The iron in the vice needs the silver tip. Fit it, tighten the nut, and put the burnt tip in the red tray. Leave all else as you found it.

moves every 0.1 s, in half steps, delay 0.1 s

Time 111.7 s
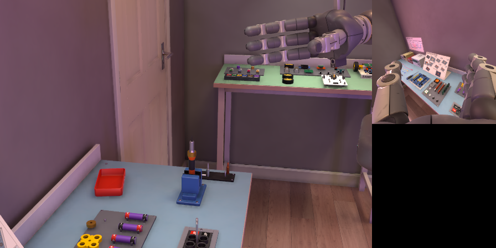C521 R546541461412507453455516588152t500408676i530590678m500590678r470590678e665495562

hold
Ri500503499r500503499
Ri500513494r500513494
Ri500520490r500520490
Ri500528482r500528482
Ri500522485r500522485
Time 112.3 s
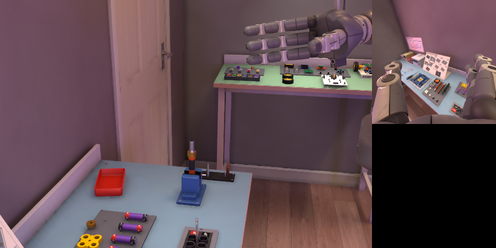C521 R546541461412507453455516588152t500408676i530605672m500590678r470605672e665495562

Ri500515489r500515489
Ri500508494r500508494
hold
Rt500501500m500499500
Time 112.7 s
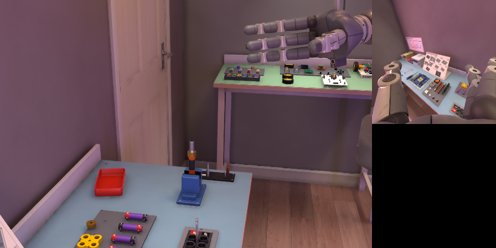C521 R546541461412507453455516588152t500407676i530624657m500590678r470624657e665495562

R496506509t500509500m500491500
R490516522t500512500m500488500
R479528542503500495500t500511500m500489500
R470540561507500489500t500509499m500490499
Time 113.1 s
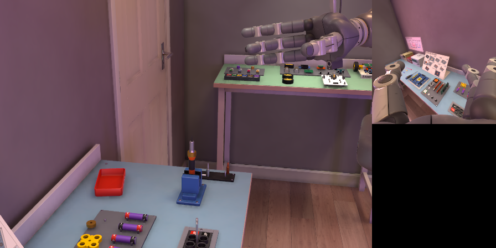C521 R545544464412508453455516588140t500416677i530624658m500580679r470624658e665495562

R463550573511500480500t500508499m500489499
R459552581516500469500t500507500m500489500
R464542569516500469500t500507500m500488500
R475532549513500474500t500507500m500488500
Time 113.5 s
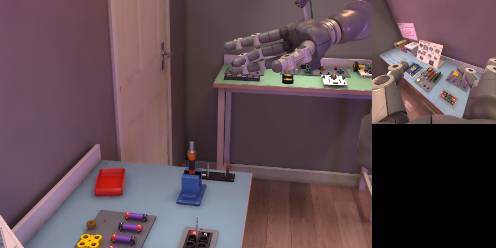C521 R536554480415527455457515589119t500425676i530624658m500568678r470624658e667496566

R481524534512502478500t500507500m500488500
R484522531511502480500t500508500m500488500
R484520531511500482500t500508500m500488500
R479524536511500480500t500509500m500488500
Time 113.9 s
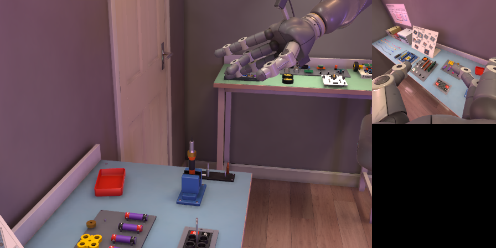C521 R533560488420544458460514591097t500433676i530624658m500553678r470624658e669496561

R475528543512500476500t500510500m500488500
R474532547513500472500t500510500m500488500
R470534552516500471500t500510500m500488500
R463544567519500464500t500509500m500488500
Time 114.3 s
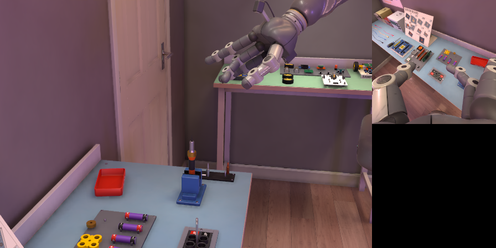C521 R528567497430561463462513592073t500443676i530624658m500539678r470624658e667495553

R459550574519504457500t500511500m500495500
R459548572510520453500t500511500m500495500
R466540562497536454500t500512500m500497500
R477530544487550460500t500512500
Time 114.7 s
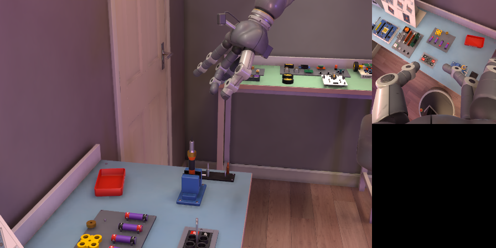C521 R520577513451583474476515596053t500454676i530624658m500531678r470624658e650494549

R484522531482558467500t500513500m500498500
R488518524481562470500t500505499m500492498
R488516522482562473500t500502499m500499500
R486516523484564475500t500505499m500495499
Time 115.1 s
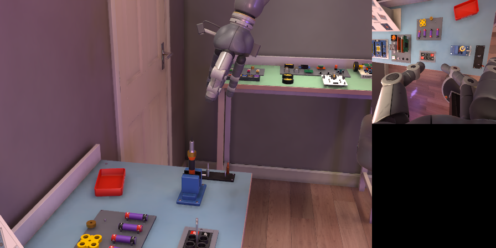C521 R516582520464591481524529592037t500465676i530624658m500526677r470624658e637496548

R486516523485564476500t500516496i500498502m500482494r500498502e464510489
R486516523487566476500t500504500i500501499m500503501r500501499e462510486
R487518519487566476500
R486518523489566479500
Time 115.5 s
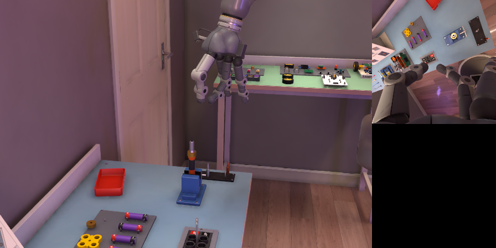C521 R514586525473595486570529565022t500473674i530623659m500519676r470623659e629498546

R486516523491566479500i500502498r500502498
R486516523493568480500
R486518521495568480500
R488518524496568483500
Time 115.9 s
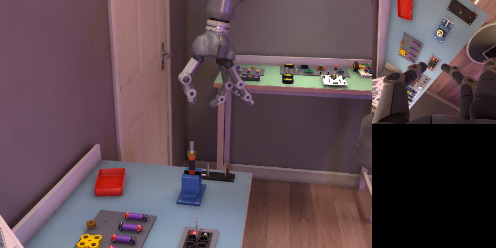C521 R511590530483598491596519519035t500470676i530623659m500528678r470623659e620501544

R488516522498564485500i500503497r500503497
R492512516500548490500
R496510509500532494500e486510480
R496508507499524496500e491510463
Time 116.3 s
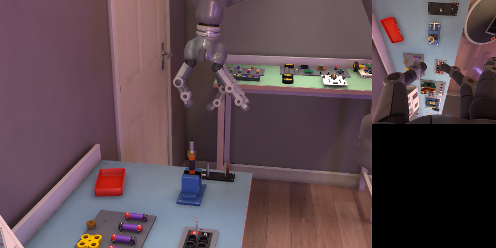C521 R509593535490599495597509477035t500470676i530623659m500528678r470623659e613504542

R496508507499524496500e489514446
R494508507501524496500e488518439
R496508509501528496500e485524435
R495508511501530496500e483530428
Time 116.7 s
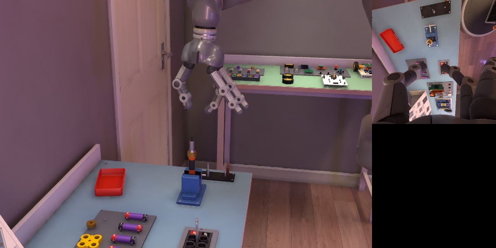C521 R508595536492600496591505459035t500470676i530622659m500528678r470623659e610507531

R495508511499532496500e477538426
R495510511499532496500e475544428
R495512513501536496500e469554426
R492514515501542494500e462572420
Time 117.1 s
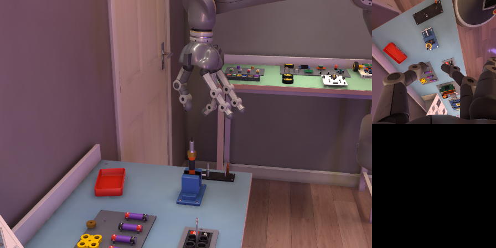C521 R507597539495600497578502437035t500470676i530622659m500528678r470622659e605515516

R492516515501546494500e454590420
R492520515501546494500e450600430
R492524516501544496500e447608441
R491528518501544496500e445616455
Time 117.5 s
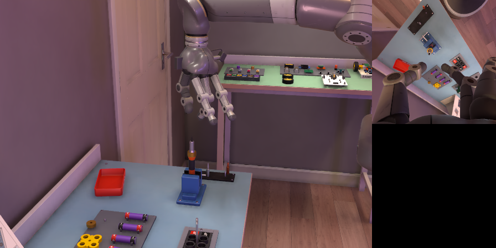C521 R505601541498600499552500415035t500470676i530622659m500528678r470622659e596533499

R492534516501536496500e453602474
R495538513500524498500e467578484
R500528510500514498500e484546492
hold
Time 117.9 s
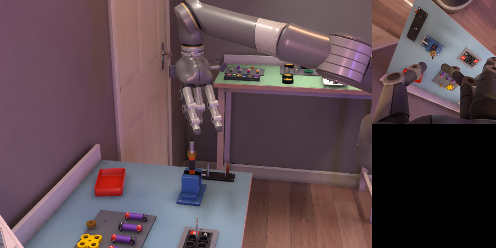C521 R504608544500600500531500405035t500470676i530622659m500528678r470622659e586555492

R501502502500500500500
hold
hold
hold
R500516502500496500500e493522494
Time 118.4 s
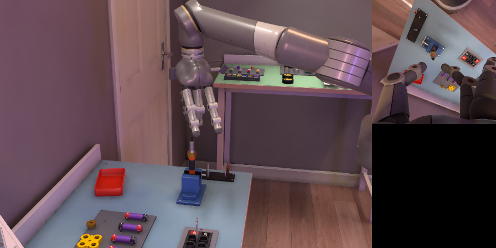C521 R504609544500600500530500405035t500470676i530622659m500528678r470622659e586557492

R497532503500492500500e488544491
R497548503500490500500e484562490
R499556504500488500500e484576488
R500560502500490500500e486574490
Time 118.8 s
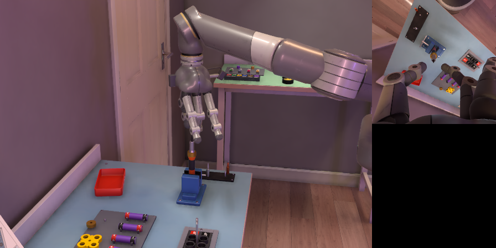C521 R503615545500600500535500406035t500470676i530622659m500528678r470622659e583565490

R500560502500492500500e494558490
R501550502500494500500e498540493
R502538500500496500500
R500528500500498500500
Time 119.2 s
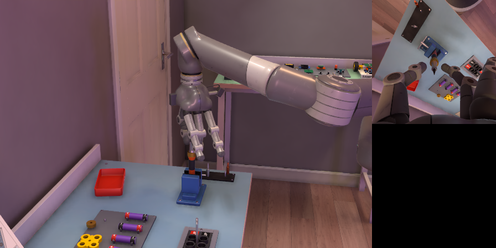C521 R503627545500600500541500409035t500470676i530622659m500528678r470622659e582578488

R500522500
R500512500
hold
hold
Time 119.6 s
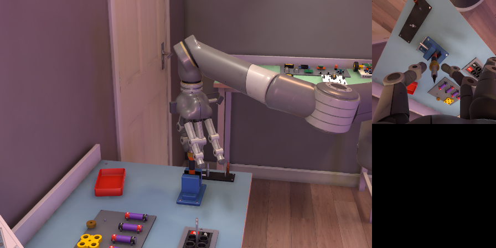C521 R503632545500600500542500409035t500470676i530622659m500528678r470622659e581582488

hold
Rt500504500i500502498m500494500r500502498
hold
Rt500504500
Rt500504500m500494499
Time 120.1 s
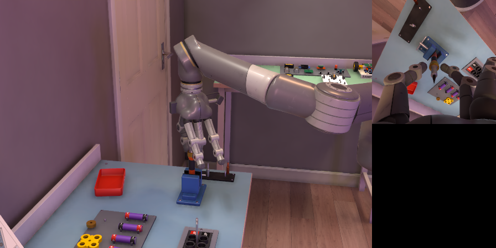C521 R503632545500600500542500409030t500472676i530622660m500525678r470622660e581582488

Rt500504500m500494499
Rt500504501m500499500
Rt500504500
Rt500505499m500491497
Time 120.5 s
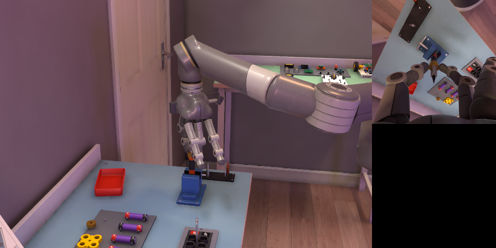C521 R503632545500600500542500409023t500476676i530621660m500522679r470621660e582582487

Rt500516493i500499500m500471487r500499500
Rt500527487i500496503m500456476r500496503
R501500502500490500500t500530485i500493505m500453472r500493506
R501498502500474500500t500530485i500494504m500453472r500494504
R500498502500454500500i500496503r500496503
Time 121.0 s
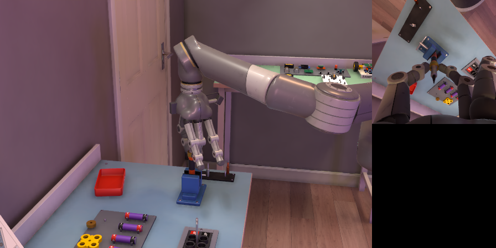C521 R503633545500600500545500410018t500478675i530614666m500519677r470614666e582581487

R500498502500434500500i500499501r500496503
R500498500500416500500r500494504
R500498500500404500500i500501499r500497502
R500498500500400500500e511450505
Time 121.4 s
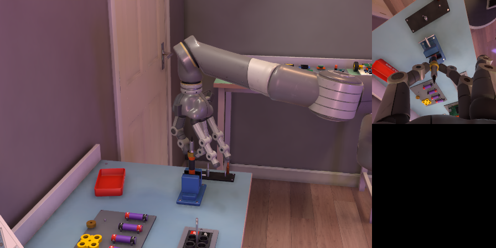C521 R503632545501600500581500441017t500479675i530608670m500519677r470610669e583573488

R500498502500398502500r500499501
R502498500500396502500i500497502
R501498502502398500500i500495503
R500498502502398500500r500501499e510450517
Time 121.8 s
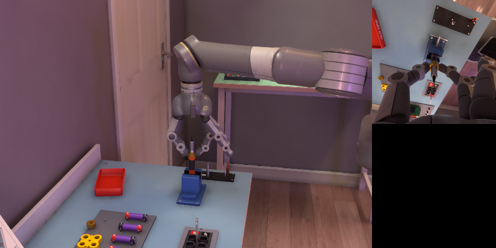C521 R503632545500600500599500515017t500479675i530608670m500519677r470607671e585561490

R500498500500398500500i500498501
R500498502500398500500i500498501r500501499
R500498502500400500500r500497501
R502498500500400500500i500498501r500496502e508454527
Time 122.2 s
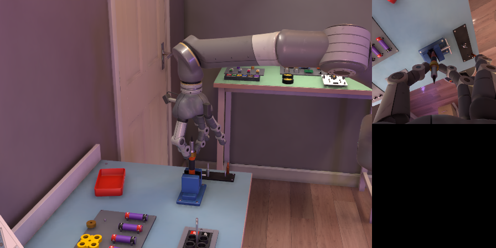C521 R503632545500600500559499580017t500479675i530603673m500519677r470607670e587549495

R501498502500398500500i500498501r500495503
R500498502498398500500r500494503
R500498502498398500500e507458537
R500498502500398500500
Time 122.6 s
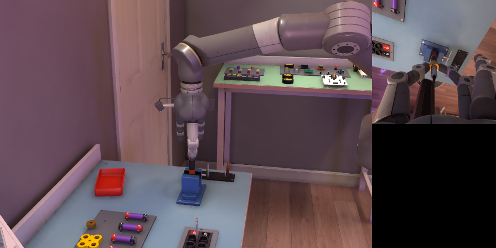C521 R503632545500600501486499599017t500479675i530601674m500519677r470602673e589539502

R502498500500398500500i500498501r500497501
R500498502498398500500r500497501e506466541
R500498502498400500500
R500498500500400500500
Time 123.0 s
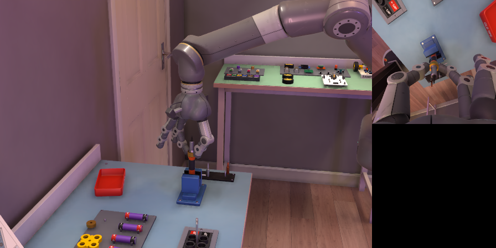C521 R503632545500600500420500560017t500478675i530600674m500519677r470597675e590531511

R501498502500398500500e503476538
R501498502500398500500
R500498502500398498500
R500498502500398498500
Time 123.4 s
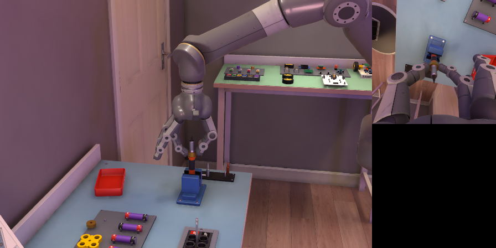C521 R503632545499600501401499487017t500479675i530600675m500519677r470596676e591525519

R500498502500400500500e500486533
R501498502498400500500
R500498500500398498500
R500498502500398498500
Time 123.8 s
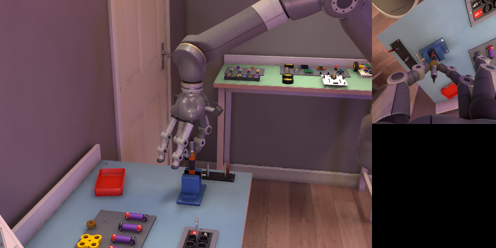C521 R503632545500600500439500421017t500479675i530600675m500519677r470596676e591521528

R500498502500398500500e501492529
R500498502500398500500
R500498502500398500500
R500498502500404500500
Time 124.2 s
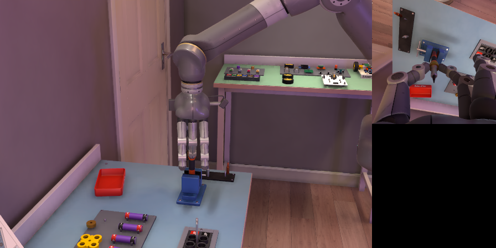C521 R503632545500600500513500401017t500479675i530600675m500519677r470596676e591519535

R500498502500412500500
R500498500500426500500e500498515
R500498502500444500500
R500498500502466500500
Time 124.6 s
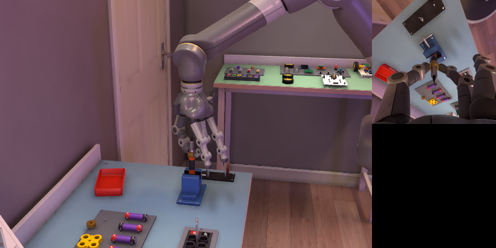C521 R503632545500600500572500430017t500479675i530600675m500519677r470596676e591518541

R500498500502486500500
hold
hold
R500498502500502500500t500523490i500499500m500463482r500499500
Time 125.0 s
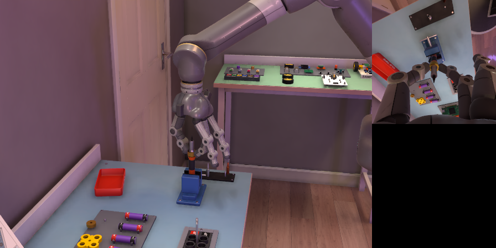C521 R503632545500600500582500443017t500479675i530600675m500519677r470596676e591518542

R500498502500504500500t500508497m500487495
R500498502500510500500t500499500i500501500m500501500r500501500
R500498500500518502500t500498500i500501500m500501500r500501500
R502500500500534502500t500497500m500502500
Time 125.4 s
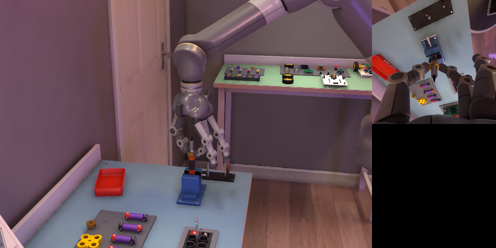C521 R503632545500600500580500440020t500478675i530599675m500521678r470595676e591519541

R502500500500552500500t500496500m500502500
R500500500500570500500t500493500i500512493m500506499r500514492
R500500500500584500500i500514491r500519489
R502500500500596500500t500497501i500513492m500504500r500523485e499506465
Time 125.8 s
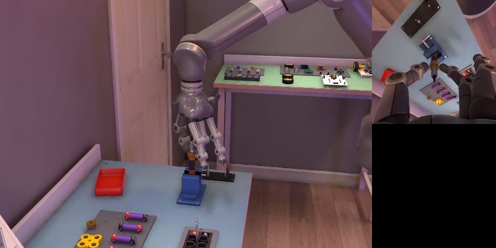C521 R503632545500600500552500414027t500474675i530602674m500524678r470598675e592518539

R500500500500604500500i500513490r500517488
R500500498500606500500i500513489r500511492
R500500500500606500500i500510491r500506495
R500500500500606500500i500505496m500499500e500514461
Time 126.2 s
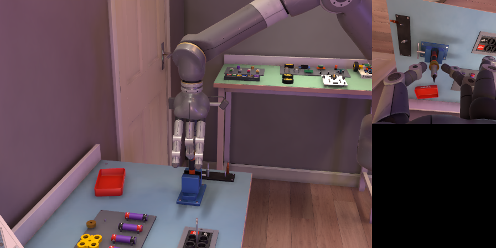C521 R503632545500600500478500403035t500470676i530618663m500528678r470622660e591520532

R500500500500606500500i500505496
R500500498500606500500t500499500r500501499
R502500500500604500500i500505496
R501500502500606500500e496520458
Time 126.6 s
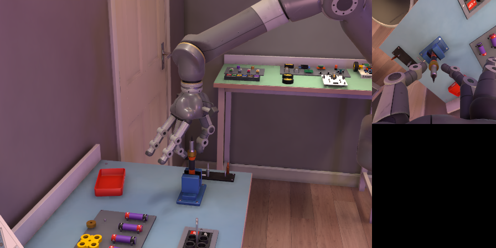C521 R503632545500600500414500450034t500471676i530622659m500528678r470624657e591523524

R500500500500606500500
R500500498500606500500
R500500500500604500500i500502498e496528458
R500500500500604500500
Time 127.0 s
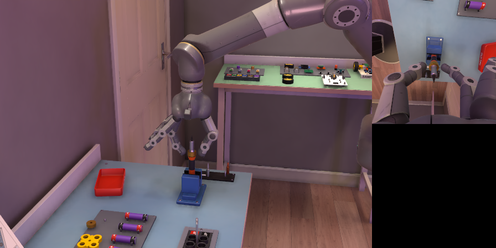C521 R503632545500600500404500528034t500470676i530623659m500528678r470624657e591527515

R500502500500606500500
R500500500500606500500i500503497e494538457
R501500502500606500500
R500500500500606500500
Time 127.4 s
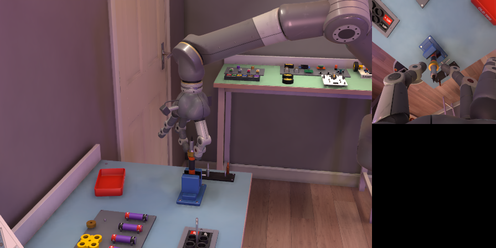C521 R503632545500600500454500589034t500470676i530622659m500528678r470624657e590535506

R500500500500604500500
R500500500500604500500e493550463
R500502500500606500500
R500502500500606500500
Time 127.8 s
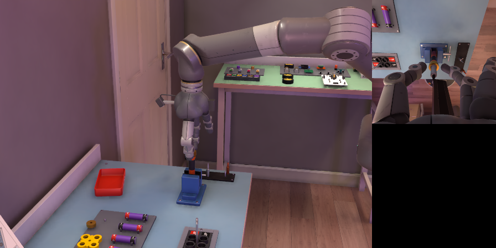C521 R503632545500600500533500594034t500470676i530622659m500528678r470624657e588544498

R500500502500606500500e490554473
R501500502500606500500
R500500500500604500500
R500500500500604500500e490560481
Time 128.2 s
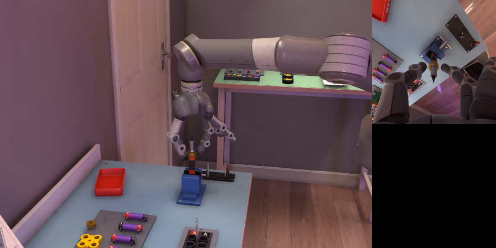C521 R503632545500600500592500540034t500470676i530622659m500528678r470624657e586556491

R500502502500606500500
R500502500500606500500
R500500500500604500500
R502500500500594500500
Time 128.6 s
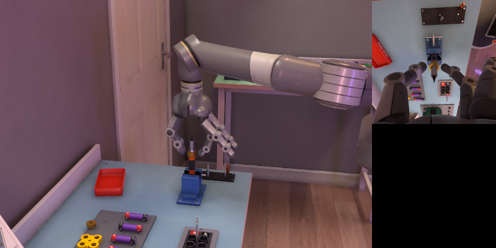C521 R503632545500600501592500461035t500470676i530622659m500528678r470624657e584569488

R501502502500582500500
R500500502500564500500e489540503
R500500500498546500500
R500500500498524500500
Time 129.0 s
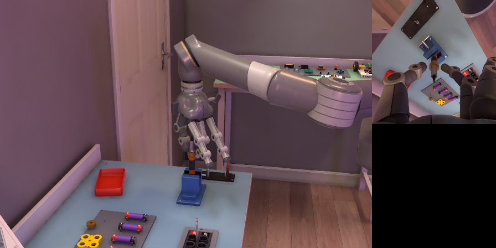C521 R503632545500600501551501414034t500470676i530622659m500528678r470624657e582579487

hold
hold
hold
Rt500506500i500502498m500495500
hold
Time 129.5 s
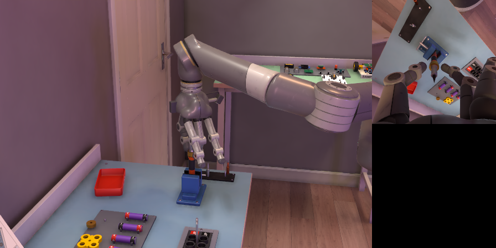C521 R503632545500600500542500409034t500470676i530622659m500528678r470624657e581581488

Rm500495500
Rt500506500i500503497m500495500
Rt500506500m500495500
Rt500506500m500499500
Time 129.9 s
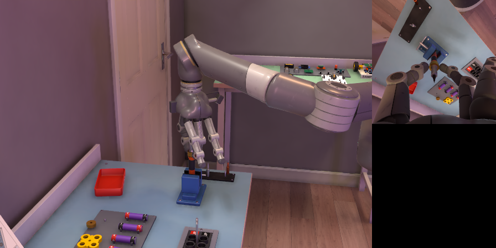C521 R503632545500600500542500409024t500476676i530621660m500522678r470624657e581581488

Rt500503499i500503497m500496499
Rt500506497i500501499m500489496r500495504
Rt500510495i500497503m500482493r500493506
Rt500511495i500493505m500481492r500492506
R500500500500492500500t500512496i500492506r500492506
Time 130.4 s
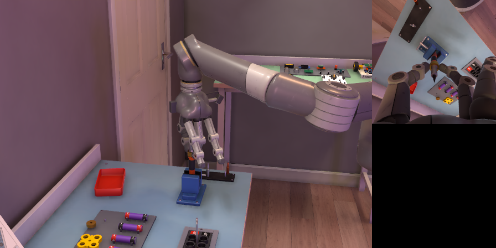C521 R503632545500600500542500409020t500478676i530619662m500521678r470621660e581581488

R500500500500474500500i500492506m500482493r500492506
R502498500500452502500i500492505r500492505
R502498500500434502500i500493504r500492505
R500498500502418500500i500496502r500492505
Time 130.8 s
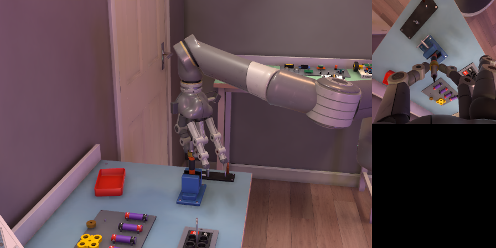C521 R503632545500600500559500419019t500478676i530610669m500520678r470611667e582578487

R500500500502406500500i500494503r500492505
R502500500500400500500i500493504r500492505
R502498500500398498500r500491504e507448512
R500498502500398500500i500494503r500493503
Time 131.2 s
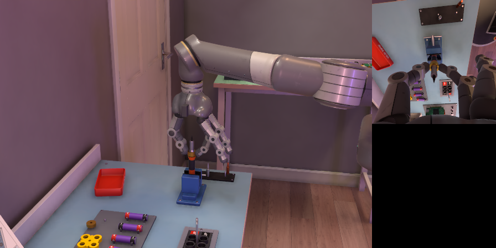C521 R503632545500600500597500476019t500478676i530602673m500520678r470602673e584566488

R500498502500398500500
R502498500500398500500
R502500500502398500500i500498501r500499501e510450519
R501498502500398500500
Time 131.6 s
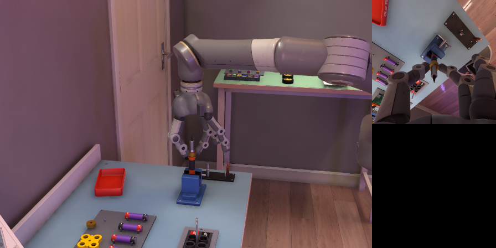C521 R503632545500600500586500551019t500478676i530597676m500520678r470596675e586554493

R501498502500400500500
R501500502500398500500e509454529
R501498502500398500500
R500498502500398500500
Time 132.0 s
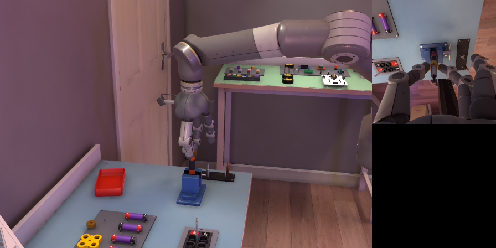C521 R503632545500600500525500597019t500478676i530596676m500520678r470595676e588543499

R500500502500400500500e506462533
R501500502500400500500
R500500502500398500500
R500498502500398500500
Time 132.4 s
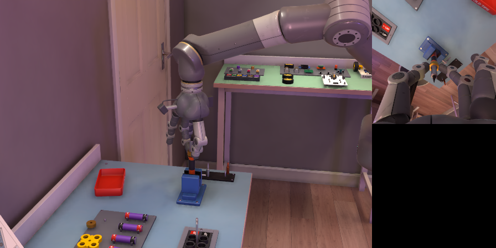C521 R503632545500600500449500586019t500478676i530596676m500520678r470595676e590534506

R500498502500398500500e503472536
R500500502500398500500
R500498502500398500500
R500498502500400500500
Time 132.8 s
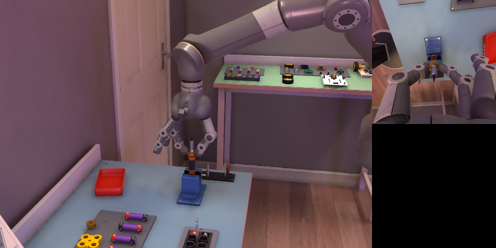C521 R503632545500600500403500525019t500478676i530596676m500520678r470595676e591527515

R500500500500400500500e502484533
R500500500500398500500
R500498500500398500500
R500500502500398500500
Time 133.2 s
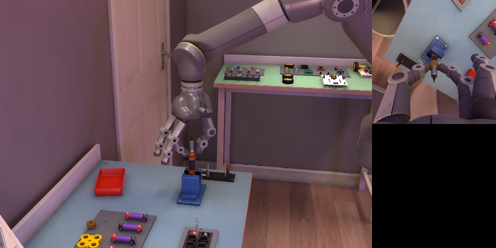C521 R503632545500600500413500450019t500478676i530596676m500520678r470595676e591523524

R500500502500398500500e499490531
R500498500500398498500
R500500500500398498500
R500500500500398500500
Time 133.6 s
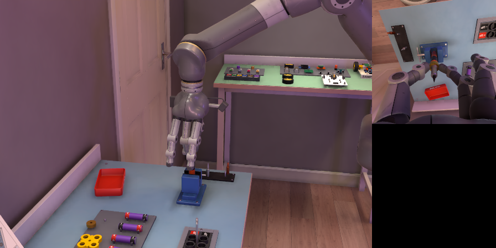C521 R503632545500600500474500403019t500478676i530596676m500520678r470595676e591520531

R500498500500398500500e501494529
R500500500500404500500
R500500500500412500500
R502498500500426500500
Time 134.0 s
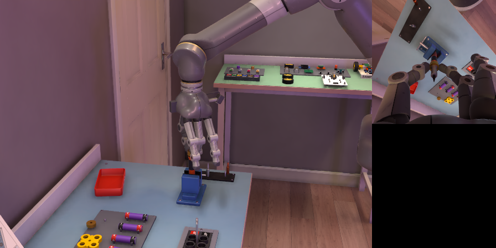C521 R503632545500600501548501412019t500478676i530596676m500520678r470595676e592518538

R500500500500444500500
R500500500500466500500
R500498500500486500500e499500498
hold
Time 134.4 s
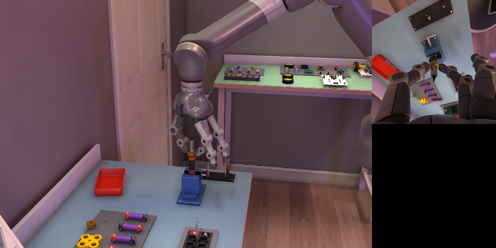C521 R503631545500600501581501441019t500478676i530596676m500520678r470595676e592518542

hold
hold
R500498500500502500500t500506498m500491498
R502498500500504500500t500499500m500499500
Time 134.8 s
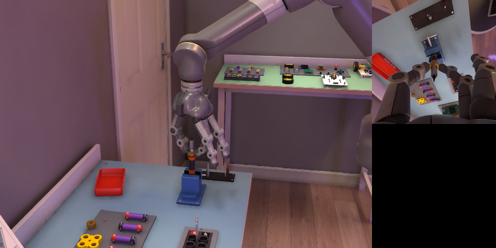C521 R503631545500600501582500442019t500478676i530596676m500520678r470595676e592518542

R502498500500510500500t500498500m500501500
R500498500500518500500t500497500m500502500
R500498502500534500500t500497500m500504500
R500498502500550500500t500494500i500508496m500506500r500508496
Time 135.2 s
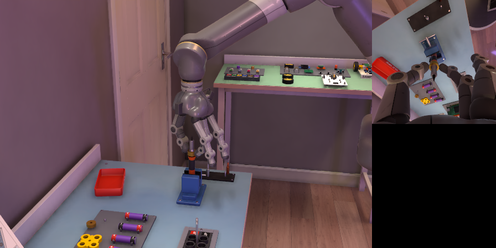C521 R503631545500600501575500434024t500475676i530596676m500523678r470595676e592518541

R500498500500568500500i500517490m500507499r500517491
R502498499500584500500i500517490m500504500r500520489e501504471
R502498500500596500500i500516489m500501500r500517489
R500498500500604500500i500514489r500512491
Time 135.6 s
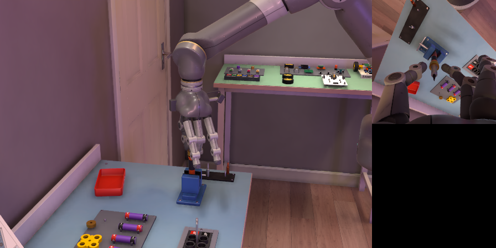C521 R503631545500600500528500404035t500470676i530611668m500529678r470612667e592518537

R500498500500606500500i500511491r500509493e500508465
R500498500500606500500i500508494r500507494
R500498500500606500500
R500498502500606500500r500502498e501512463
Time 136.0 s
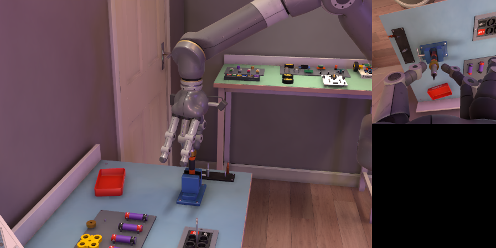C521 R503630545500600500449500414035t500470676i530624657m500528678r470622659e592520530

R502498500500606500500r500503497
R500498498500606500500
R500498500502606500500
R502498500500604500500e499522456
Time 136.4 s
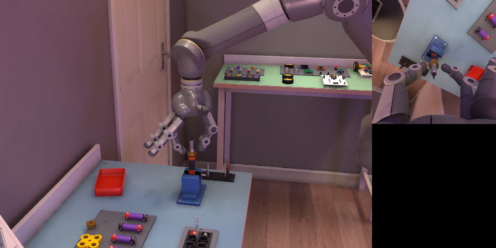C521 R503630545500600500402500478035t500470676i530625657m500528678r470622659e592523522

R500498500500606500500
R500498500500606500500
R500498500500606500500
R502500500500604500500e496532458
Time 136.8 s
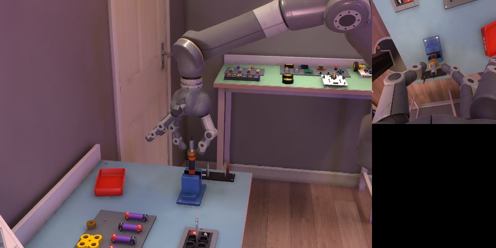C521 R503629545500600500417500556035t500470676i530625657m500528678r470622659e591528513

R500500500502606500500
R500500500500606500500
R500498500500606502500e493540461
R500498502500606500500
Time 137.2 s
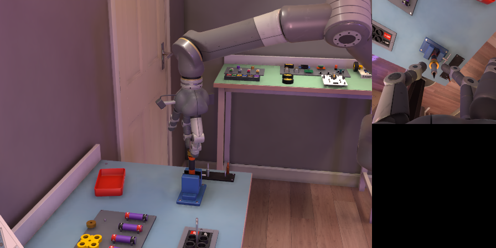C521 R503629545500600500483500599035t500470676i530625657m500528678r470622659e590535504

R500498500500604500500
R500498500500604500500e492550465
R502498500500606500500
R500500500500606500500
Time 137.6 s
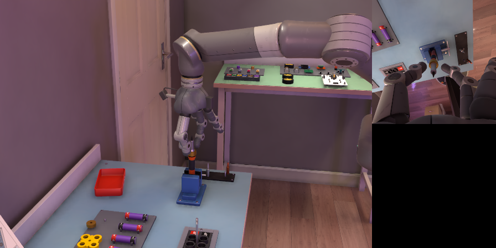C521 R503628545500600500560500580035t500470676i530625657m500528678r470622659e588546496

R500500502500606500500
R500498502500606500500e487558478
R500498500500606500500
R500500500500606500500
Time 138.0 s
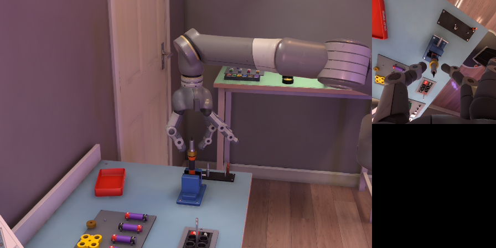C521 R503628545500600500599500511035t500470676i530625657m500528678r470622659e586558491

R500500500500606500500
R500498502500604500500e487560493
R500498502500594500500
R501500502498582500500
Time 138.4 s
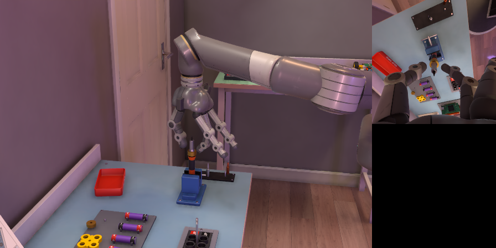C521 R503628545500600501577501436035t500470676i530625657m500528678r470622659e583571488

R502500500498564500500
R500498500500546500500
R500498500500524500500
hold
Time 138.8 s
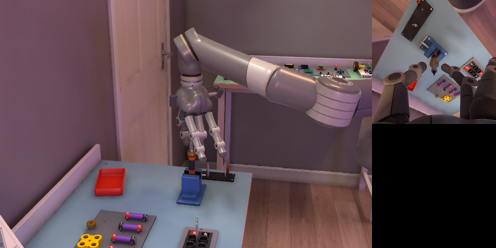C521 R503627545500600500542500409035t500470676i530624657m500528678r470622659e582578488

hold
hold
Rt500506499m500496500r500502498
Rm500495500
Rt500506500m500495500
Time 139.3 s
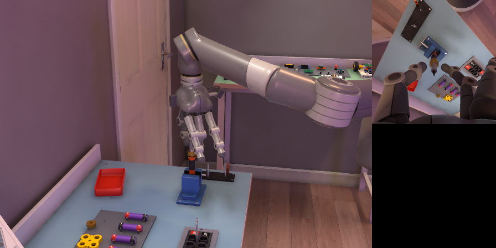C521 R503627545500600500542500409034t500470676i530624657m500528678r470622659e581578488

Rt500505500m500495500r500503497
Rt500505500m500495500
Rt500505500m500495500
Rt500505500m500495500
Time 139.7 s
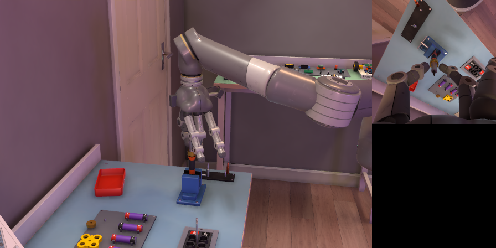C521 R503627545500600500542500409021t500477676i530624657m500521678r470621660e581578488

Rt500505500m500495500
Rt500505500m500495500
Rt500505500m500495500
Rt500502499m500497499
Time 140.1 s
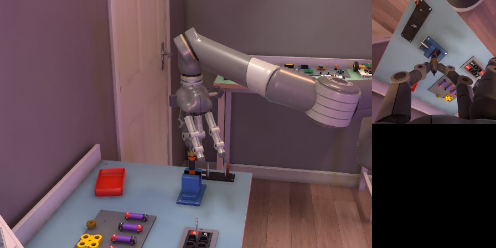C521 R503627545500600500542500409010t500483676i530624657m500516679r470621660e581578488

Rt500505498i500498502m500491496r500501499
Rt500509496i500494505m500484493r500497502
Rt500511495i500491508m500482492r500494505
R500500500500498500500t500512495i500491507r500493505
R500500500500482500500i500492506r500495504
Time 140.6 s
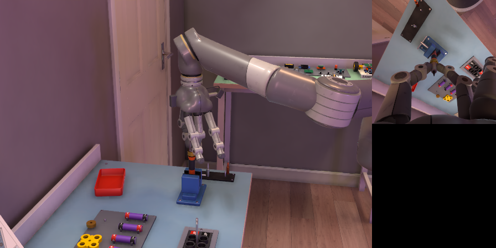C521 R503628545500600500542500409007t500484676i530618663m500514678r470614666e581578488

R500498500500464500500i500492506r500495503
R500498500500442500500i500492505r500494504
R500498500500424500500i500492505
R500498500500412500500i500495503r500495503e509454504
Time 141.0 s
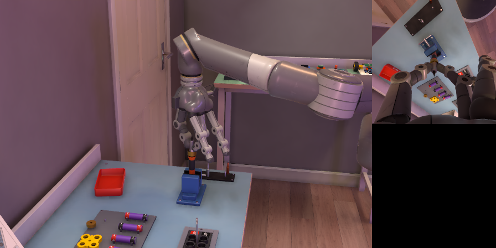C521 R503628545500600500570500429007t500484675i530608670m500515678r470608670e582574488

R500498500500402500500i500494503
R500498500500398500500
R502498500500398502500i500495502r500497501
R502498500500398502500i500495502r500497501e514450512
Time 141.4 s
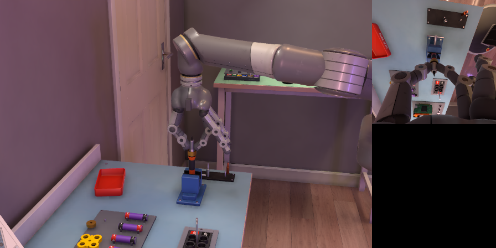C521 R503627545500600500600500495007t500484675i530601673m500514678r470604672e585562490

R500498500500398500500i500495502r500497502
R500498500502400500500i500495502r500495502
R502498500500398500500
R502498500500398500500r500498501
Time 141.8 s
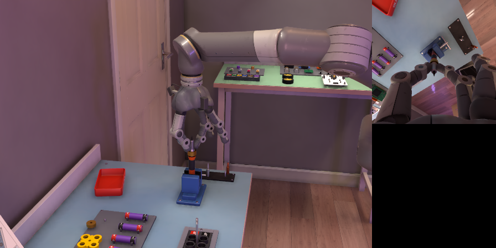C521 R503627545500600500574500567007t500484675i530596676m500514678r470599675e587550494

R500500502500398500500r500497501e510454527
R501498502500398500500
R501498502500400500500
R501498502500400500500
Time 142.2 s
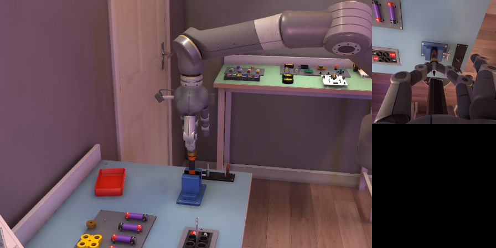C521 R503627545500600500505500600007t500484675i530595676m500514678r470595676e589539500

R501498502500398500500e508464535
R500498502500398500500
R500498502500398500500
R501498502500398500500
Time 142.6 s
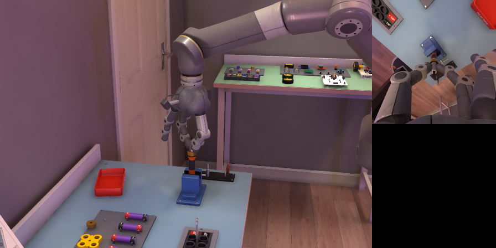C521 R503627545500600500433500575007t500484676i530595676m500514678r470595676e591531509

R500500502500400500500e503474536
R500500502500400500500
R500498502500398500500
R500498502500398498500e501484535
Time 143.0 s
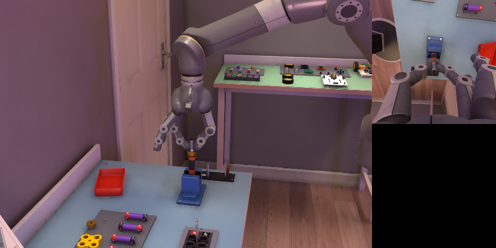C521 R503627545500600500400500507007t500484675i530595676m500514678r470595676e592524517

R500498502500398498500
R500500500500398500500
R500498502498398500500
R500498502500398500500e501490529
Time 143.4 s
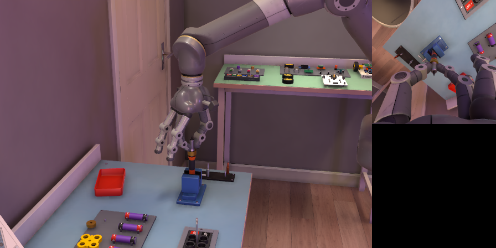C521 R503627545500600500425500434007t500484675i530595676m500514678r470595676e593520526

R500500500500398500500
R500498500500398500500
R500500502500398498500
R500498500500398500500e500494527
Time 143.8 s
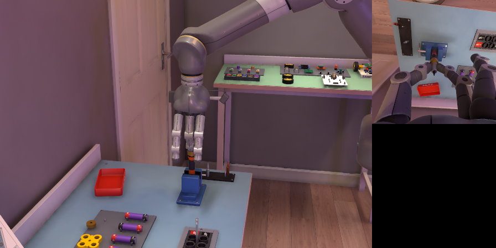C521 R503627545500600500493500400007t500484675i530595676m500515678r470595676e593518533

R500498500500400500500
R500500500500408500500
R500500500500418500500
R500498500500436500500
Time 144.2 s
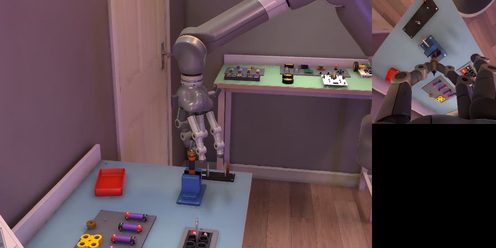C521 R503627545500600500562500421007t500484675i530595676m500515678r470595676e593517539

R500498500500454500500
R500496500500476500500
hold
R500496500500500500500
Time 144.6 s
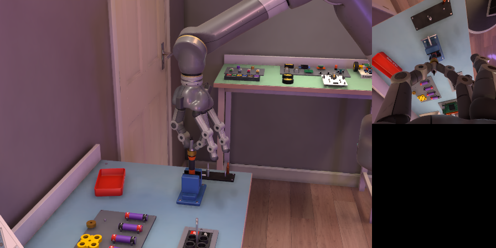C521 R503627545500600500582500442007t500484675i530595676m500515678r470595676e593517543

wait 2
Rt500506498m500491497
R500496500500504500500t500499500m500499500
R500496500500510500500t500498500m500501500
R502498500500518500500t500497500m500502500
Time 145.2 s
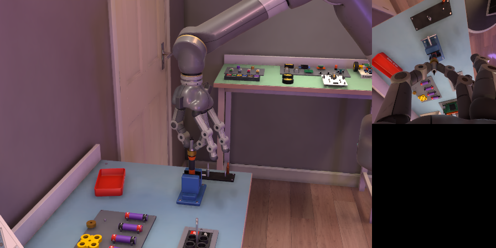C521 R503627545500600500580500440010t500483676i530595676m500516679r470595676e593517543

R502500500500534500500t500497499m500503499e502502484
R500502500500550500500t500494500i500509496m500506500r500509496
R500502500500568500500i500519490m500505500r500517491
R500500502500584500500i500520489r500517491
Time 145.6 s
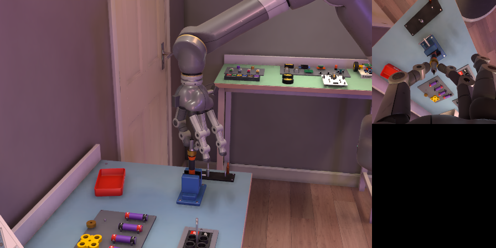C521 R503627545500600500558500419018t500479676i530599674m500520678r470599675e593517540

R502500500500594500500i500516489r500516489
R500502500500600500500i500512491r500514490e499506465
R500502500500600500500i500509492r500512491
R500500500500600500500i500507494
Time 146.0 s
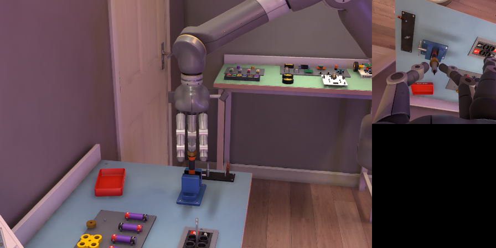C521 R503627545500600500490500401023t500476676i530620661m500522678r470619662e593518534

R502500500500600500500r500503497
R502500500500600500500r500502498e499512465
R500502500500592500500i500505496
R500500500500582500500
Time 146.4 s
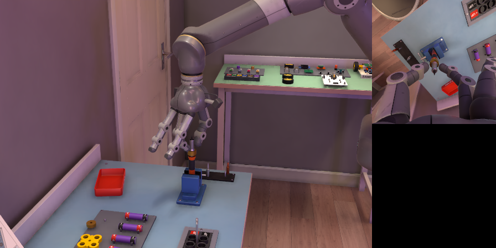C521 R503627545500600500424500435023t500476676i530621660m500522678r470624658e593520527

R502500500500564500500
R500500500500546500500i500501499
R500500500500524500500
hold
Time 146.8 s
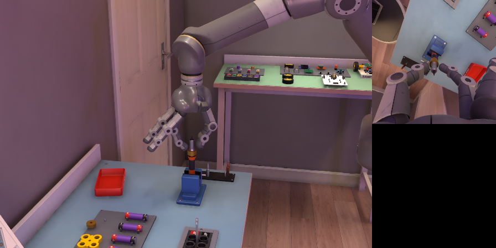C521 R503627545500600500403500474023t500476676i530625657m500522678r470624657e593522523

hold
hold
Rt500504500m500495500
Rt500505500m500494500
R500500500t500505500
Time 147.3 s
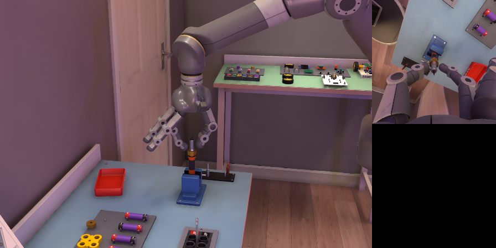C521 R503627545500600500403500474022t500476676i530625657m500522678r470624657e593522523

Rt500505500m500494500
Rt500505500m500494500
Rt500505500m500494500
Rt500502499i500499501m500495498
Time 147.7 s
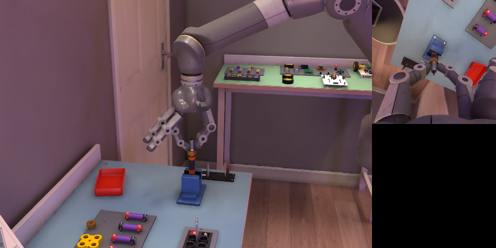C521 R503627545500600500403500474010t500482676i530625657m500515679r470624657e593522523

Rt500506497i500496504m500489495r500495504
Rt500510495i500493506m500483491r500493506
Rt500511495i500492507m500482491r500493506
R502500500500498500500t500512495i500490508m500482492r500492506
R502498500500484500500i500492506r500492506
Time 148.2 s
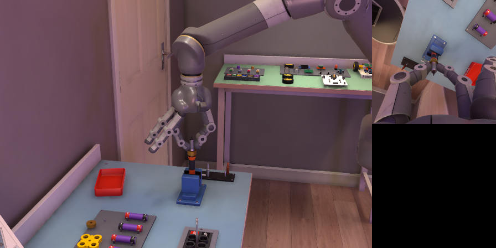C521 R503627545500600500403500474008t500483675i530618663m500514678r470619662e593522523

R502498500500464500500t500511496i500493505r500492506
R500498500500442500500r500492505e500494515
R500498500500426500500i500497502r500492505
R502498500500418500500i500497502r500492505
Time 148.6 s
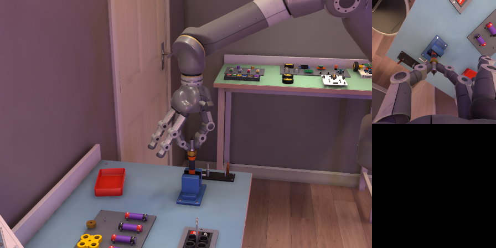C521 R503627545500600500413500450007t500483675i530610669m500514678r470610669e593521525

R502498500500414500500r500492505
R500498500500414500500
R500498500500414500500e500496523
R500498500500414500500
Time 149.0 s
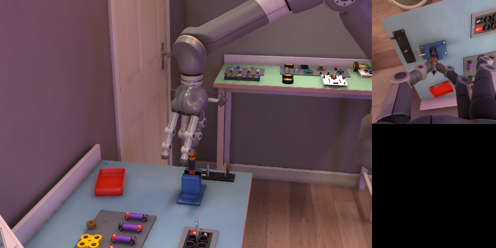C521 R503627545500600500461500408007t500483675i530607671m500514678r470601674e593518532

R502498500500414500500
R501498502500414500500
R500500502500414500500
R500500500500416500500e498498518
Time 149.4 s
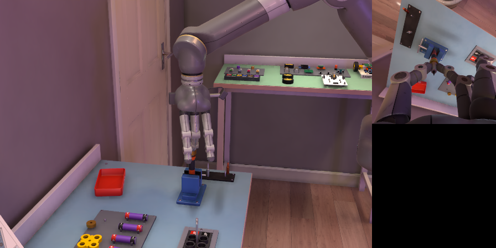C521 R503627545500600500526500403007t500483675i530607671m500514678r470599675e593517537

R500500500500420500500
R500500500502436500500
R500498500500454500500
R500496500500476500500
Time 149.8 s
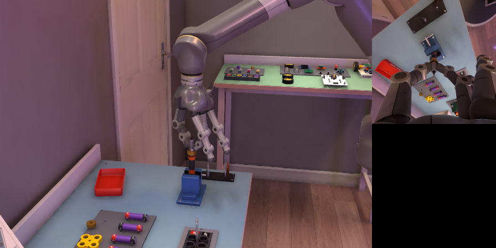C521 R503627545500600500575500434007t500483675i530607671m500514678r470599675e593517541

R500494500500494500500
R500496500
hold
hold
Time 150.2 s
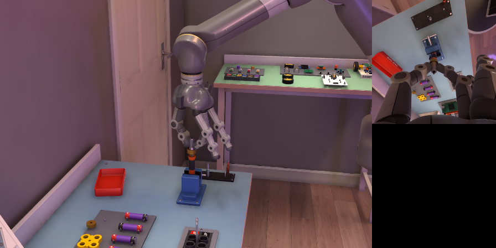C521 R503626545500600500582500442007t500483675i530607671m500514678r470599675e594516542

R500482500
R500462500
R502442500
R502432500500502500500
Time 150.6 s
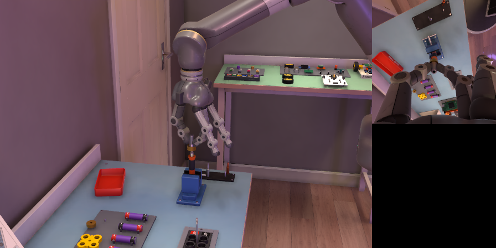C521 R503622545500600500582500442007t500483675i530607671m500514678r470599675e595515542

R504430499500510500500
R516438494500520500500
R547464485500538500500
R578496476500554498500e563462481
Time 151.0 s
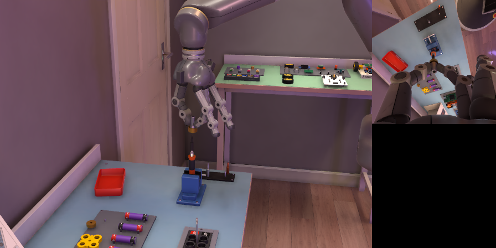C521 R505608544499600500577501436007t500483675i530607671m500514678r470599675e600511543

R589528473500564498500e561466478
R581556473500570500500
R558582482500572500500
R535598490500570498500
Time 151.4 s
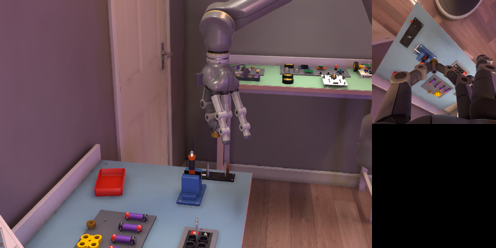C521 R522613539499600500540501408007t500483675i530607671m500514678r470599675e613504539

R517608496499568498500
R506610500498562500500
R502608499500544502500e450536469
R500604500500524502500
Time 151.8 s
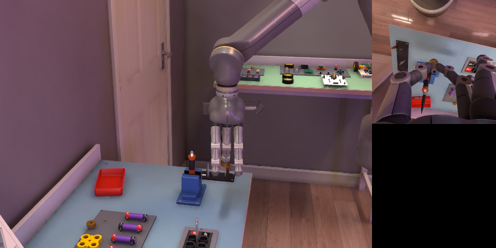C521 R527636537501600500489500401007t500483675i530607671m500514678r470599675e607508534

R500590500500510500500
R500570502
R500546502
R500530500
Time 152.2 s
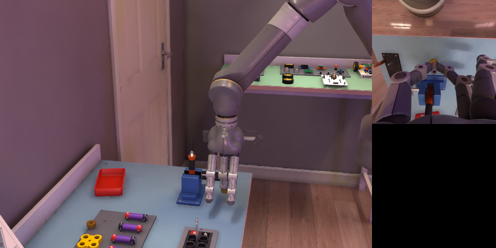C521 R527656537501600500478501403007t500483675i530607671m500514678r470599675e596516530

R500520498
R500516500
R500510502
hold
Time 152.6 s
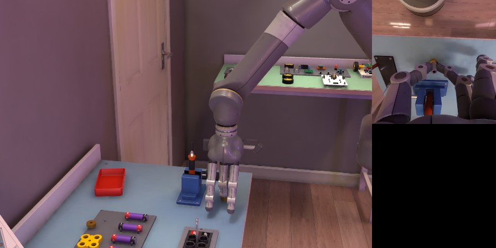C521 R527661537500600500478500402007t500483675i530607671m500514678r470599675e593519530

R500500500
hold
Rt500508497m500486495
Rt500503499m500495498
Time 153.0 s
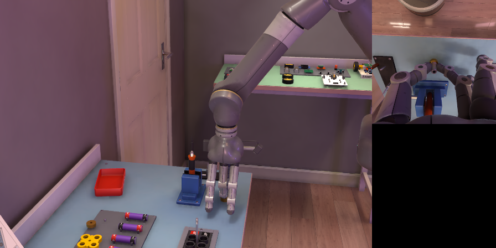C521 R527661537500600500478500402007t500483676i530607671m500514678r470599675e593519530

Rt500499500m500501500
Rt500498500m500502500
Rt500497500m500503500
Rt500496500m500504500
Rt500493500i500509494m500506500r500512492
Rt500495500i500510493r500519488
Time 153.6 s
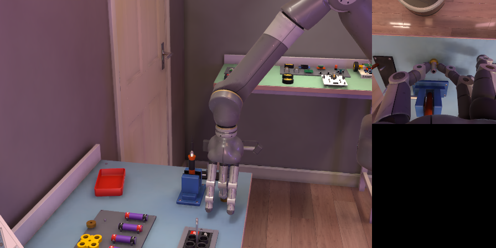C521 R527662537500600500478500402015t500480676i530607671m500518678r470599675e593519530

Rt500497500r500519487
Ri500508494r500514489
R500496500i500506495r500506495
R500482500r500509492
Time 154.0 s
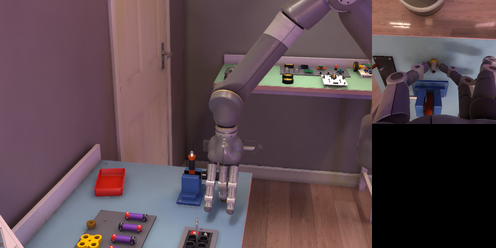C521 R527662537500600500478500402023t500476676i530617663m500522678r470617664e593519530

R500462500i500505496
R502432500500502502500i500505496r500505496
R502412500499508504500i500505496r500504497e553460503
R502410500494530509500i500503497e563458505
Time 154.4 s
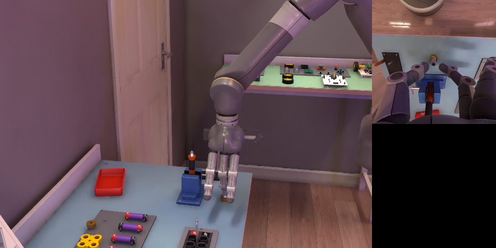C521 R527650537499600500477500403023t500476676i530622659m500522678r470623658e598515532

R500420500488554516500r500501499
R499436504485564517500
R501448504481566518500
R500454502477566517500
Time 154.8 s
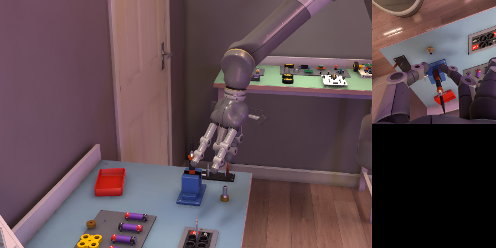C521 R527634538486599494442487420023t500476676i530624657m500522678r470624658e612505534

R500456502476564515500
R497456505472564514500
R495456505470562513500
R493456504468562513500
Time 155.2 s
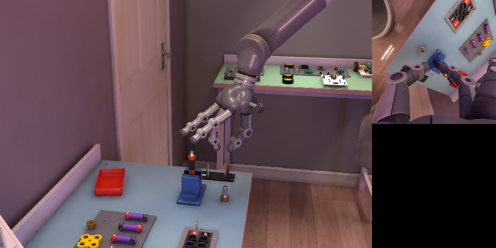C521 R526624538469594485414466462023t500476676i530625657m500522678r470623658e624500539

R491456504464560512500
R488458507461558509500
R483460510459556508500
R477464511457554508500
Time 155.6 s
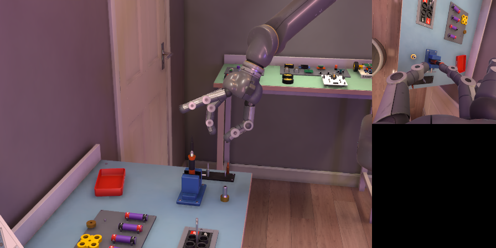C521 R523615539454586478411456515023t500476676i530625657m500522678r470623658e633497545

R472472512453552505500
R464484514450550504500
R457496516450548504500e465508491
R452508519450544502500
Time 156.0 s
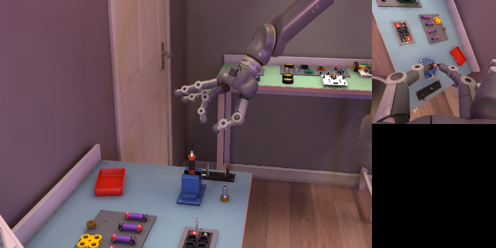C521 R516610542440574470428468562023t500476676i530625657m500522678r470623658e634496547

R448516518454538503500
R456528518468526502500
R470540511483512502500
R486548505493504502500
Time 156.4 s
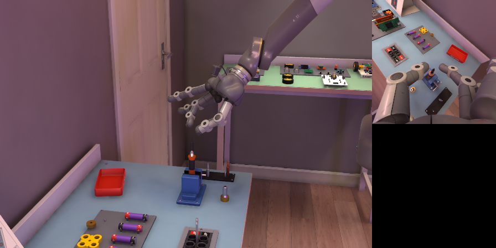C521 R506614546432565466446488584023t500476676i530625657m500522678r470623658e621500544

R496552501
R502546500
R502538500
R500522500
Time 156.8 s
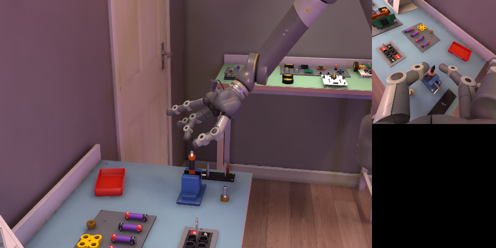C521 R505624546431564465447489584023t500476676i530625657m500522678r470623658e611505543

hold
hold
hold
R502498499t500504500m500495500
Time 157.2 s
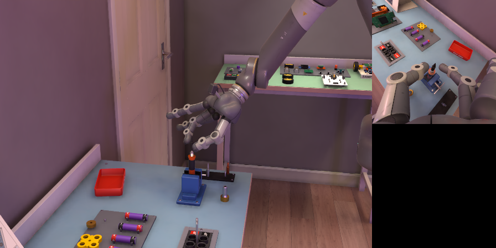C521 R505626546431564465447489584023t500476676i530625657m500522678r470623658e609506542

Rt500505500m500494500
Rt500505500
Rt500505500m500494500
Rt500505500m500494500
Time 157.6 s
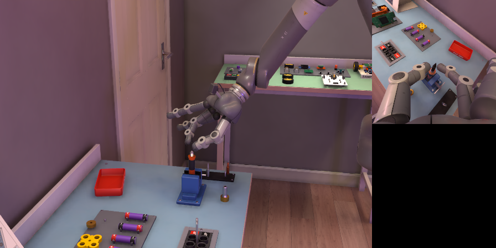C521 R505626546431564465447489584014t500480676i530625657m500517678r470623658e609506542

Rt500505500m500494500
Rt500505500m500499499
Rt500505500
Rt500503499i500499501m500492497r500501499
R500498500t500508496i500494505m500483493r500498502
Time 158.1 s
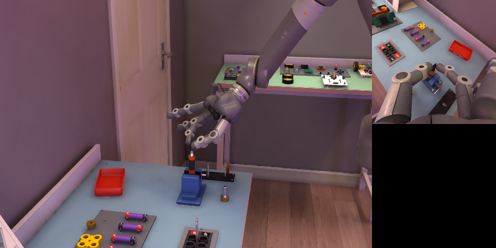C521 R505626546431564465447489584006t500485676i530625657m500515678r470623658e609506542

R500488500t500512494i500493506m500474489r500494505
R500474500t500514493i500493506m500475488r500491507
R500464500500500500500i500492506r500490507
R502462500i500492506r500493505
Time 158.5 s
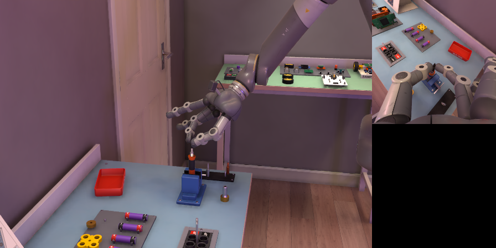C521 R505623546431564465447489584003t500485676i530618663m500512678r470614666e611505543

R502456500i500492506
R500454502i500492505r500501499
R486458505i500492505
R467466510500502498500i500492505r500502498
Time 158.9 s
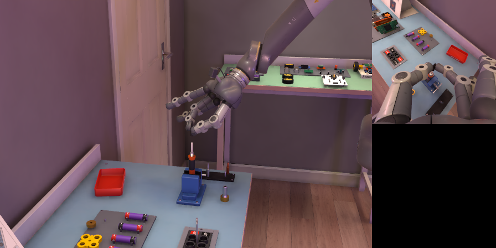C521 R505613546431564465447489584003t500486675i530608670m500512678r470605672e618501544

R438488517503506495500i500492504
R416514524504512491500e435532473
R402530527507518487500e421544462
R401534525508522484500i500496502m500477489e420552455
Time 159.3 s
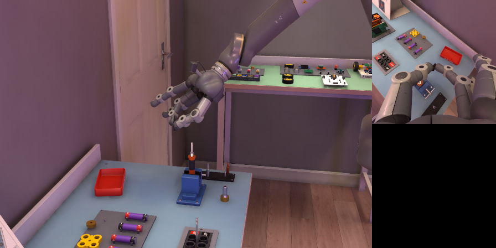C521 R490613551433568471452490587003t500486675i530599674m500512678r470602674e612504542

R403534525509526482500
R403538525509528482500
R405546524509528482500
R408552522507526481500e416594473
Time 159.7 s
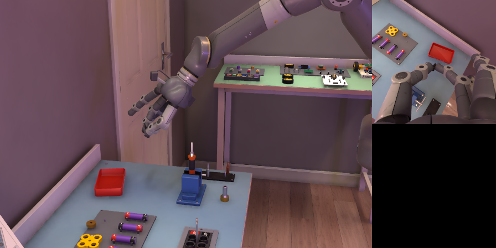C521 R469621557440579487468491594003t500486675i530596676m500512678r470602674e593518532

R414562522507526481500e418596500
R422570524505526481500e422600516
R432574518503520486500e429602519
R442572516502514490500e443600521
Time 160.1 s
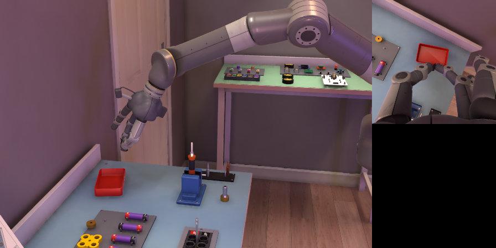C521 R451635562452588501485491598003t500486675i530596676m500512678r470602674e575540530

R462558513501508494500
R477540509500504500500
R489518503
hold
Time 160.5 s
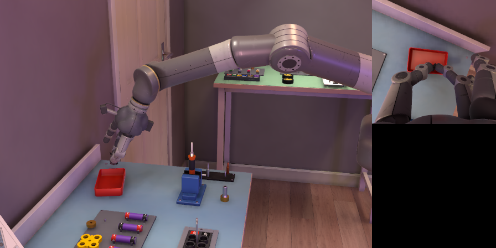C521 R443647564456590504490491599003t500486675i530596676m500512678r470602674e565557534

hold
hold
R500518500500510492500t500511495i500499500m500481492r500506496
R498538500500518484500t500509496m500484494
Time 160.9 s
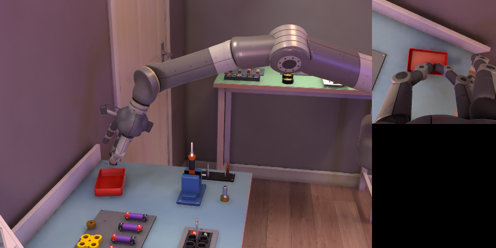C521 R443647564456590504491491599003t500486675i530596676m500512678r470602674e565558534

R494552499500520482500t500508497i500499500m500486495
R496552501500520484500t500507497m500488495
R500546502500512490500t500506497m500489495
R498536500t500506498m500490496
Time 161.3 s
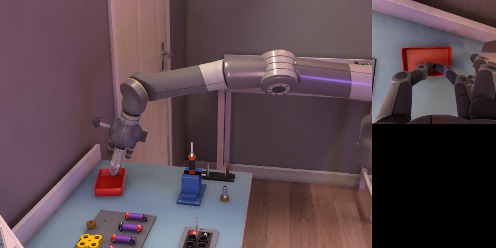C521 R443658564469595510504491600004t500485676i530594676m500512679r470602674e560574538

R494522500t500506498
R492512500t500506498m500491497
Rt500506498i500501500m500492497r500506496
Ri500502499
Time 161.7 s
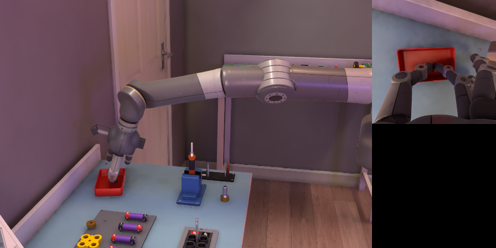C521 R442662564470595510504491599004t500484676i530594676m500512679r470603674e559581541

Rt500505498i500502499
Ri500502499r500506496
Rt500504498m500494498r500505497
Rt500501499i500500501m500498499r500501499
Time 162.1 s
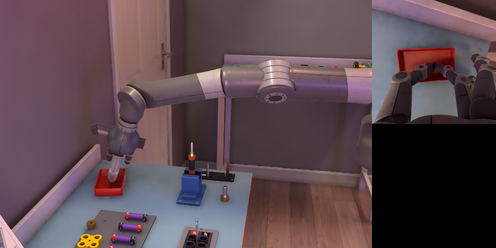C521 R442662564469595510504491599004t500484676i530597675m500512679r470604673e559581541

Rt500499500i500499501m500501500r500499501
Rt500498500m500502500
R500500500500502500500t500497500m500503500r500497502
Rt500495500i500499500m500504500r500499501
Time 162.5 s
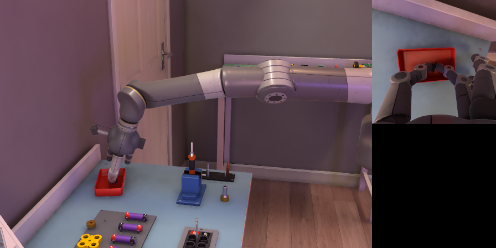C521 R442662564469595510505491599008t500483676i530596676m500514679r470604673e559581541

Rt500493500i500514492m500508499r500510493
Rt500495500i500517490m500506499r500514490
Ri500517490r500511492
Ri500516489r500515488
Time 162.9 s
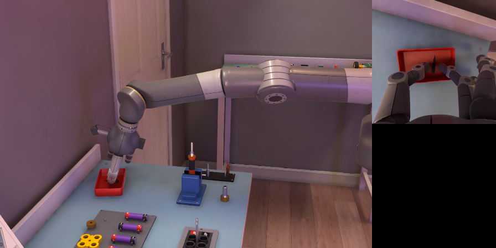C521 R442662564469595510505491599020t500477676i530608669m500521678r470610669e559581541

R500498502i500513490
R500482502i500510492r500511492
R502462500r500508493
R510434500i500504496r500505496
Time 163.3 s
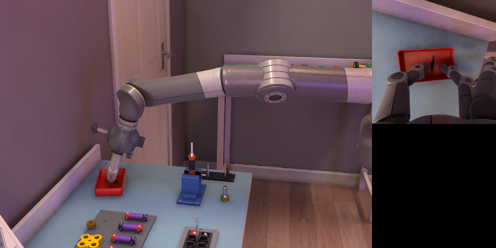C521 R441660564470595510505491599022t500477676i530622660m500521678r470619662e559581541

R520418501500504500500i500502498r500504496
R543432502500512498500
R565460506501520496500i500503497
R577476507499530496500
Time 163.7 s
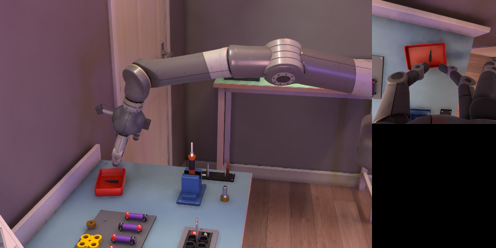C521 R448645565470595512511491599022t500477676i530622659m500521678r470624658e562566535

R591484508500544494500e536450429
R604492512500556492500
R609498511500560492500
R608500513498560491500
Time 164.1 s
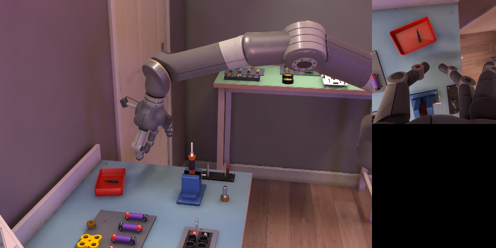C521 R469643567479596519544491589022t500477676i530622659m500522678r470624657e571553519

R608502515496560491500
R608504513496562491500
R606506512496562491500
R604510514496556493500
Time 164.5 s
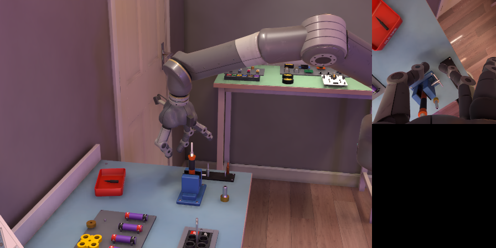C521 R493643569493597522579491561022t500477676i530622659m500522678r470624657e579547508

R599516515498544493500e523496467
R590518512497530495500e522496470
R564516508499516496500e517494482
R540512506
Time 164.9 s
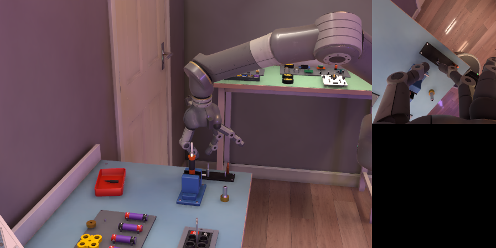C521 R514646572502598520593491536022t500477676i530622659m500522678r470624657e585545501

R518508502500502498500
hold
hold
R498518501
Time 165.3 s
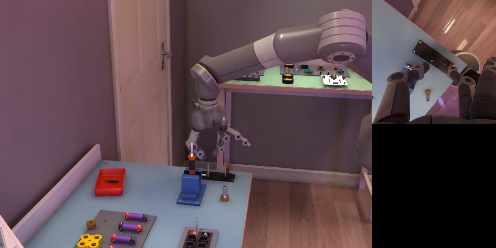C521 R517648572503598520593490535022t500477676i530622659m500522678r470624657e586544500

R497536503
R497544503
R500544502
R502538499
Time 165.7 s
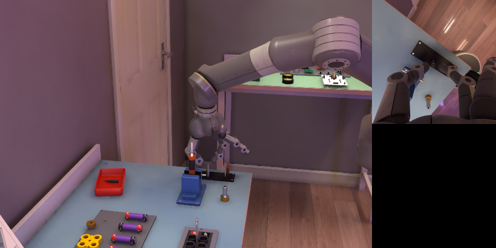C521 R517655573504598520593489535022t500477676i530622659m500522678r470624657e584548500

R500526500
R500514500
hold
hold
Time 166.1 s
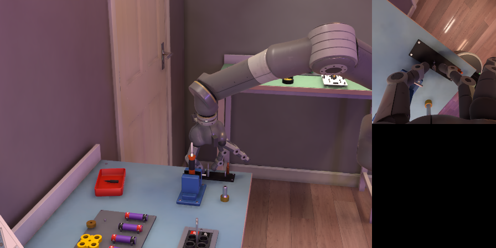C521 R517660572503598520593490535022t500477676i530622659m500522678r470624657e582551500

hold
Rt500504500i500502498m500496500
Rt500505500
Rm500496500
Rt500505500i500503497m500496500
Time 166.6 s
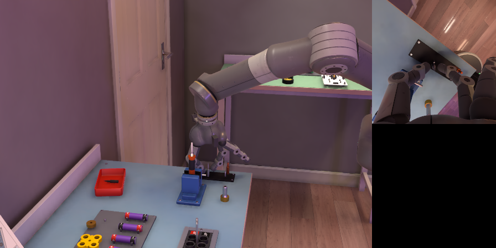C521 R517660572503598520593490535016t500480676i530621660m500519678r470624657e582551500

Rt500505500m500496500
Rt500505500m500496500
Rt500505500m500495500
Rt500502500m500499500
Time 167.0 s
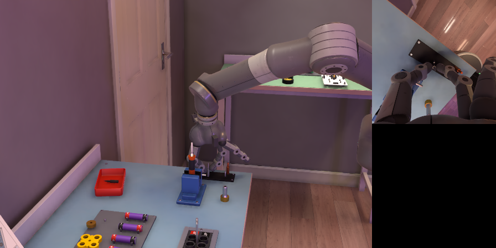C521 R517660572503598520593490535007t500484676i530621660m500515678r470624657e582551500

Rt500502499i500503497m500496498r500499501
Rt500504498i500499501m500493497r500495505
R500498500i500496504r500493506
R500484500t500505498i500494505m500492497r500492506
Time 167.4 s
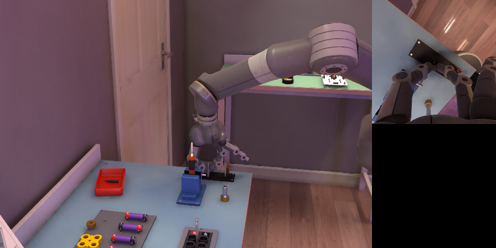C521 R517660572503598520593490535005t500485676i530619662m500514678r470623659e582551500

R500468500i500494505r500492506
R502458500i500494504r500492506
R500450500i500496503r500492505
R500430500500498500500i500497502r500492505
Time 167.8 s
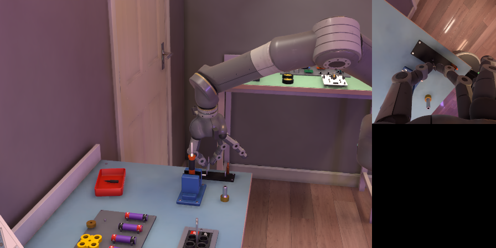C521 R517653573503598520593490535005t500486676i530612667m500514678r470613666e584548500

R500412500500492498500i500496503r500492505
R502398500500470498500i500498501r500492504
R500394498500448500500
R497394487500436500500
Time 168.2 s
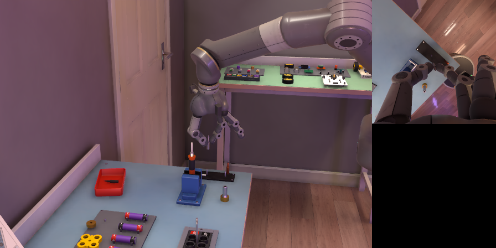C521 R517633572500598521586489550005t500486676i530609670m500514678r470603672e591537502

R488398472500432498500i500498501r500499501
R475422444500430498500i500496502
R464450423500430500500
R458476411500440500500i500496502e520486503
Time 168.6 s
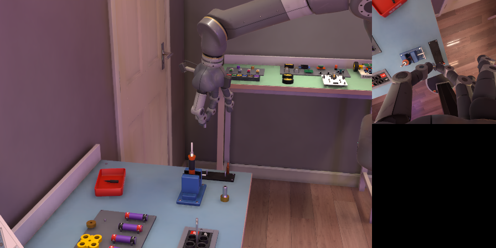C521 R513614563490598518549489586005t500486676i530606671m500514678r470601673e604520508

R460496412500454500500i500495502
R467514428498474500500
R477520453498490500500
R489524479
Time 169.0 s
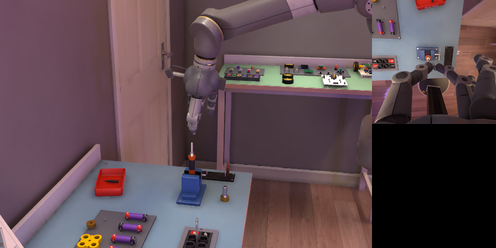C521 R505613546486598514522489597005t500486676i530601673m500514678r470600674e606519508

R498524493
R502516500
hold
hold
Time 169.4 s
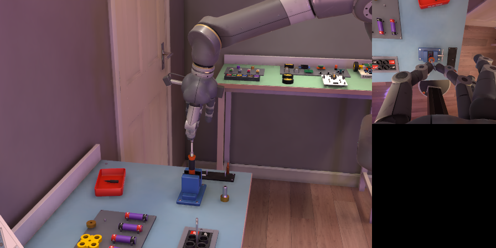C521 R504617545485598514522489597005t500486676i530601673m500514678r470600674e604521506

hold
R500504500
R498508500
R498512500
R500512500
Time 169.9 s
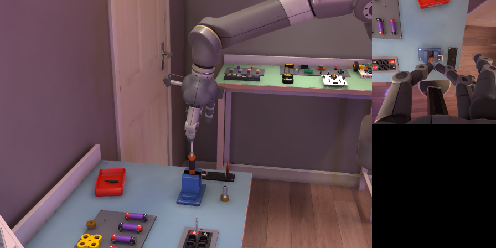C521 R504618545485598514522490597005t500486676i530601673m500514678r470600674e604521506

R500516500
R500520500
R500522500
R500518500
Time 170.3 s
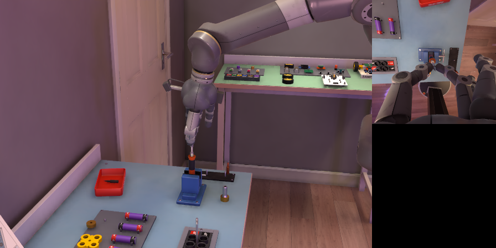C521 R504622544485598514522490597005t500486676i530601673m500514678r470600674e603523506

R500510500
R502504500
hold
hold
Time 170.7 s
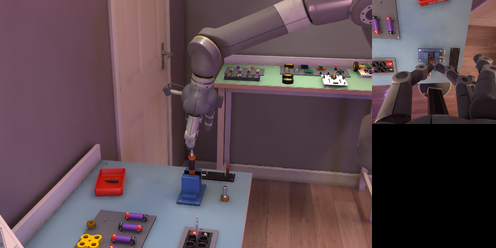C521 R504625544485598514522490597005t500486676i530601673m500514678r470600674e602523505

Rt500503499m500495498
Rt500501500m500498500
Rt500499500m500501500
Rt500498500m500502500
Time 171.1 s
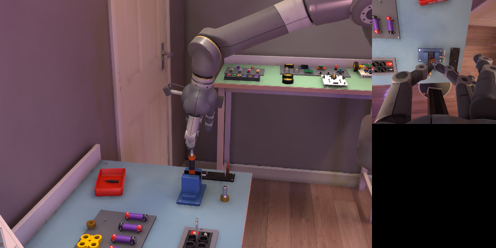C521 R504625544485598514522490597006t500485676i530601673m500514678r470600674e602523505

Rt500496500m500503500
Rt500495500m500504500
Rt500491500i500512493m500507500r500512493
Ri500515491r500516490
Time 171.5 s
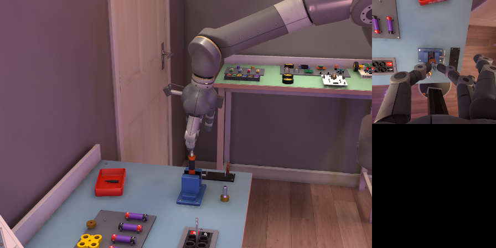C521 R504625544485598514522490597013t500481676i530601673m500518678r470600674e602523505

Ri500515490r500516489
Ri500512491r500514490
R500496500i500509493r500510492
R500480500i500508494
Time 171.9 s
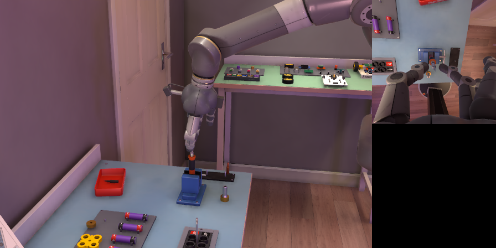C521 R504625544485598514522490597024t500475676i530618662m500523678r470620661e602523505

R502460500i500504497r500502498
R511436499500494498500i500503498r500504496
R522422493503484497500
R538442489504462493500
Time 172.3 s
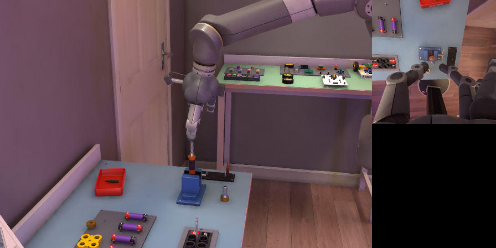C521 R505614544485598514519489598024t500475676i530625657m500523678r470621660e605520507

R550474488505440489500r500503497
R547496487505430487500
R538504489507430487500e526474529
R533512490507430487500r500503497e516480525
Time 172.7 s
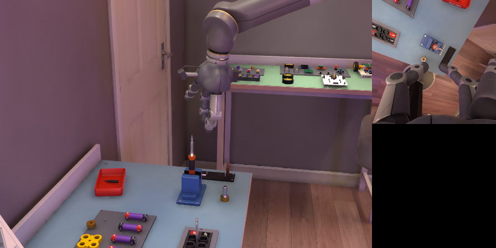C521 R515609541487598512473485595025t500475676i530625657m500523678r470620661e615510514

R529520491505428487500e510484527
R524526496505428487500r500503497
R519530497503430488500r500503497
R516532496502430490500
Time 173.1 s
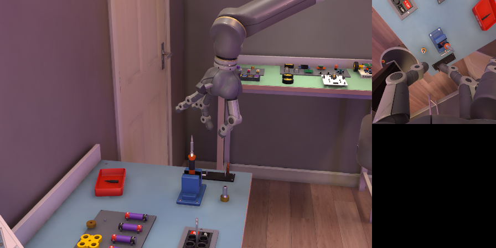C521 R521614539490599510426486566025t500475676i530625657m500523678r470619662e618507520

R515532498502428490500r500503497
R513534499502428490500r500503497
R511536499502430490500r500503497
R507536498502430492500
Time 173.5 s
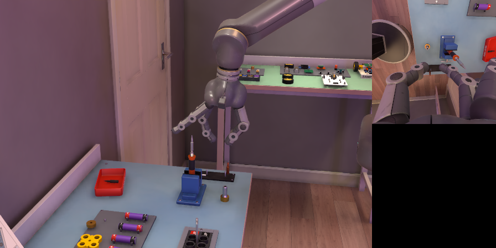C521 R524621539493599507402492517025t500475676i530625657m500523678r470616664e616506525

R507534498500428492500r500505496
R508534500500428492500r500506495e483506512
R506536500500428494500e481506510
R505538497499428496500r500505496
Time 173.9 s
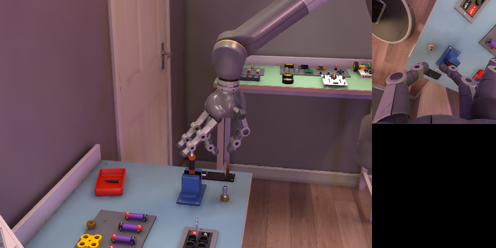C521 R526629538496600505407498463025t500475676i530625657m500523678r470618663e612507528

R504536499499428496500r500505496
R504536501500428494500r500505496
R504538501497430495500r500503497
R504546501497432495500
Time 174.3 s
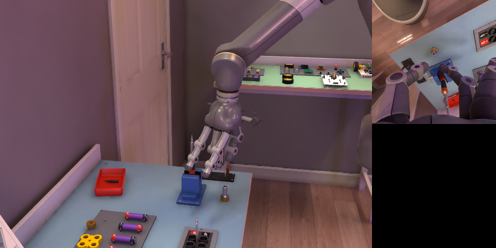C521 R526637538498600503440501420025t500475676i530625657m500523678r470623659e607508532

R506552500497438497500r500502498
R504550499499456498500
R502540499500478500500
R502522499500492500500
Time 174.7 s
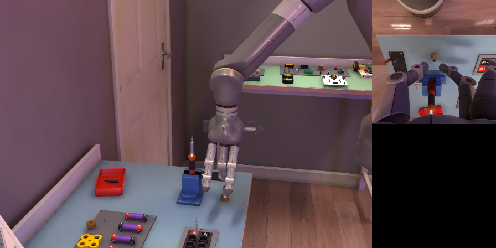C521 R527648538500600501476501403025t500475676i530625657m500523678r470624657e601512536

R502506500
hold
hold
R500516500e494508492
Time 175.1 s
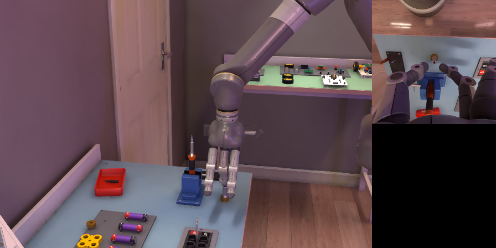C521 R528650538500600501478501403025t500475676i530625657m500523678r470625657e599513536

R500532500e484514492
R500540500e479518495
R500540500e478518497
R502532500e482514498
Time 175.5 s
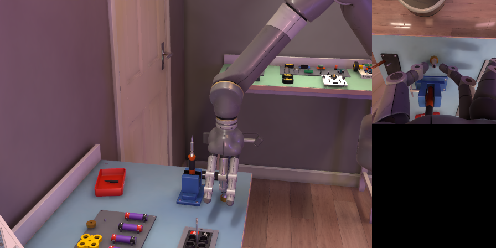C521 R527657538500600501478501403025t500475676i530625657m500523678r470625657e596515535

R500522500e488510499
R500512500e494506500
Re498502500
hold
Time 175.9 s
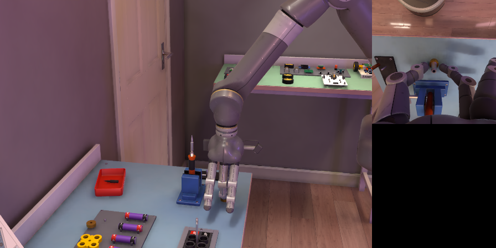C521 R528661538500600501477501403025t500475676i530625657m500523678r470625657e593518534

hold
Rt500504500m500496500
Rt500505500m500495500
Rt500505500
Rt500505500m500495500
Rt500505500m500495500
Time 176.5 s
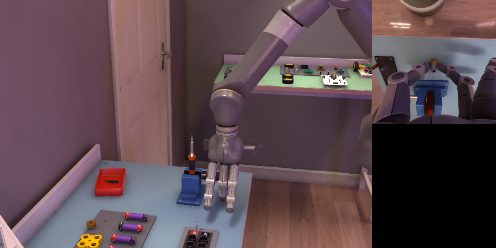C521 R528661537500600501478501403017t500479676i530625657m500519678r470625657e593518534

Rt500505500m500495500
Rt500505500m500495500
Rt500502499m500496498r500499501
Rt500506497i500496503m500489495r500494505
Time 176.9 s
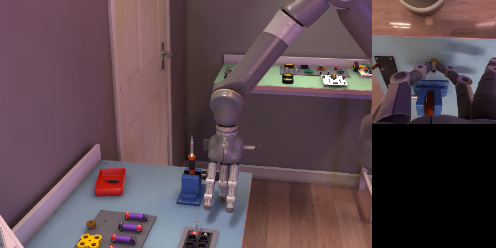C521 R528661538500600501478501403010t500482676i530625657m500516679r470625657e593518534

Rt500510495i500492507m500483492r500493506
R500498500t500511495i500492507r500493506
R500484500i500492506m500483493r500492506
R500464500i500492506r500492506
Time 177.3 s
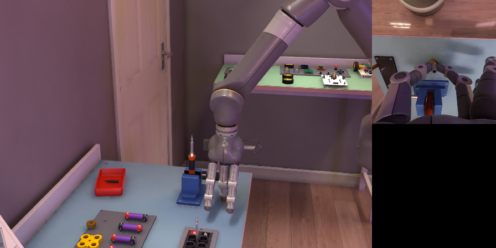C521 R528661537500600501478501403007t500483675i530619662m500514678r470619662e593518534

R502438500500498500500i500492505r500492506
R500418500500492500500i500492505r500492505
R500406502500478500500i500492505r500492505
R500400500500460500500i500492505r500493504
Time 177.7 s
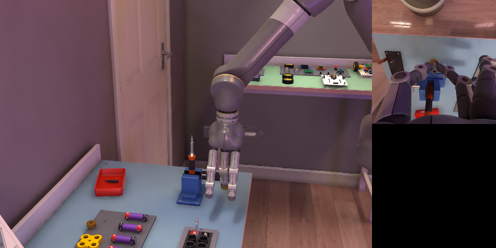C521 R528648537500600501480500402007t500484675i530609669m500514678r470610669e600512536

R498398501500446498500i500492504r500493504
R496398501500438498500e541476517
R489402503500434498500
R481404503500432498500i500496502r500497501
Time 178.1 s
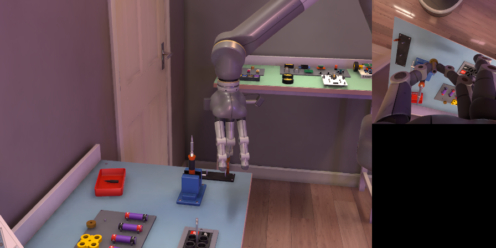C521 R527626538499600500518501402007t500484675i530600674m500514678r470601674e611505541

R460414511500432498500
R442428518500434498500i500496502r500497501
R424460522500440498500r500496501
R416490524500450500500
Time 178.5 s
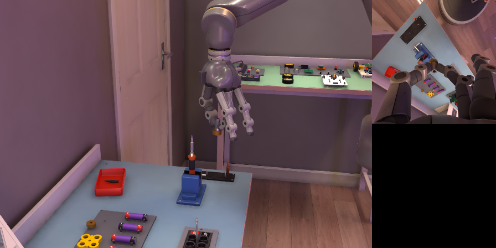C521 R519607540500600501564501423007t500484675i530596676m500514678r470598675e612504544

R426512523500468500500
R449520516500484500500
R476524506
R493524502500500502500
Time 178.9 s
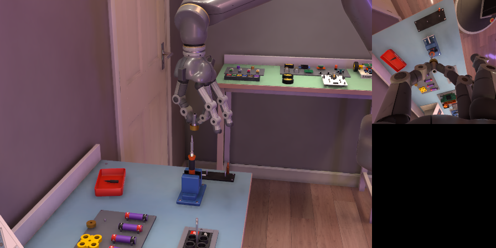C521 R504608545501600501582500442007t500484675i530595676m500514678r470594676e599512546

R500516500
R500504500
hold
hold
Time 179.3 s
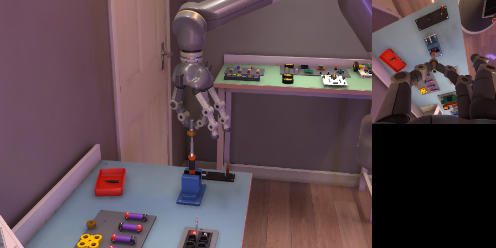C521 R503611545500600500582500442007t500484675i530595676m500514678r470594676e598513547

R500510500
R502522500
R502530500e494504492
R500530500
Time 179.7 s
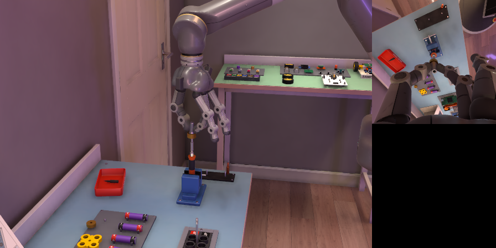C521 R503614545500600500582500442007t500484675i530595676m500514678r470594676e597513547

R500532498
R500534500
R501532502
R502526500
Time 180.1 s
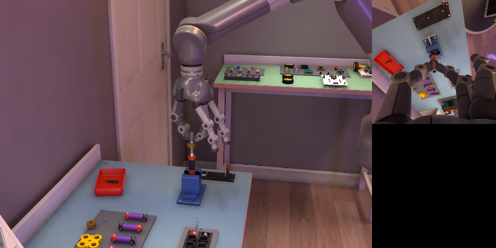C521 R503622545500600500582500442007t500484675i530595676m500514678r470594676e595515546

R500520500
R500516502
R500514502
R500512500
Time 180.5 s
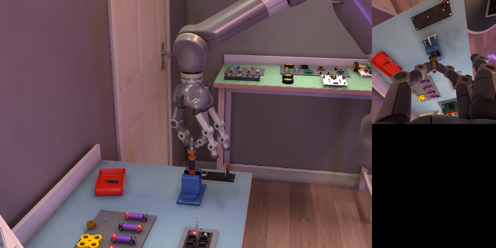C521 R503626545500600500582500442007t500484675i530595676m500514678r470594676e593516546

R500506500
hold
hold
hold
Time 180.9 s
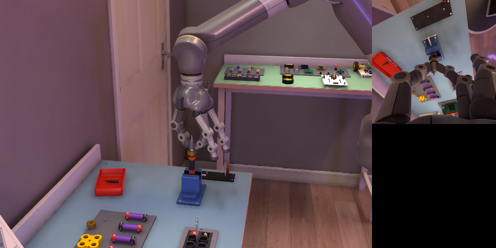C521 R503627545500600500582500442007t500484675i530595676m500514678r470594676e593516546

R500502500500518500500
R500502500500538500500
R500502500500558500500
R500502500500576500500
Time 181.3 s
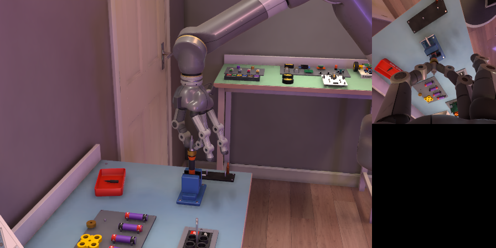C521 R503627545500600500569500428007t500484675i530595676m500514678r470594676e593516545

R500502502500590500500e501502471
R500502500500598500500
R500502500502602500500
R500502500502604500500
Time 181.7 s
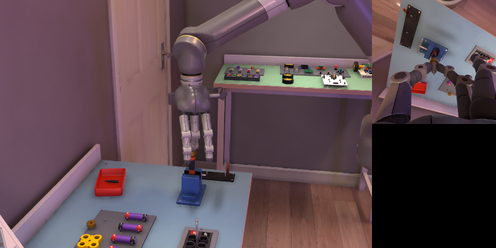C521 R503627545500600500507500400007t500484675i530595676m500514678r470594676e593517540

R500502500500604500500
R500502500500604500500e500508465
R500502502500602500500
R500502500500602500500
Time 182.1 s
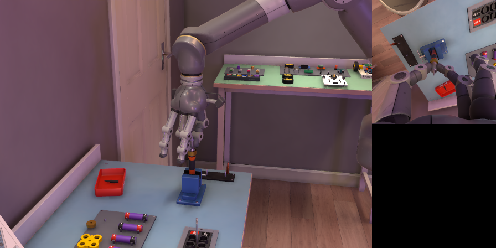C521 R503627545500600500434500425007t500483675i530595676m500514678r470594676e593518534

R500502500500602500500
R500502500502602500500e500514461
R500502500502602500500
R500502500500602500500
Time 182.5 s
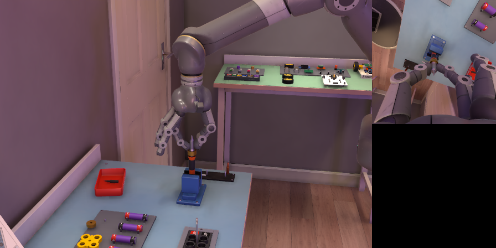C521 R503627545500600501400500493007t500483675i530595676m500514678r470594676e593520526

R501502502498602500500e495520462
R500502500500602500500
R500502500500602500500
R502502500500602500500
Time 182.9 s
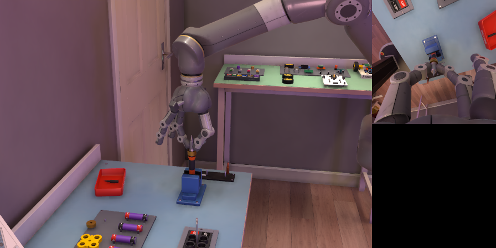C521 R503627545500600500424500565007t500483675i530595676m500514678r470594676e592524518

R500502500500602500500
R500502500500602500500e492534457
R500502500500602500500
R500502500500602500500
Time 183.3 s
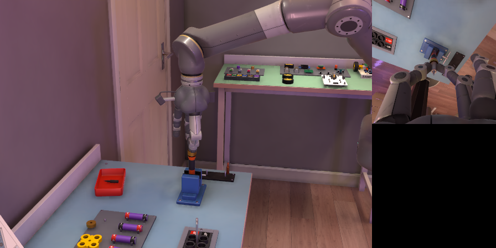C521 R503627545500600500492500600007t500483675i530595676m500514678r470594676e591530510

R500502500500602500500
R500502500500602500500e491546461
R500502500500602500500
R500502500500602500500
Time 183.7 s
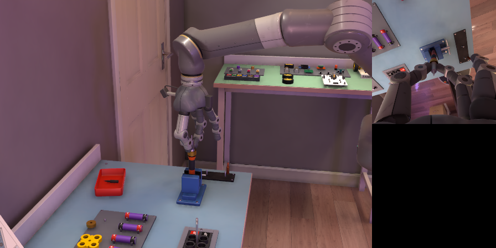C521 R503627545500600500565500576007t500483675i530595676m500514678r470594676e590539501

R500502500500602500500
R500502500500602500500
R500502502500602500500e486558472
R500502502500602500500
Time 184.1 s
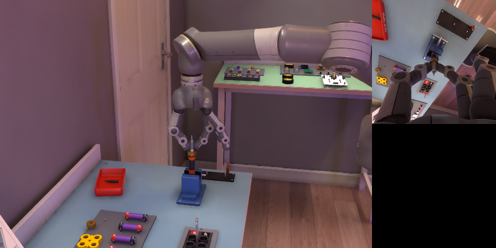C521 R503627545500600500600500508007t500483675i530595676m500514678r470594676e588549494

R500502500500602500500
R500502500500600502500
R500502502500594502500
R500502502500584500500
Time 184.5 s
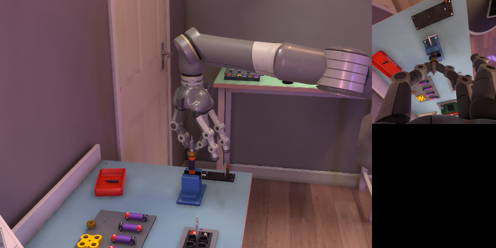C521 R503627545499600501577501437007t500483675i530595676m500514678r470594676e585561489

R500502502498564500500
R500502502498546500500e490542498
R500502502500524500500
hold
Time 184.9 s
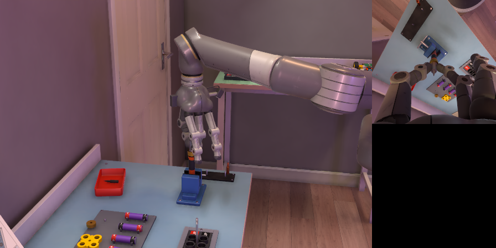C521 R503627545500600500542500409007t500483675i530595676m500514678r470594676e583571488

hold
hold
Rt500505499m500491497
R500504502500496500500t500499500m500499500
R500504502500490500500t500498500m500501500
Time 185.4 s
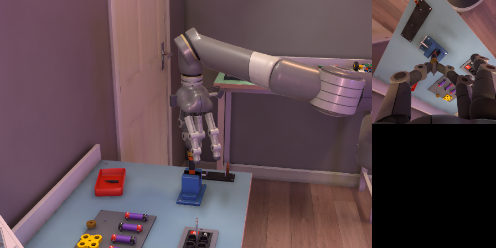C521 R503627545500600500542500409007t500483675i530595676m500514678r470594676e583572488

R500504500500482500500t500497500m500502500
R500504500500466500500t500496500m500503500
R502502500500450500500t500492500i500508496m500509500r500509496
R502502500500430500500t500490500i500517491m500513499r500519490
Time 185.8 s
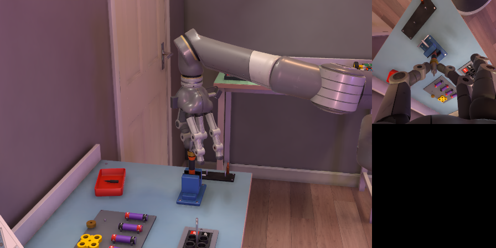C521 R503628545500600500555500417013t500481675i530595676m500517678r470594676e584570488

R500500500500414500500i500520488m500511500r500518490
R500500500500404500500i500519487m500505500r500516490e510452511
R500500502502398500500i500513490r500513490
R500502500502394500500i500510492r500511492
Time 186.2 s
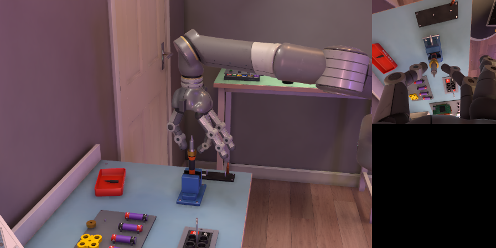C521 R503629545500600500594500465034t500472676i530614666m500528678r470613666e585560490

R500500500500394500500i500506495r500508494
R500500500500394500500
R500500500500394500500
R500500500500396500500i500501499e509456529
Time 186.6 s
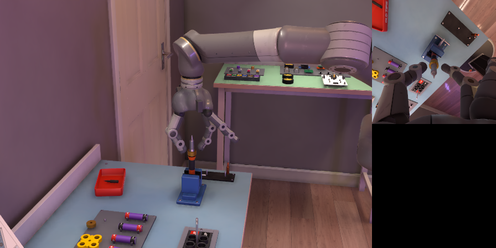C521 R503629545500600500590500544034t500471675i530624658m500528678r470624658e588547495

R500500500500396500500
R500502500500394500500
R502502500500394500500
R502502500500394500500e506464534
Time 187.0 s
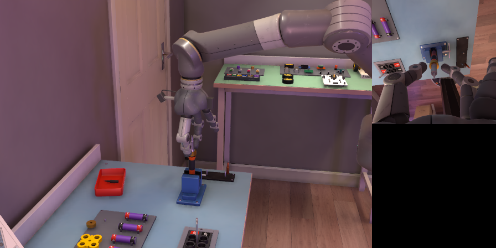C521 R503629545500600500530500595034t500471675i530624657m500528678r470624657e590537503

R500500500500396500500
R500500500500396500500
R500500500500394500500
R501502502500394500500
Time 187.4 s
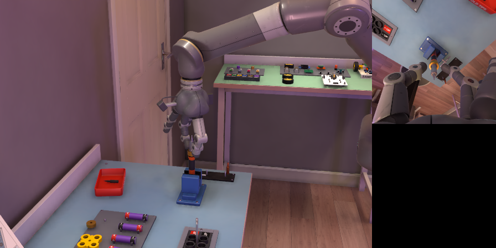C521 R503630545500600500451500587034t500471675i530624657m500528678r470624657e591529512

R500502500500394500500e503478536
R500500500500394500500
R500500500500396500500
R501502502500396500500
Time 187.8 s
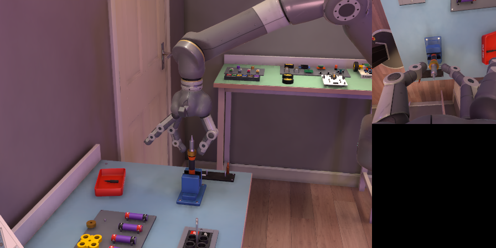C521 R503630545500600500403500524034t500471675i530624657m500528678r470624657e592524520

R501502502500394500500e500488533
R500500500500394500500
R500500500500394500500
R500502502500394498500
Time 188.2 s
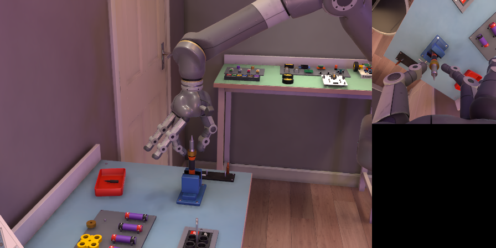C521 R503631545500600500416500446034t500471675i530624657m500528678r470624657e592520529

R500502500500396498500
R500502498500396500500e500494527
R502502500500394500500
R500502500500394500500
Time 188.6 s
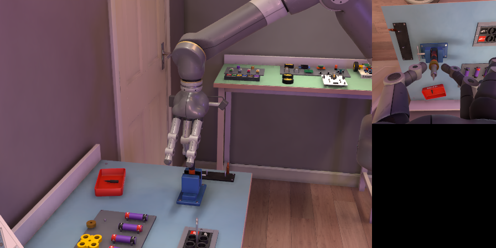C521 R503631545500600500481500402034t500471675i530624657m500528678r470624657e592519536

R500500502500396500500
R500500500500406500500
R500502500498416500500e498500518
R500502500498434500500
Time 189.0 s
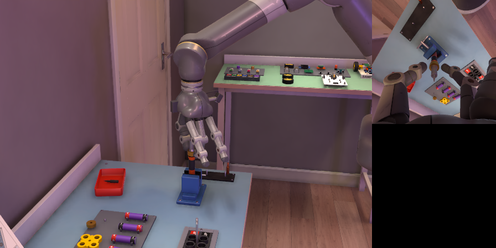C521 R503631545500600501555501417034t500471675i530624657m500528678r470624657e592518543

R500502500500454500500
R500500500500478500500
R500500500500494500500
hold
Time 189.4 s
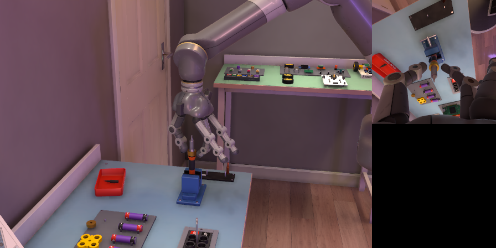C521 R503631545500600500582500442034t500471675i530624657m500528678r470624657e592518545

hold
Rt500503500m500496500
Rt500504500
Rm500496500
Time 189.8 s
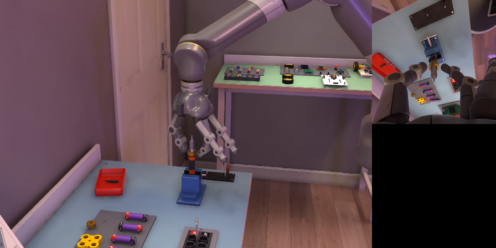C521 R503632545500600500582500442032t500472675i530624657m500527678r470624657e592518545

Rt500504500m500496500
Rt500504500m500496500
Rt500504500m500496500
Rt500504500m500495500
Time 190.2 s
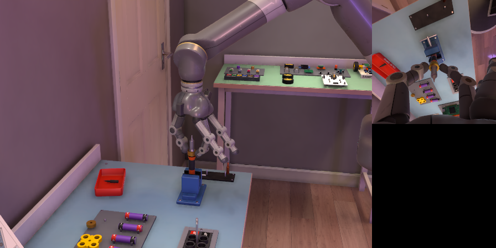C521 R503632545500600500582500442022t500476676i530624657m500522678r470624657e592518545

Rt500501500m500497499
Rt500504498i500496504m500492497r500498502
Rt500508497i500493506m500487495r500493506
R500500500500502500500i500493506m500486495r500492506
R500500500500518500500t500509497i500492506m500486495r500492507
R500500500500536500500i500492506r500492506
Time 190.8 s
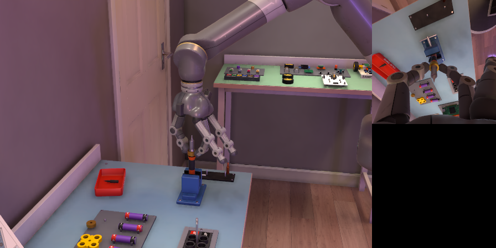C521 R503632545500600500581500442020t500477675i530619662m500520678r470619662e592518545

R500500500500558500500i500492506r500492506
R500500502500576500500i500492505r500492505
R500500500500588500500i500492505r500492505
R500500500500598500500i500492505r500493504e502504468
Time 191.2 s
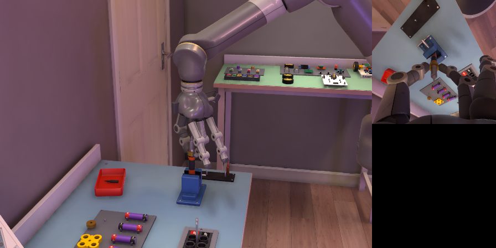C521 R503632545500600500551500414019t500478675i530610668m500520678r470610669e591518542

R500500500500602500500i500492505r500492504
R500500500500602500500
R500500502500602500500r500494503
R500500500500602500500r500494503
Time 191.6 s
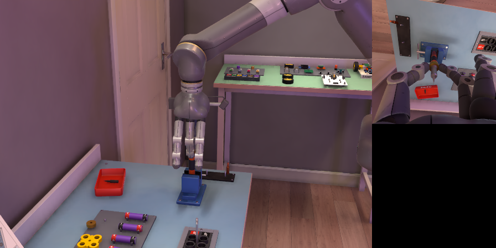C521 R503632545500600500477500403019t500478675i530601674m500520678r470601673e592519536

R500500500502602500500e500510461
R500500500500602500500
R500500500500602500500
R500500502500602500500e499514463
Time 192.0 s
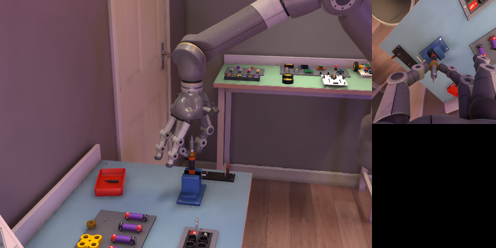C521 R503632545500600500415500447019t500477675i530600675m500520678r470596676e591521529

R500500502500602500500
R502500500500602500500
R500500502500602500500
R500500500500602500500e498524458
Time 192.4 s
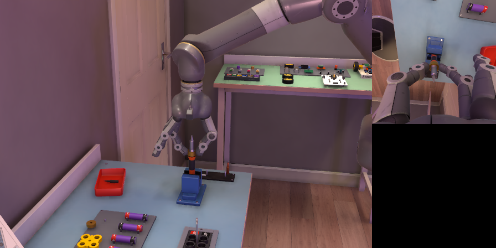C521 R503632545500600500403500522019t500477675i530600675m500520678r470595676e591524521

R500500500500602500500
R500500500500602500500
R500500500500600500500e496530458
R500500500500600500500
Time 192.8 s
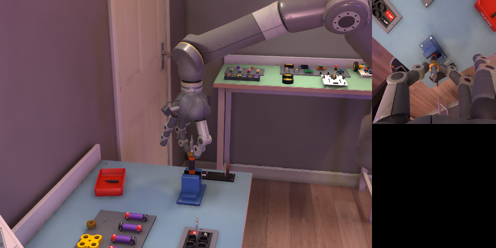C521 R503632545500600500447500585019t500477675i530600675m500520678r470595676e590529512

R500500500500602500500
R502500500500602500500
R502500500500602500500e494544459
R500500500500602500500
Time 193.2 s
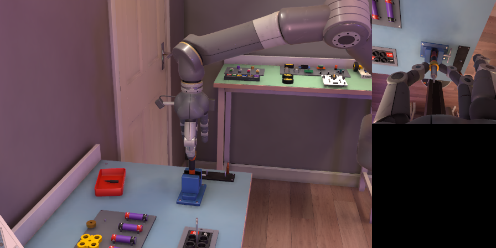C521 R503632545500600500521500598019t500477675i530600675m500520678r470595676e589537504

R500500500500602500500
R500500502500602500500
R500500502500602500500
R500500500500602500500e491556471
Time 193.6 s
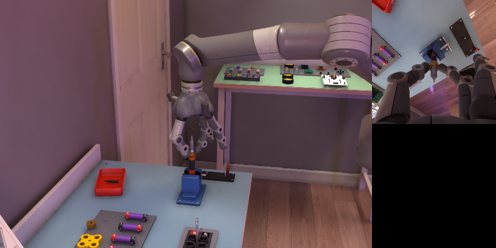C521 R503632545500600500584500554019t500477675i530600675m500520678r470595676e588547496

R500500500500602500500
R500500502500600500500
R500500500500600500500
R500500500500600500500
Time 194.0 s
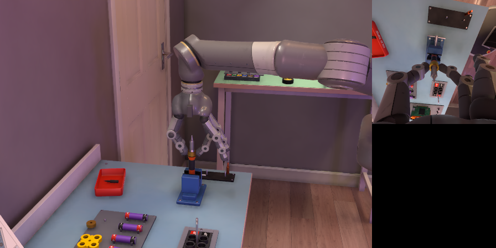C521 R503632545500600500598500479019t500478675i530600675m500520678r470595676e586559490

R500500502500594500500
R500500502500584500500e489550493
R500500502500564500500
R500500502500546500500
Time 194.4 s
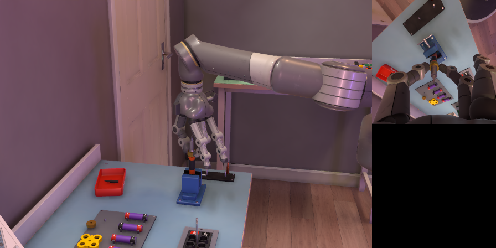C521 R503632545500600500560500420019t500478675i530600675m500520678r470595676e584570488

R500500502500524500500
hold
hold
Rt500507498m500490497
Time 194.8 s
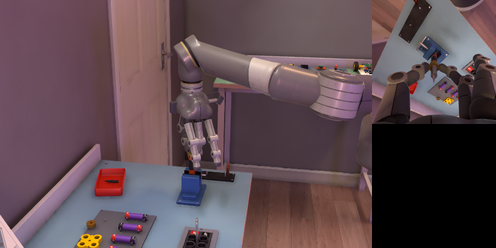C521 R503632545500600501542501409019t500478675i530600675m500520678r470595676e583574487

R500500500500496500500t500502499m500496499
R500500500500490500500t500499500m500501500
R500500500500482500500t500498500m500502500
R500500500500466500500t500496500m500503500
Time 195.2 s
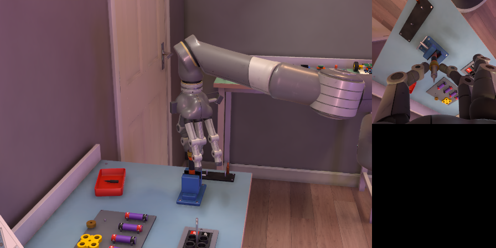C521 R503632545500600500546500411022t500477675i530600675m500522678r470595676e583573487

R502500500500450500500t500495500m500504500
R502498500500430500500t500495500i500512493m500505500r500514492
R500500500500414500500i500515491r500517491
R500500500500404500500r500517490e507452514
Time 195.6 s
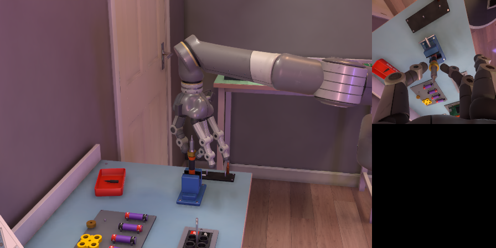C521 R503632545500600500580500440031t500472675i530605672m500526678r470601673e584567488

R500498502500398500500i500508494r500516489
R500498500500394500500i500505496r500512491
R500498500500394500500i500505496r500510491
R500500500500394500500i500505496r500506495
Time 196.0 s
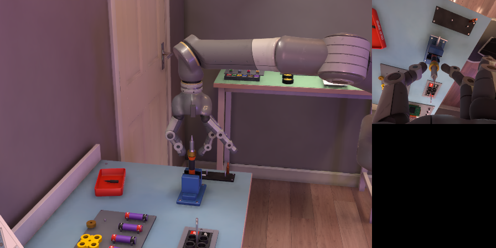C521 R503632545500600500599500515034t500471675i530614666m500528678r470621661e586555492

R500500500500394500500i500505496e508452525
R502498500500396500500i500505496r500504496
R502498500500394500500i500505496r500502498
R500498500500394500500i500505496
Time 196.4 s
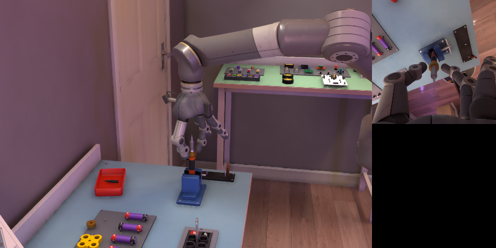C521 R503632545500600500557500582034t500471675i530619662m500528678r470623658e588543498

R500500500500394500500i500505495r500503497
R500500500500396500500e508464535
R500498500500396500500i500504496
R501498502500394500500
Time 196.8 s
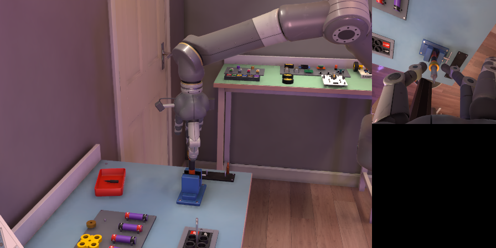C521 R503632545500600500480500598034t500471675i530620661m500528678r470622659e590534507

R501498502500394500500e505470538
R500500500500394500500
R500500498500394500500
R500500500500396500500i500505496
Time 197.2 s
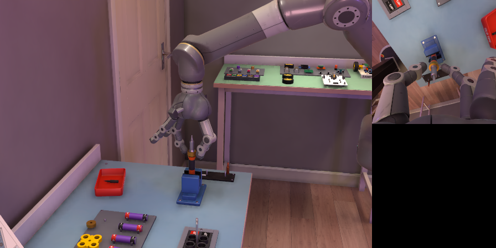C521 R503632545500600500415500552034t500471675i530621660m500528678r470622659e591527516

R501500502500396500500e501482537
R500500500500394500500
R500498500500394498500i500501499
R500498502500396498500
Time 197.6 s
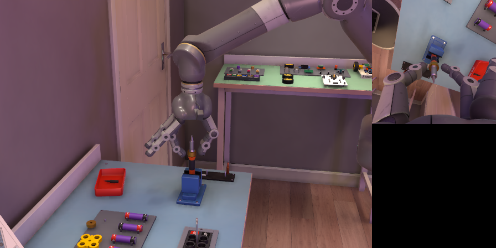C521 R503632545500600500403500474034t500471675i530625656m500528678r470622659e591522525

R500500502500394500500e500490531
R500500500500394500500
R502500499500394500500
R500498500500394500500
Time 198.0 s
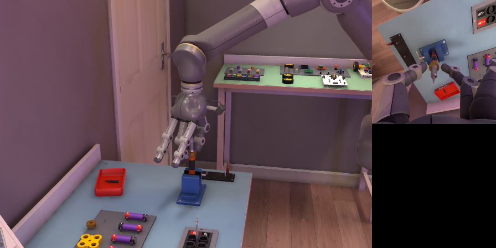C521 R503632545500600501452500412034t500471675i530625656m500528678r470622659e591520532

R500500502498396500500e499496529
R500500500498396500500
R500500498500396500500
R500500500502404500500
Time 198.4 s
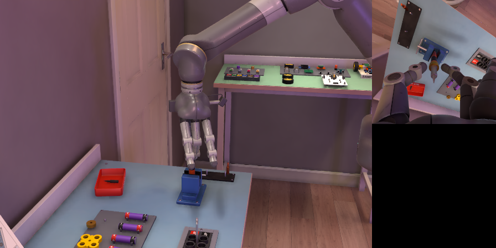C521 R503632545500600500531500405034t500471675i530625656m500528678r470622659e592518539

R500500502500416500500
R500500500500436498500
R500500500500454500500
R500500500500476500500
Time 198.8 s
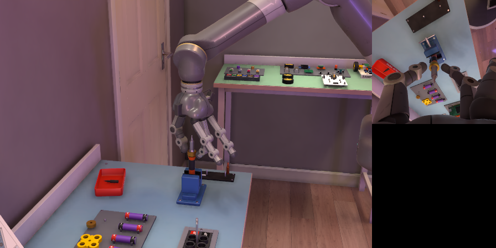C521 R503632545500600501578500437034t500471675i530625656m500528678r470622659e591518545

hold
hold
Rt500503500m500496500r500503498
Rt500504500m500495500
Rm500495500
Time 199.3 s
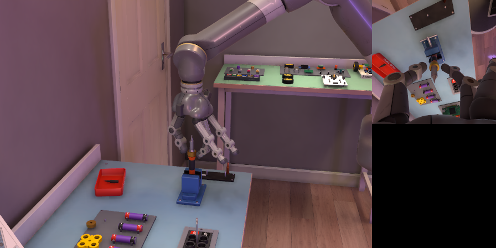C521 R503632545500600500582500442033t500471675i530625656m500527678r470623659e591518546

Rt500504500m500495500
Rt500504500m500495500
Rm500495500
Rt500504501m500500499
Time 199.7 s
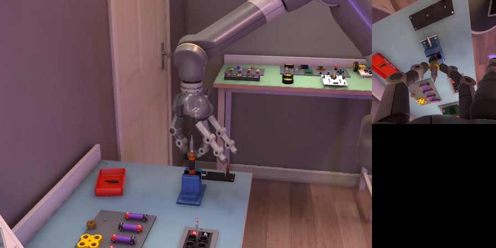C521 R503632545500600500582500442023t500476675i530625656m500522678r470624657e591518546

R500500500t500501500i500499501m500496499
Rt500504498i500496503m500490496r500496504
Rt500507497i500493506m500484495r500493506
R500500500500502500500t500508496i500493506m500484494r500493506
R500500500500516500500t500509497i500492506r500492506
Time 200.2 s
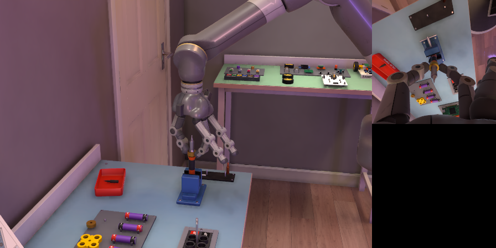C521 R503632545500600500582500442020t500477675i530622660m500520678r470622659e591518546

R500500500500536500500i500492506r500492506
R500498500500558500500i500492506r500492506e501500478
R500498500500576500500i500492505r500492505
R500500500500590500500i500492505r500492505
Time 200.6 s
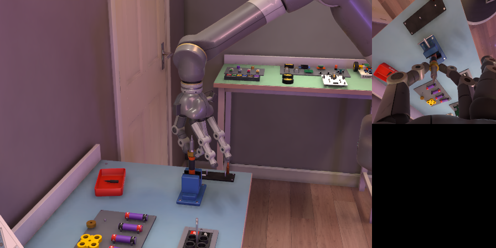C521 R503632545500600500564500423019t500477675i530613667m500520678r470613667e591518544

R500500502500598502500i500492505r500492505
R500500502500600500500i500492505r500492505e502504468
R500498502500602500500i500492504r500492504
R500500500502602500500
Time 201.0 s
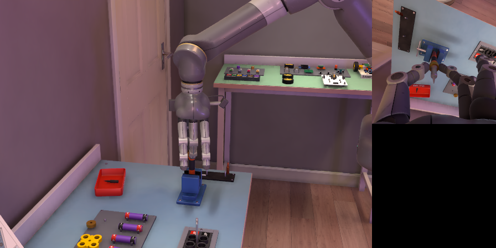C521 R503632545500600500497500400019t500478675i530604672m500520678r470603672e591519538

R500500500502602500500
R500500502500602500500i500497501r500497501
R500500502500602500500e499512465
R500500502500602500500
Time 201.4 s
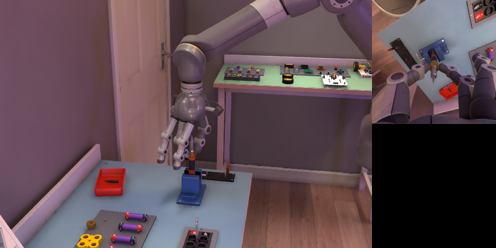C521 R503632545500600500427500431019t500477675i530597675m500520678r470597675e591520531

R502500500500602500500
R501500502500602500500e500514461
R500500502500602500500
R500500500500602500500
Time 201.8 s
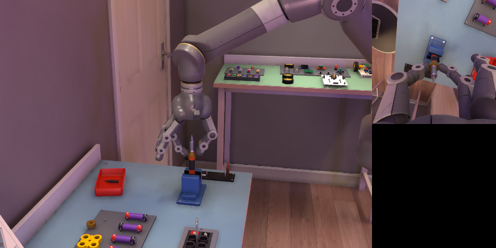C521 R503632545500600500400500503019t500477675i530596676m500520678r470596676e591523523

R501500502500602500500
R501500502500602500500e498526458
R502500500502602500500
R500500500502602500500
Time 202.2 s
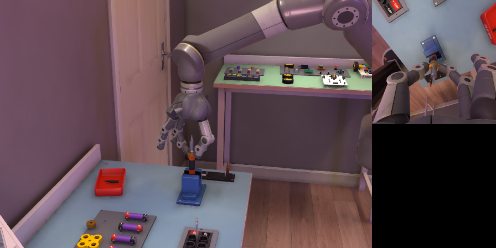C521 R503632545500600500431500572019t500477675i530596676m500520678r470596676e590528514

R500500500500602500500
R502500500500602500500e496536460
R502500500500600500500
R500500500500600500500
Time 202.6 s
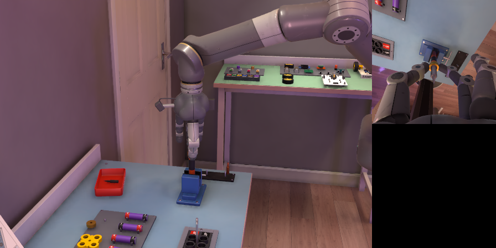C521 R503632545500600500502500600019t500477675i530596676m500520678r470596676e589535505

R500500500500602500500e493544463
R500500500500602500500
R500500500500602500500
R500500500500602500500
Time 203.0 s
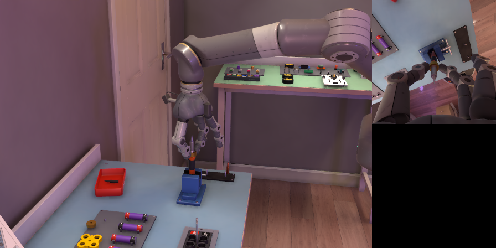C521 R503632545500600500572500570019t500477675i530596676m500520678r470596676e588545498

R500500500500602500500e493556469
R500500500500602500500
R500500500500602500500
R500500502500602500500
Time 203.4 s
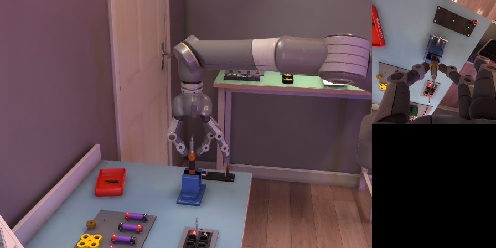C521 R503632545500600500600500498019t500477675i530596676m500520678r470596676e586556491

R500500502500600500500
R500500500500592500500
R500500500500582500500e492552490
R500500502500564500500i500499501m500486496r500499501
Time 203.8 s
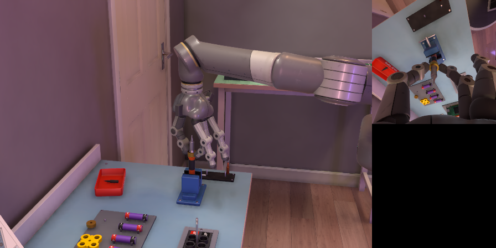C521 R503633545500600500572500430019t500477675i530596676m500520678r470596676e584567488

R500500502500546500500
R500498502500524500500
hold
R500500500500500500500
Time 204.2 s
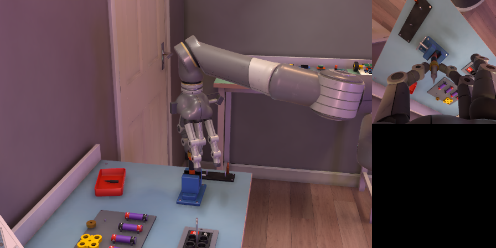C521 R503632545500600500542500409019t500478675i530595676m500520678r470595677e583574487

hold
Rt500507497m500489496
R500500502500498500500t500502499m500496499
R500500502500496500500t500499500m500501500
R500500500500490500500t500498500m500502500
R500500500500482500500t500496500m500503500
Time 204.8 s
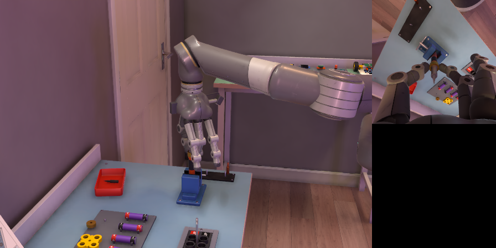C521 R503632545500600500543500410021t500477675i530595677m500521679r470595677e583574488

R500500500500466500500t500495500m500504500
R500500500500450500500t500494500i500515492m500506499r500515492
R502498500500432500500t500496500i500517491r500517491
R502498500500418500500i500517490m500502500r500517490
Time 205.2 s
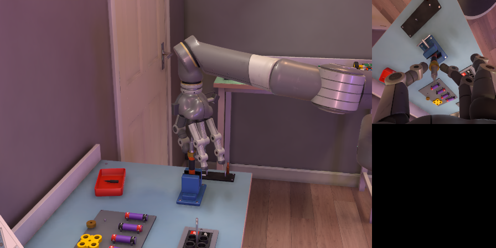C521 R503633545500600500564500423030t500472675i530597676m500525678r470597676e584569488

R500500500500418500500i500514490r500514490
R500500502500422500500i500510492r500511492
R500498500500424500500i500511491r500511491
R500498500500426500500e507466512
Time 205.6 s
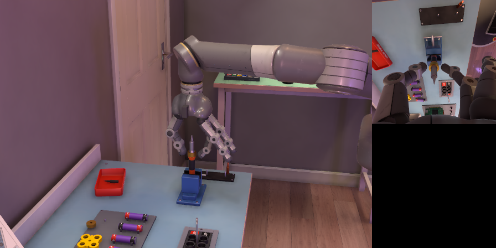C521 R503633545500600500597500475034t500470675i530617663m500528678r470617663e585559491

R500500500502426500500
R500500500500426500500i500502498r500502498
R502498500500424500500
R501498502500424500500
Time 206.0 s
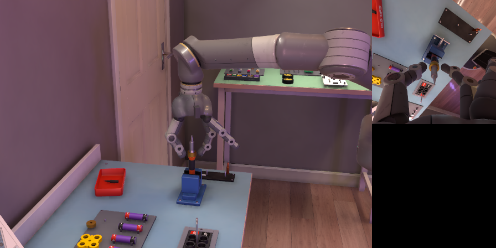C521 R503633545500600500595499532034t500470675i530624658m500528678r470624658e587551494

R500500500500436500500
R499500498500454500500e504482509
R500500500500476500500
hold
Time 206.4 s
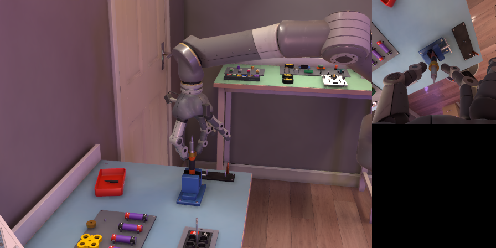C521 R503633545500600500569500572034t500470675i530624657m500528678r470624657e588544498

hold
hold
Rt500503501m500495500
Rt500504501m500494500
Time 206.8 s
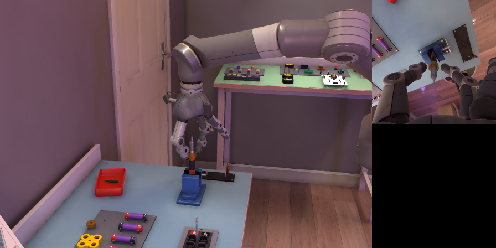C521 R503633545500600500567500574034t500470675i530624657m500527678r470624657e588544498

Rt500504500
Rt500505500m500494500
Rt500506500m500494500
Rm500494500
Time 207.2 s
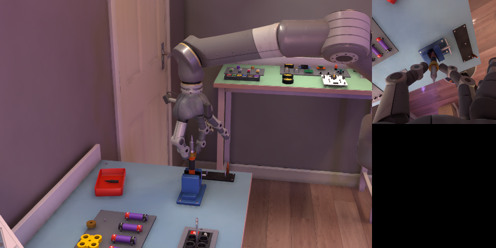C521 R503633545500600500567500574023t500475676i530624657m500521679r470624657e588544498

Rt500502499m500496498
Rt500505498i500497503m500491496r500496503
R500500500t500508496i500493506m500485493r500493506
Rt500510496i500493506m500484494r500492506
R500498500500502500500i500492506m500484494r500492506
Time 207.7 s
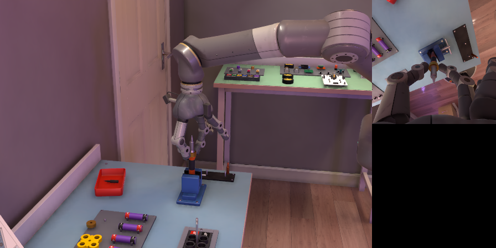C521 R503633545500600500567499574020t500476676i530622659m500520678r470621660e588544498

R500498500500520500500i500492506r500492506
R500498500500538502500i500492506r500492505
R500498498500544502500i500492505r500492505
R500498498500544500500i500492505r500492505
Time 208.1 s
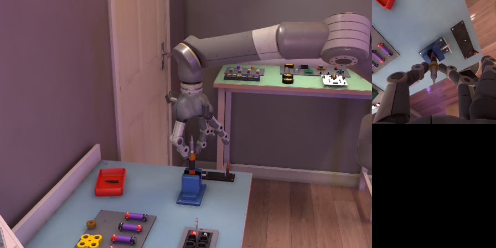C521 R503633545500600500577500563020t500477676i530613667m500520678r470612667e588546497

R500498500500546500500i500492505r500492505
R500498500500546500500i500492505r500492504
R500498500500546500500i500492504r500491504e495528486
R500498500500546500500r500492504
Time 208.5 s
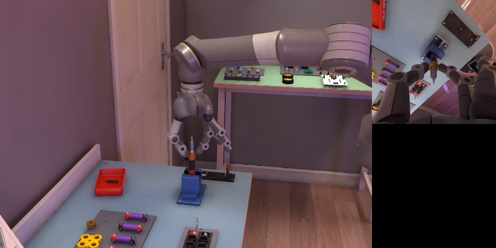C521 R503633545500600500594500533020t500477676i530603672m500520678r470602672e587550494

R500498498500544500500
R500498498500544500500i500496502
R500500500500546500500
R500500500500542500500
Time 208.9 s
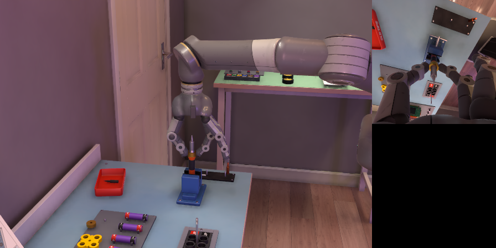C521 R503633545500600500600500499019t500477675i530597675m500519678r470595676e586556491

R500500500500526500500
hold
hold
R500500500500502502500t500512496i500502499m500480492r500502499
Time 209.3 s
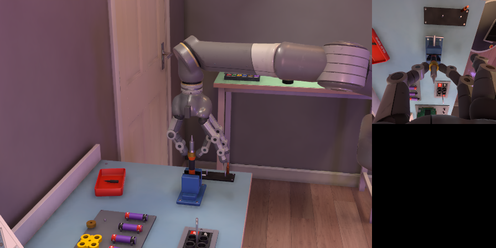C521 R503633545500600501598500479019t500477675i530594677m500519678r470594676e586559490

R500500500500508502500t500522491i500505497m500466483r500505498
R500498500500520500500t500531485i500504498m500454472r500504498
R500498502500530500500i500501499m500454472r500501500
R500498502500538500500i500498501m500454472r500498501
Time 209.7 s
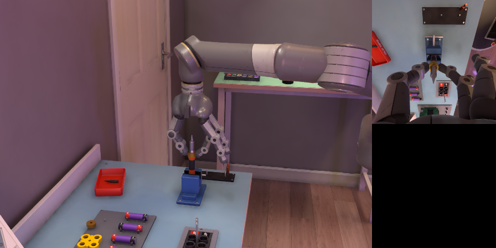C521 R504633545500600500596500472018t500477675i530598675m500519678r470598675e586560490

R500498500500538500500i500497501r500497501
R500498500500524500500
hold
hold
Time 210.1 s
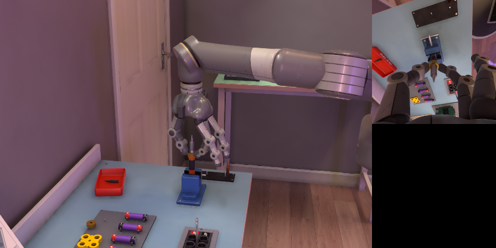C521 R503633544500600500587500451017t500478675i530595676m500518678r470595676e585563489

R503498505500516500500e499516496
R503498505500532500500
R503498505502542500500
R504500507502542500500
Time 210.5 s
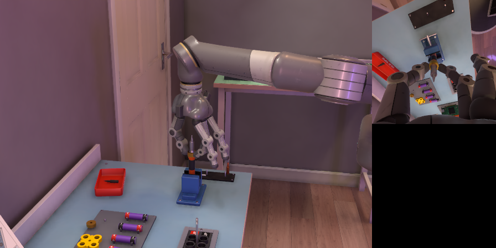C521 R503633544500600500580500440017t500478675i530595676m500518677r470595676e584566489

R505498505500526500500
R503500505500510500500
hold
hold
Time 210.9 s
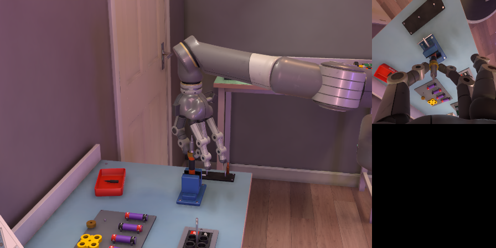C521 R503633544500600500567500426017t500478675i530595676m500518678r470595676e584569488

R501500504500516500500
R501500502500532500500
R501500502500542500500
R503500505502544500500e495538495
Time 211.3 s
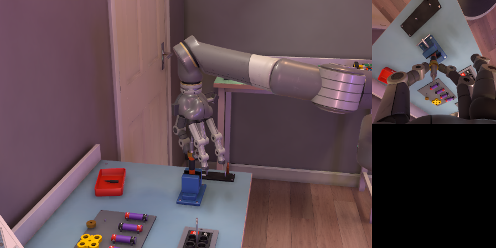C521 R503633544500600500558500419017t500478675i530595676m500518678r470595676e583571488

R507498506502528500500
hold
hold
Rt500523490m500465482
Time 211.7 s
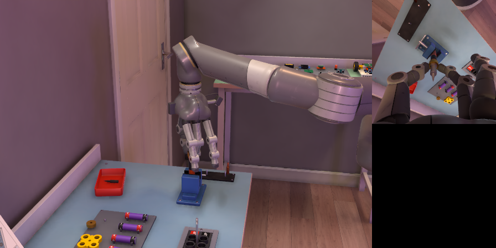C521 R502633544500600500541500409016t500478675i530595676m500517677r470595676e583576487

Rt500508497m500487495
R509496506t500499500m500501500
Rt500498500m500502500
R507494506t500497500m500502500
R503492503t500496500m500502500
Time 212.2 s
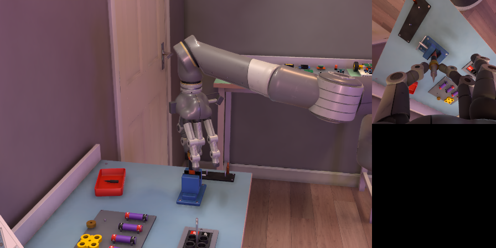C521 R503632545500600500540500409022t500475675i530595676m500521678r470595676e583575487

R502480500t500487500i500514493m500513499r500514493
R500462500t500480500i500517491m500524499r500517491e497494505
R500436500t500484500i500521488m500521500r500521488e496486509
R506420501500498502500i500517488m500512500r500517488e504462507
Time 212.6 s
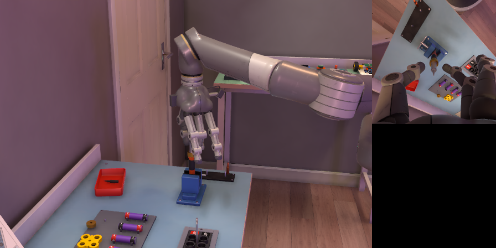C521 R503626545500600501540501409051t500463676i530608669m500536678r470608669e583574488

R526414502500482510500i500513490m500502500r500513490e530440487
R551418502501466519500t500498500e557440463
R566430500504458526500e577444449
R570448501505454528500i500504496r500505496
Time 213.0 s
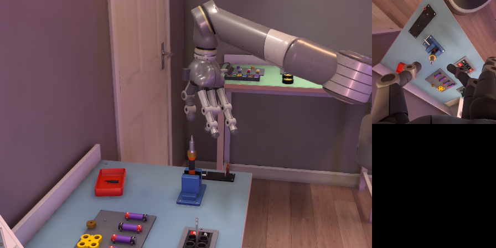C521 R511608545489599500555506417063t500456676i530622660m500543678r470621660e589563485

R557464504505462522500
R540474504505474514500r500502498
R518488502504488507500i500504496
hold
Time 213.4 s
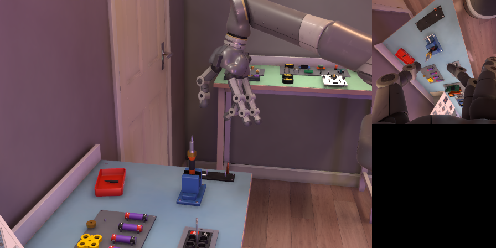C521 R521600546474597499572519434063t500456676i530621660m500543678r470624657e604554476

R500500500500500498500
hold
hold
hold
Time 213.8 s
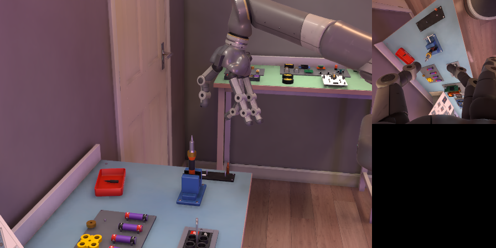C521 R521600546474597499573519434063t500456676i530621660m500543678r470624657e605554476

hold
hold
hold
hold
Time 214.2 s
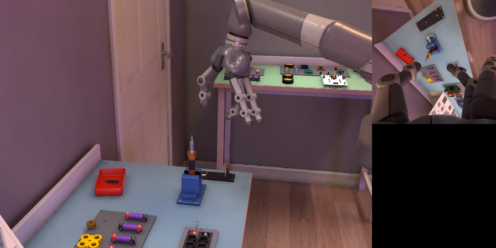C521 R521600545474597499573519434063t500456676i530621660m500543678r470624657e605554476

hold
hold
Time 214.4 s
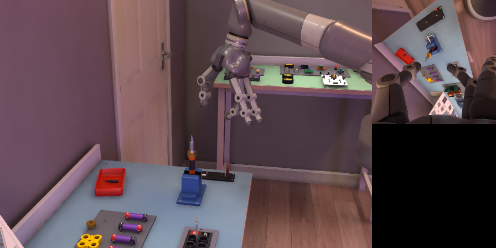C521 R521600545474597499573519434063t500456676i530621660m500543678r470624657e605554476

R500500500
done
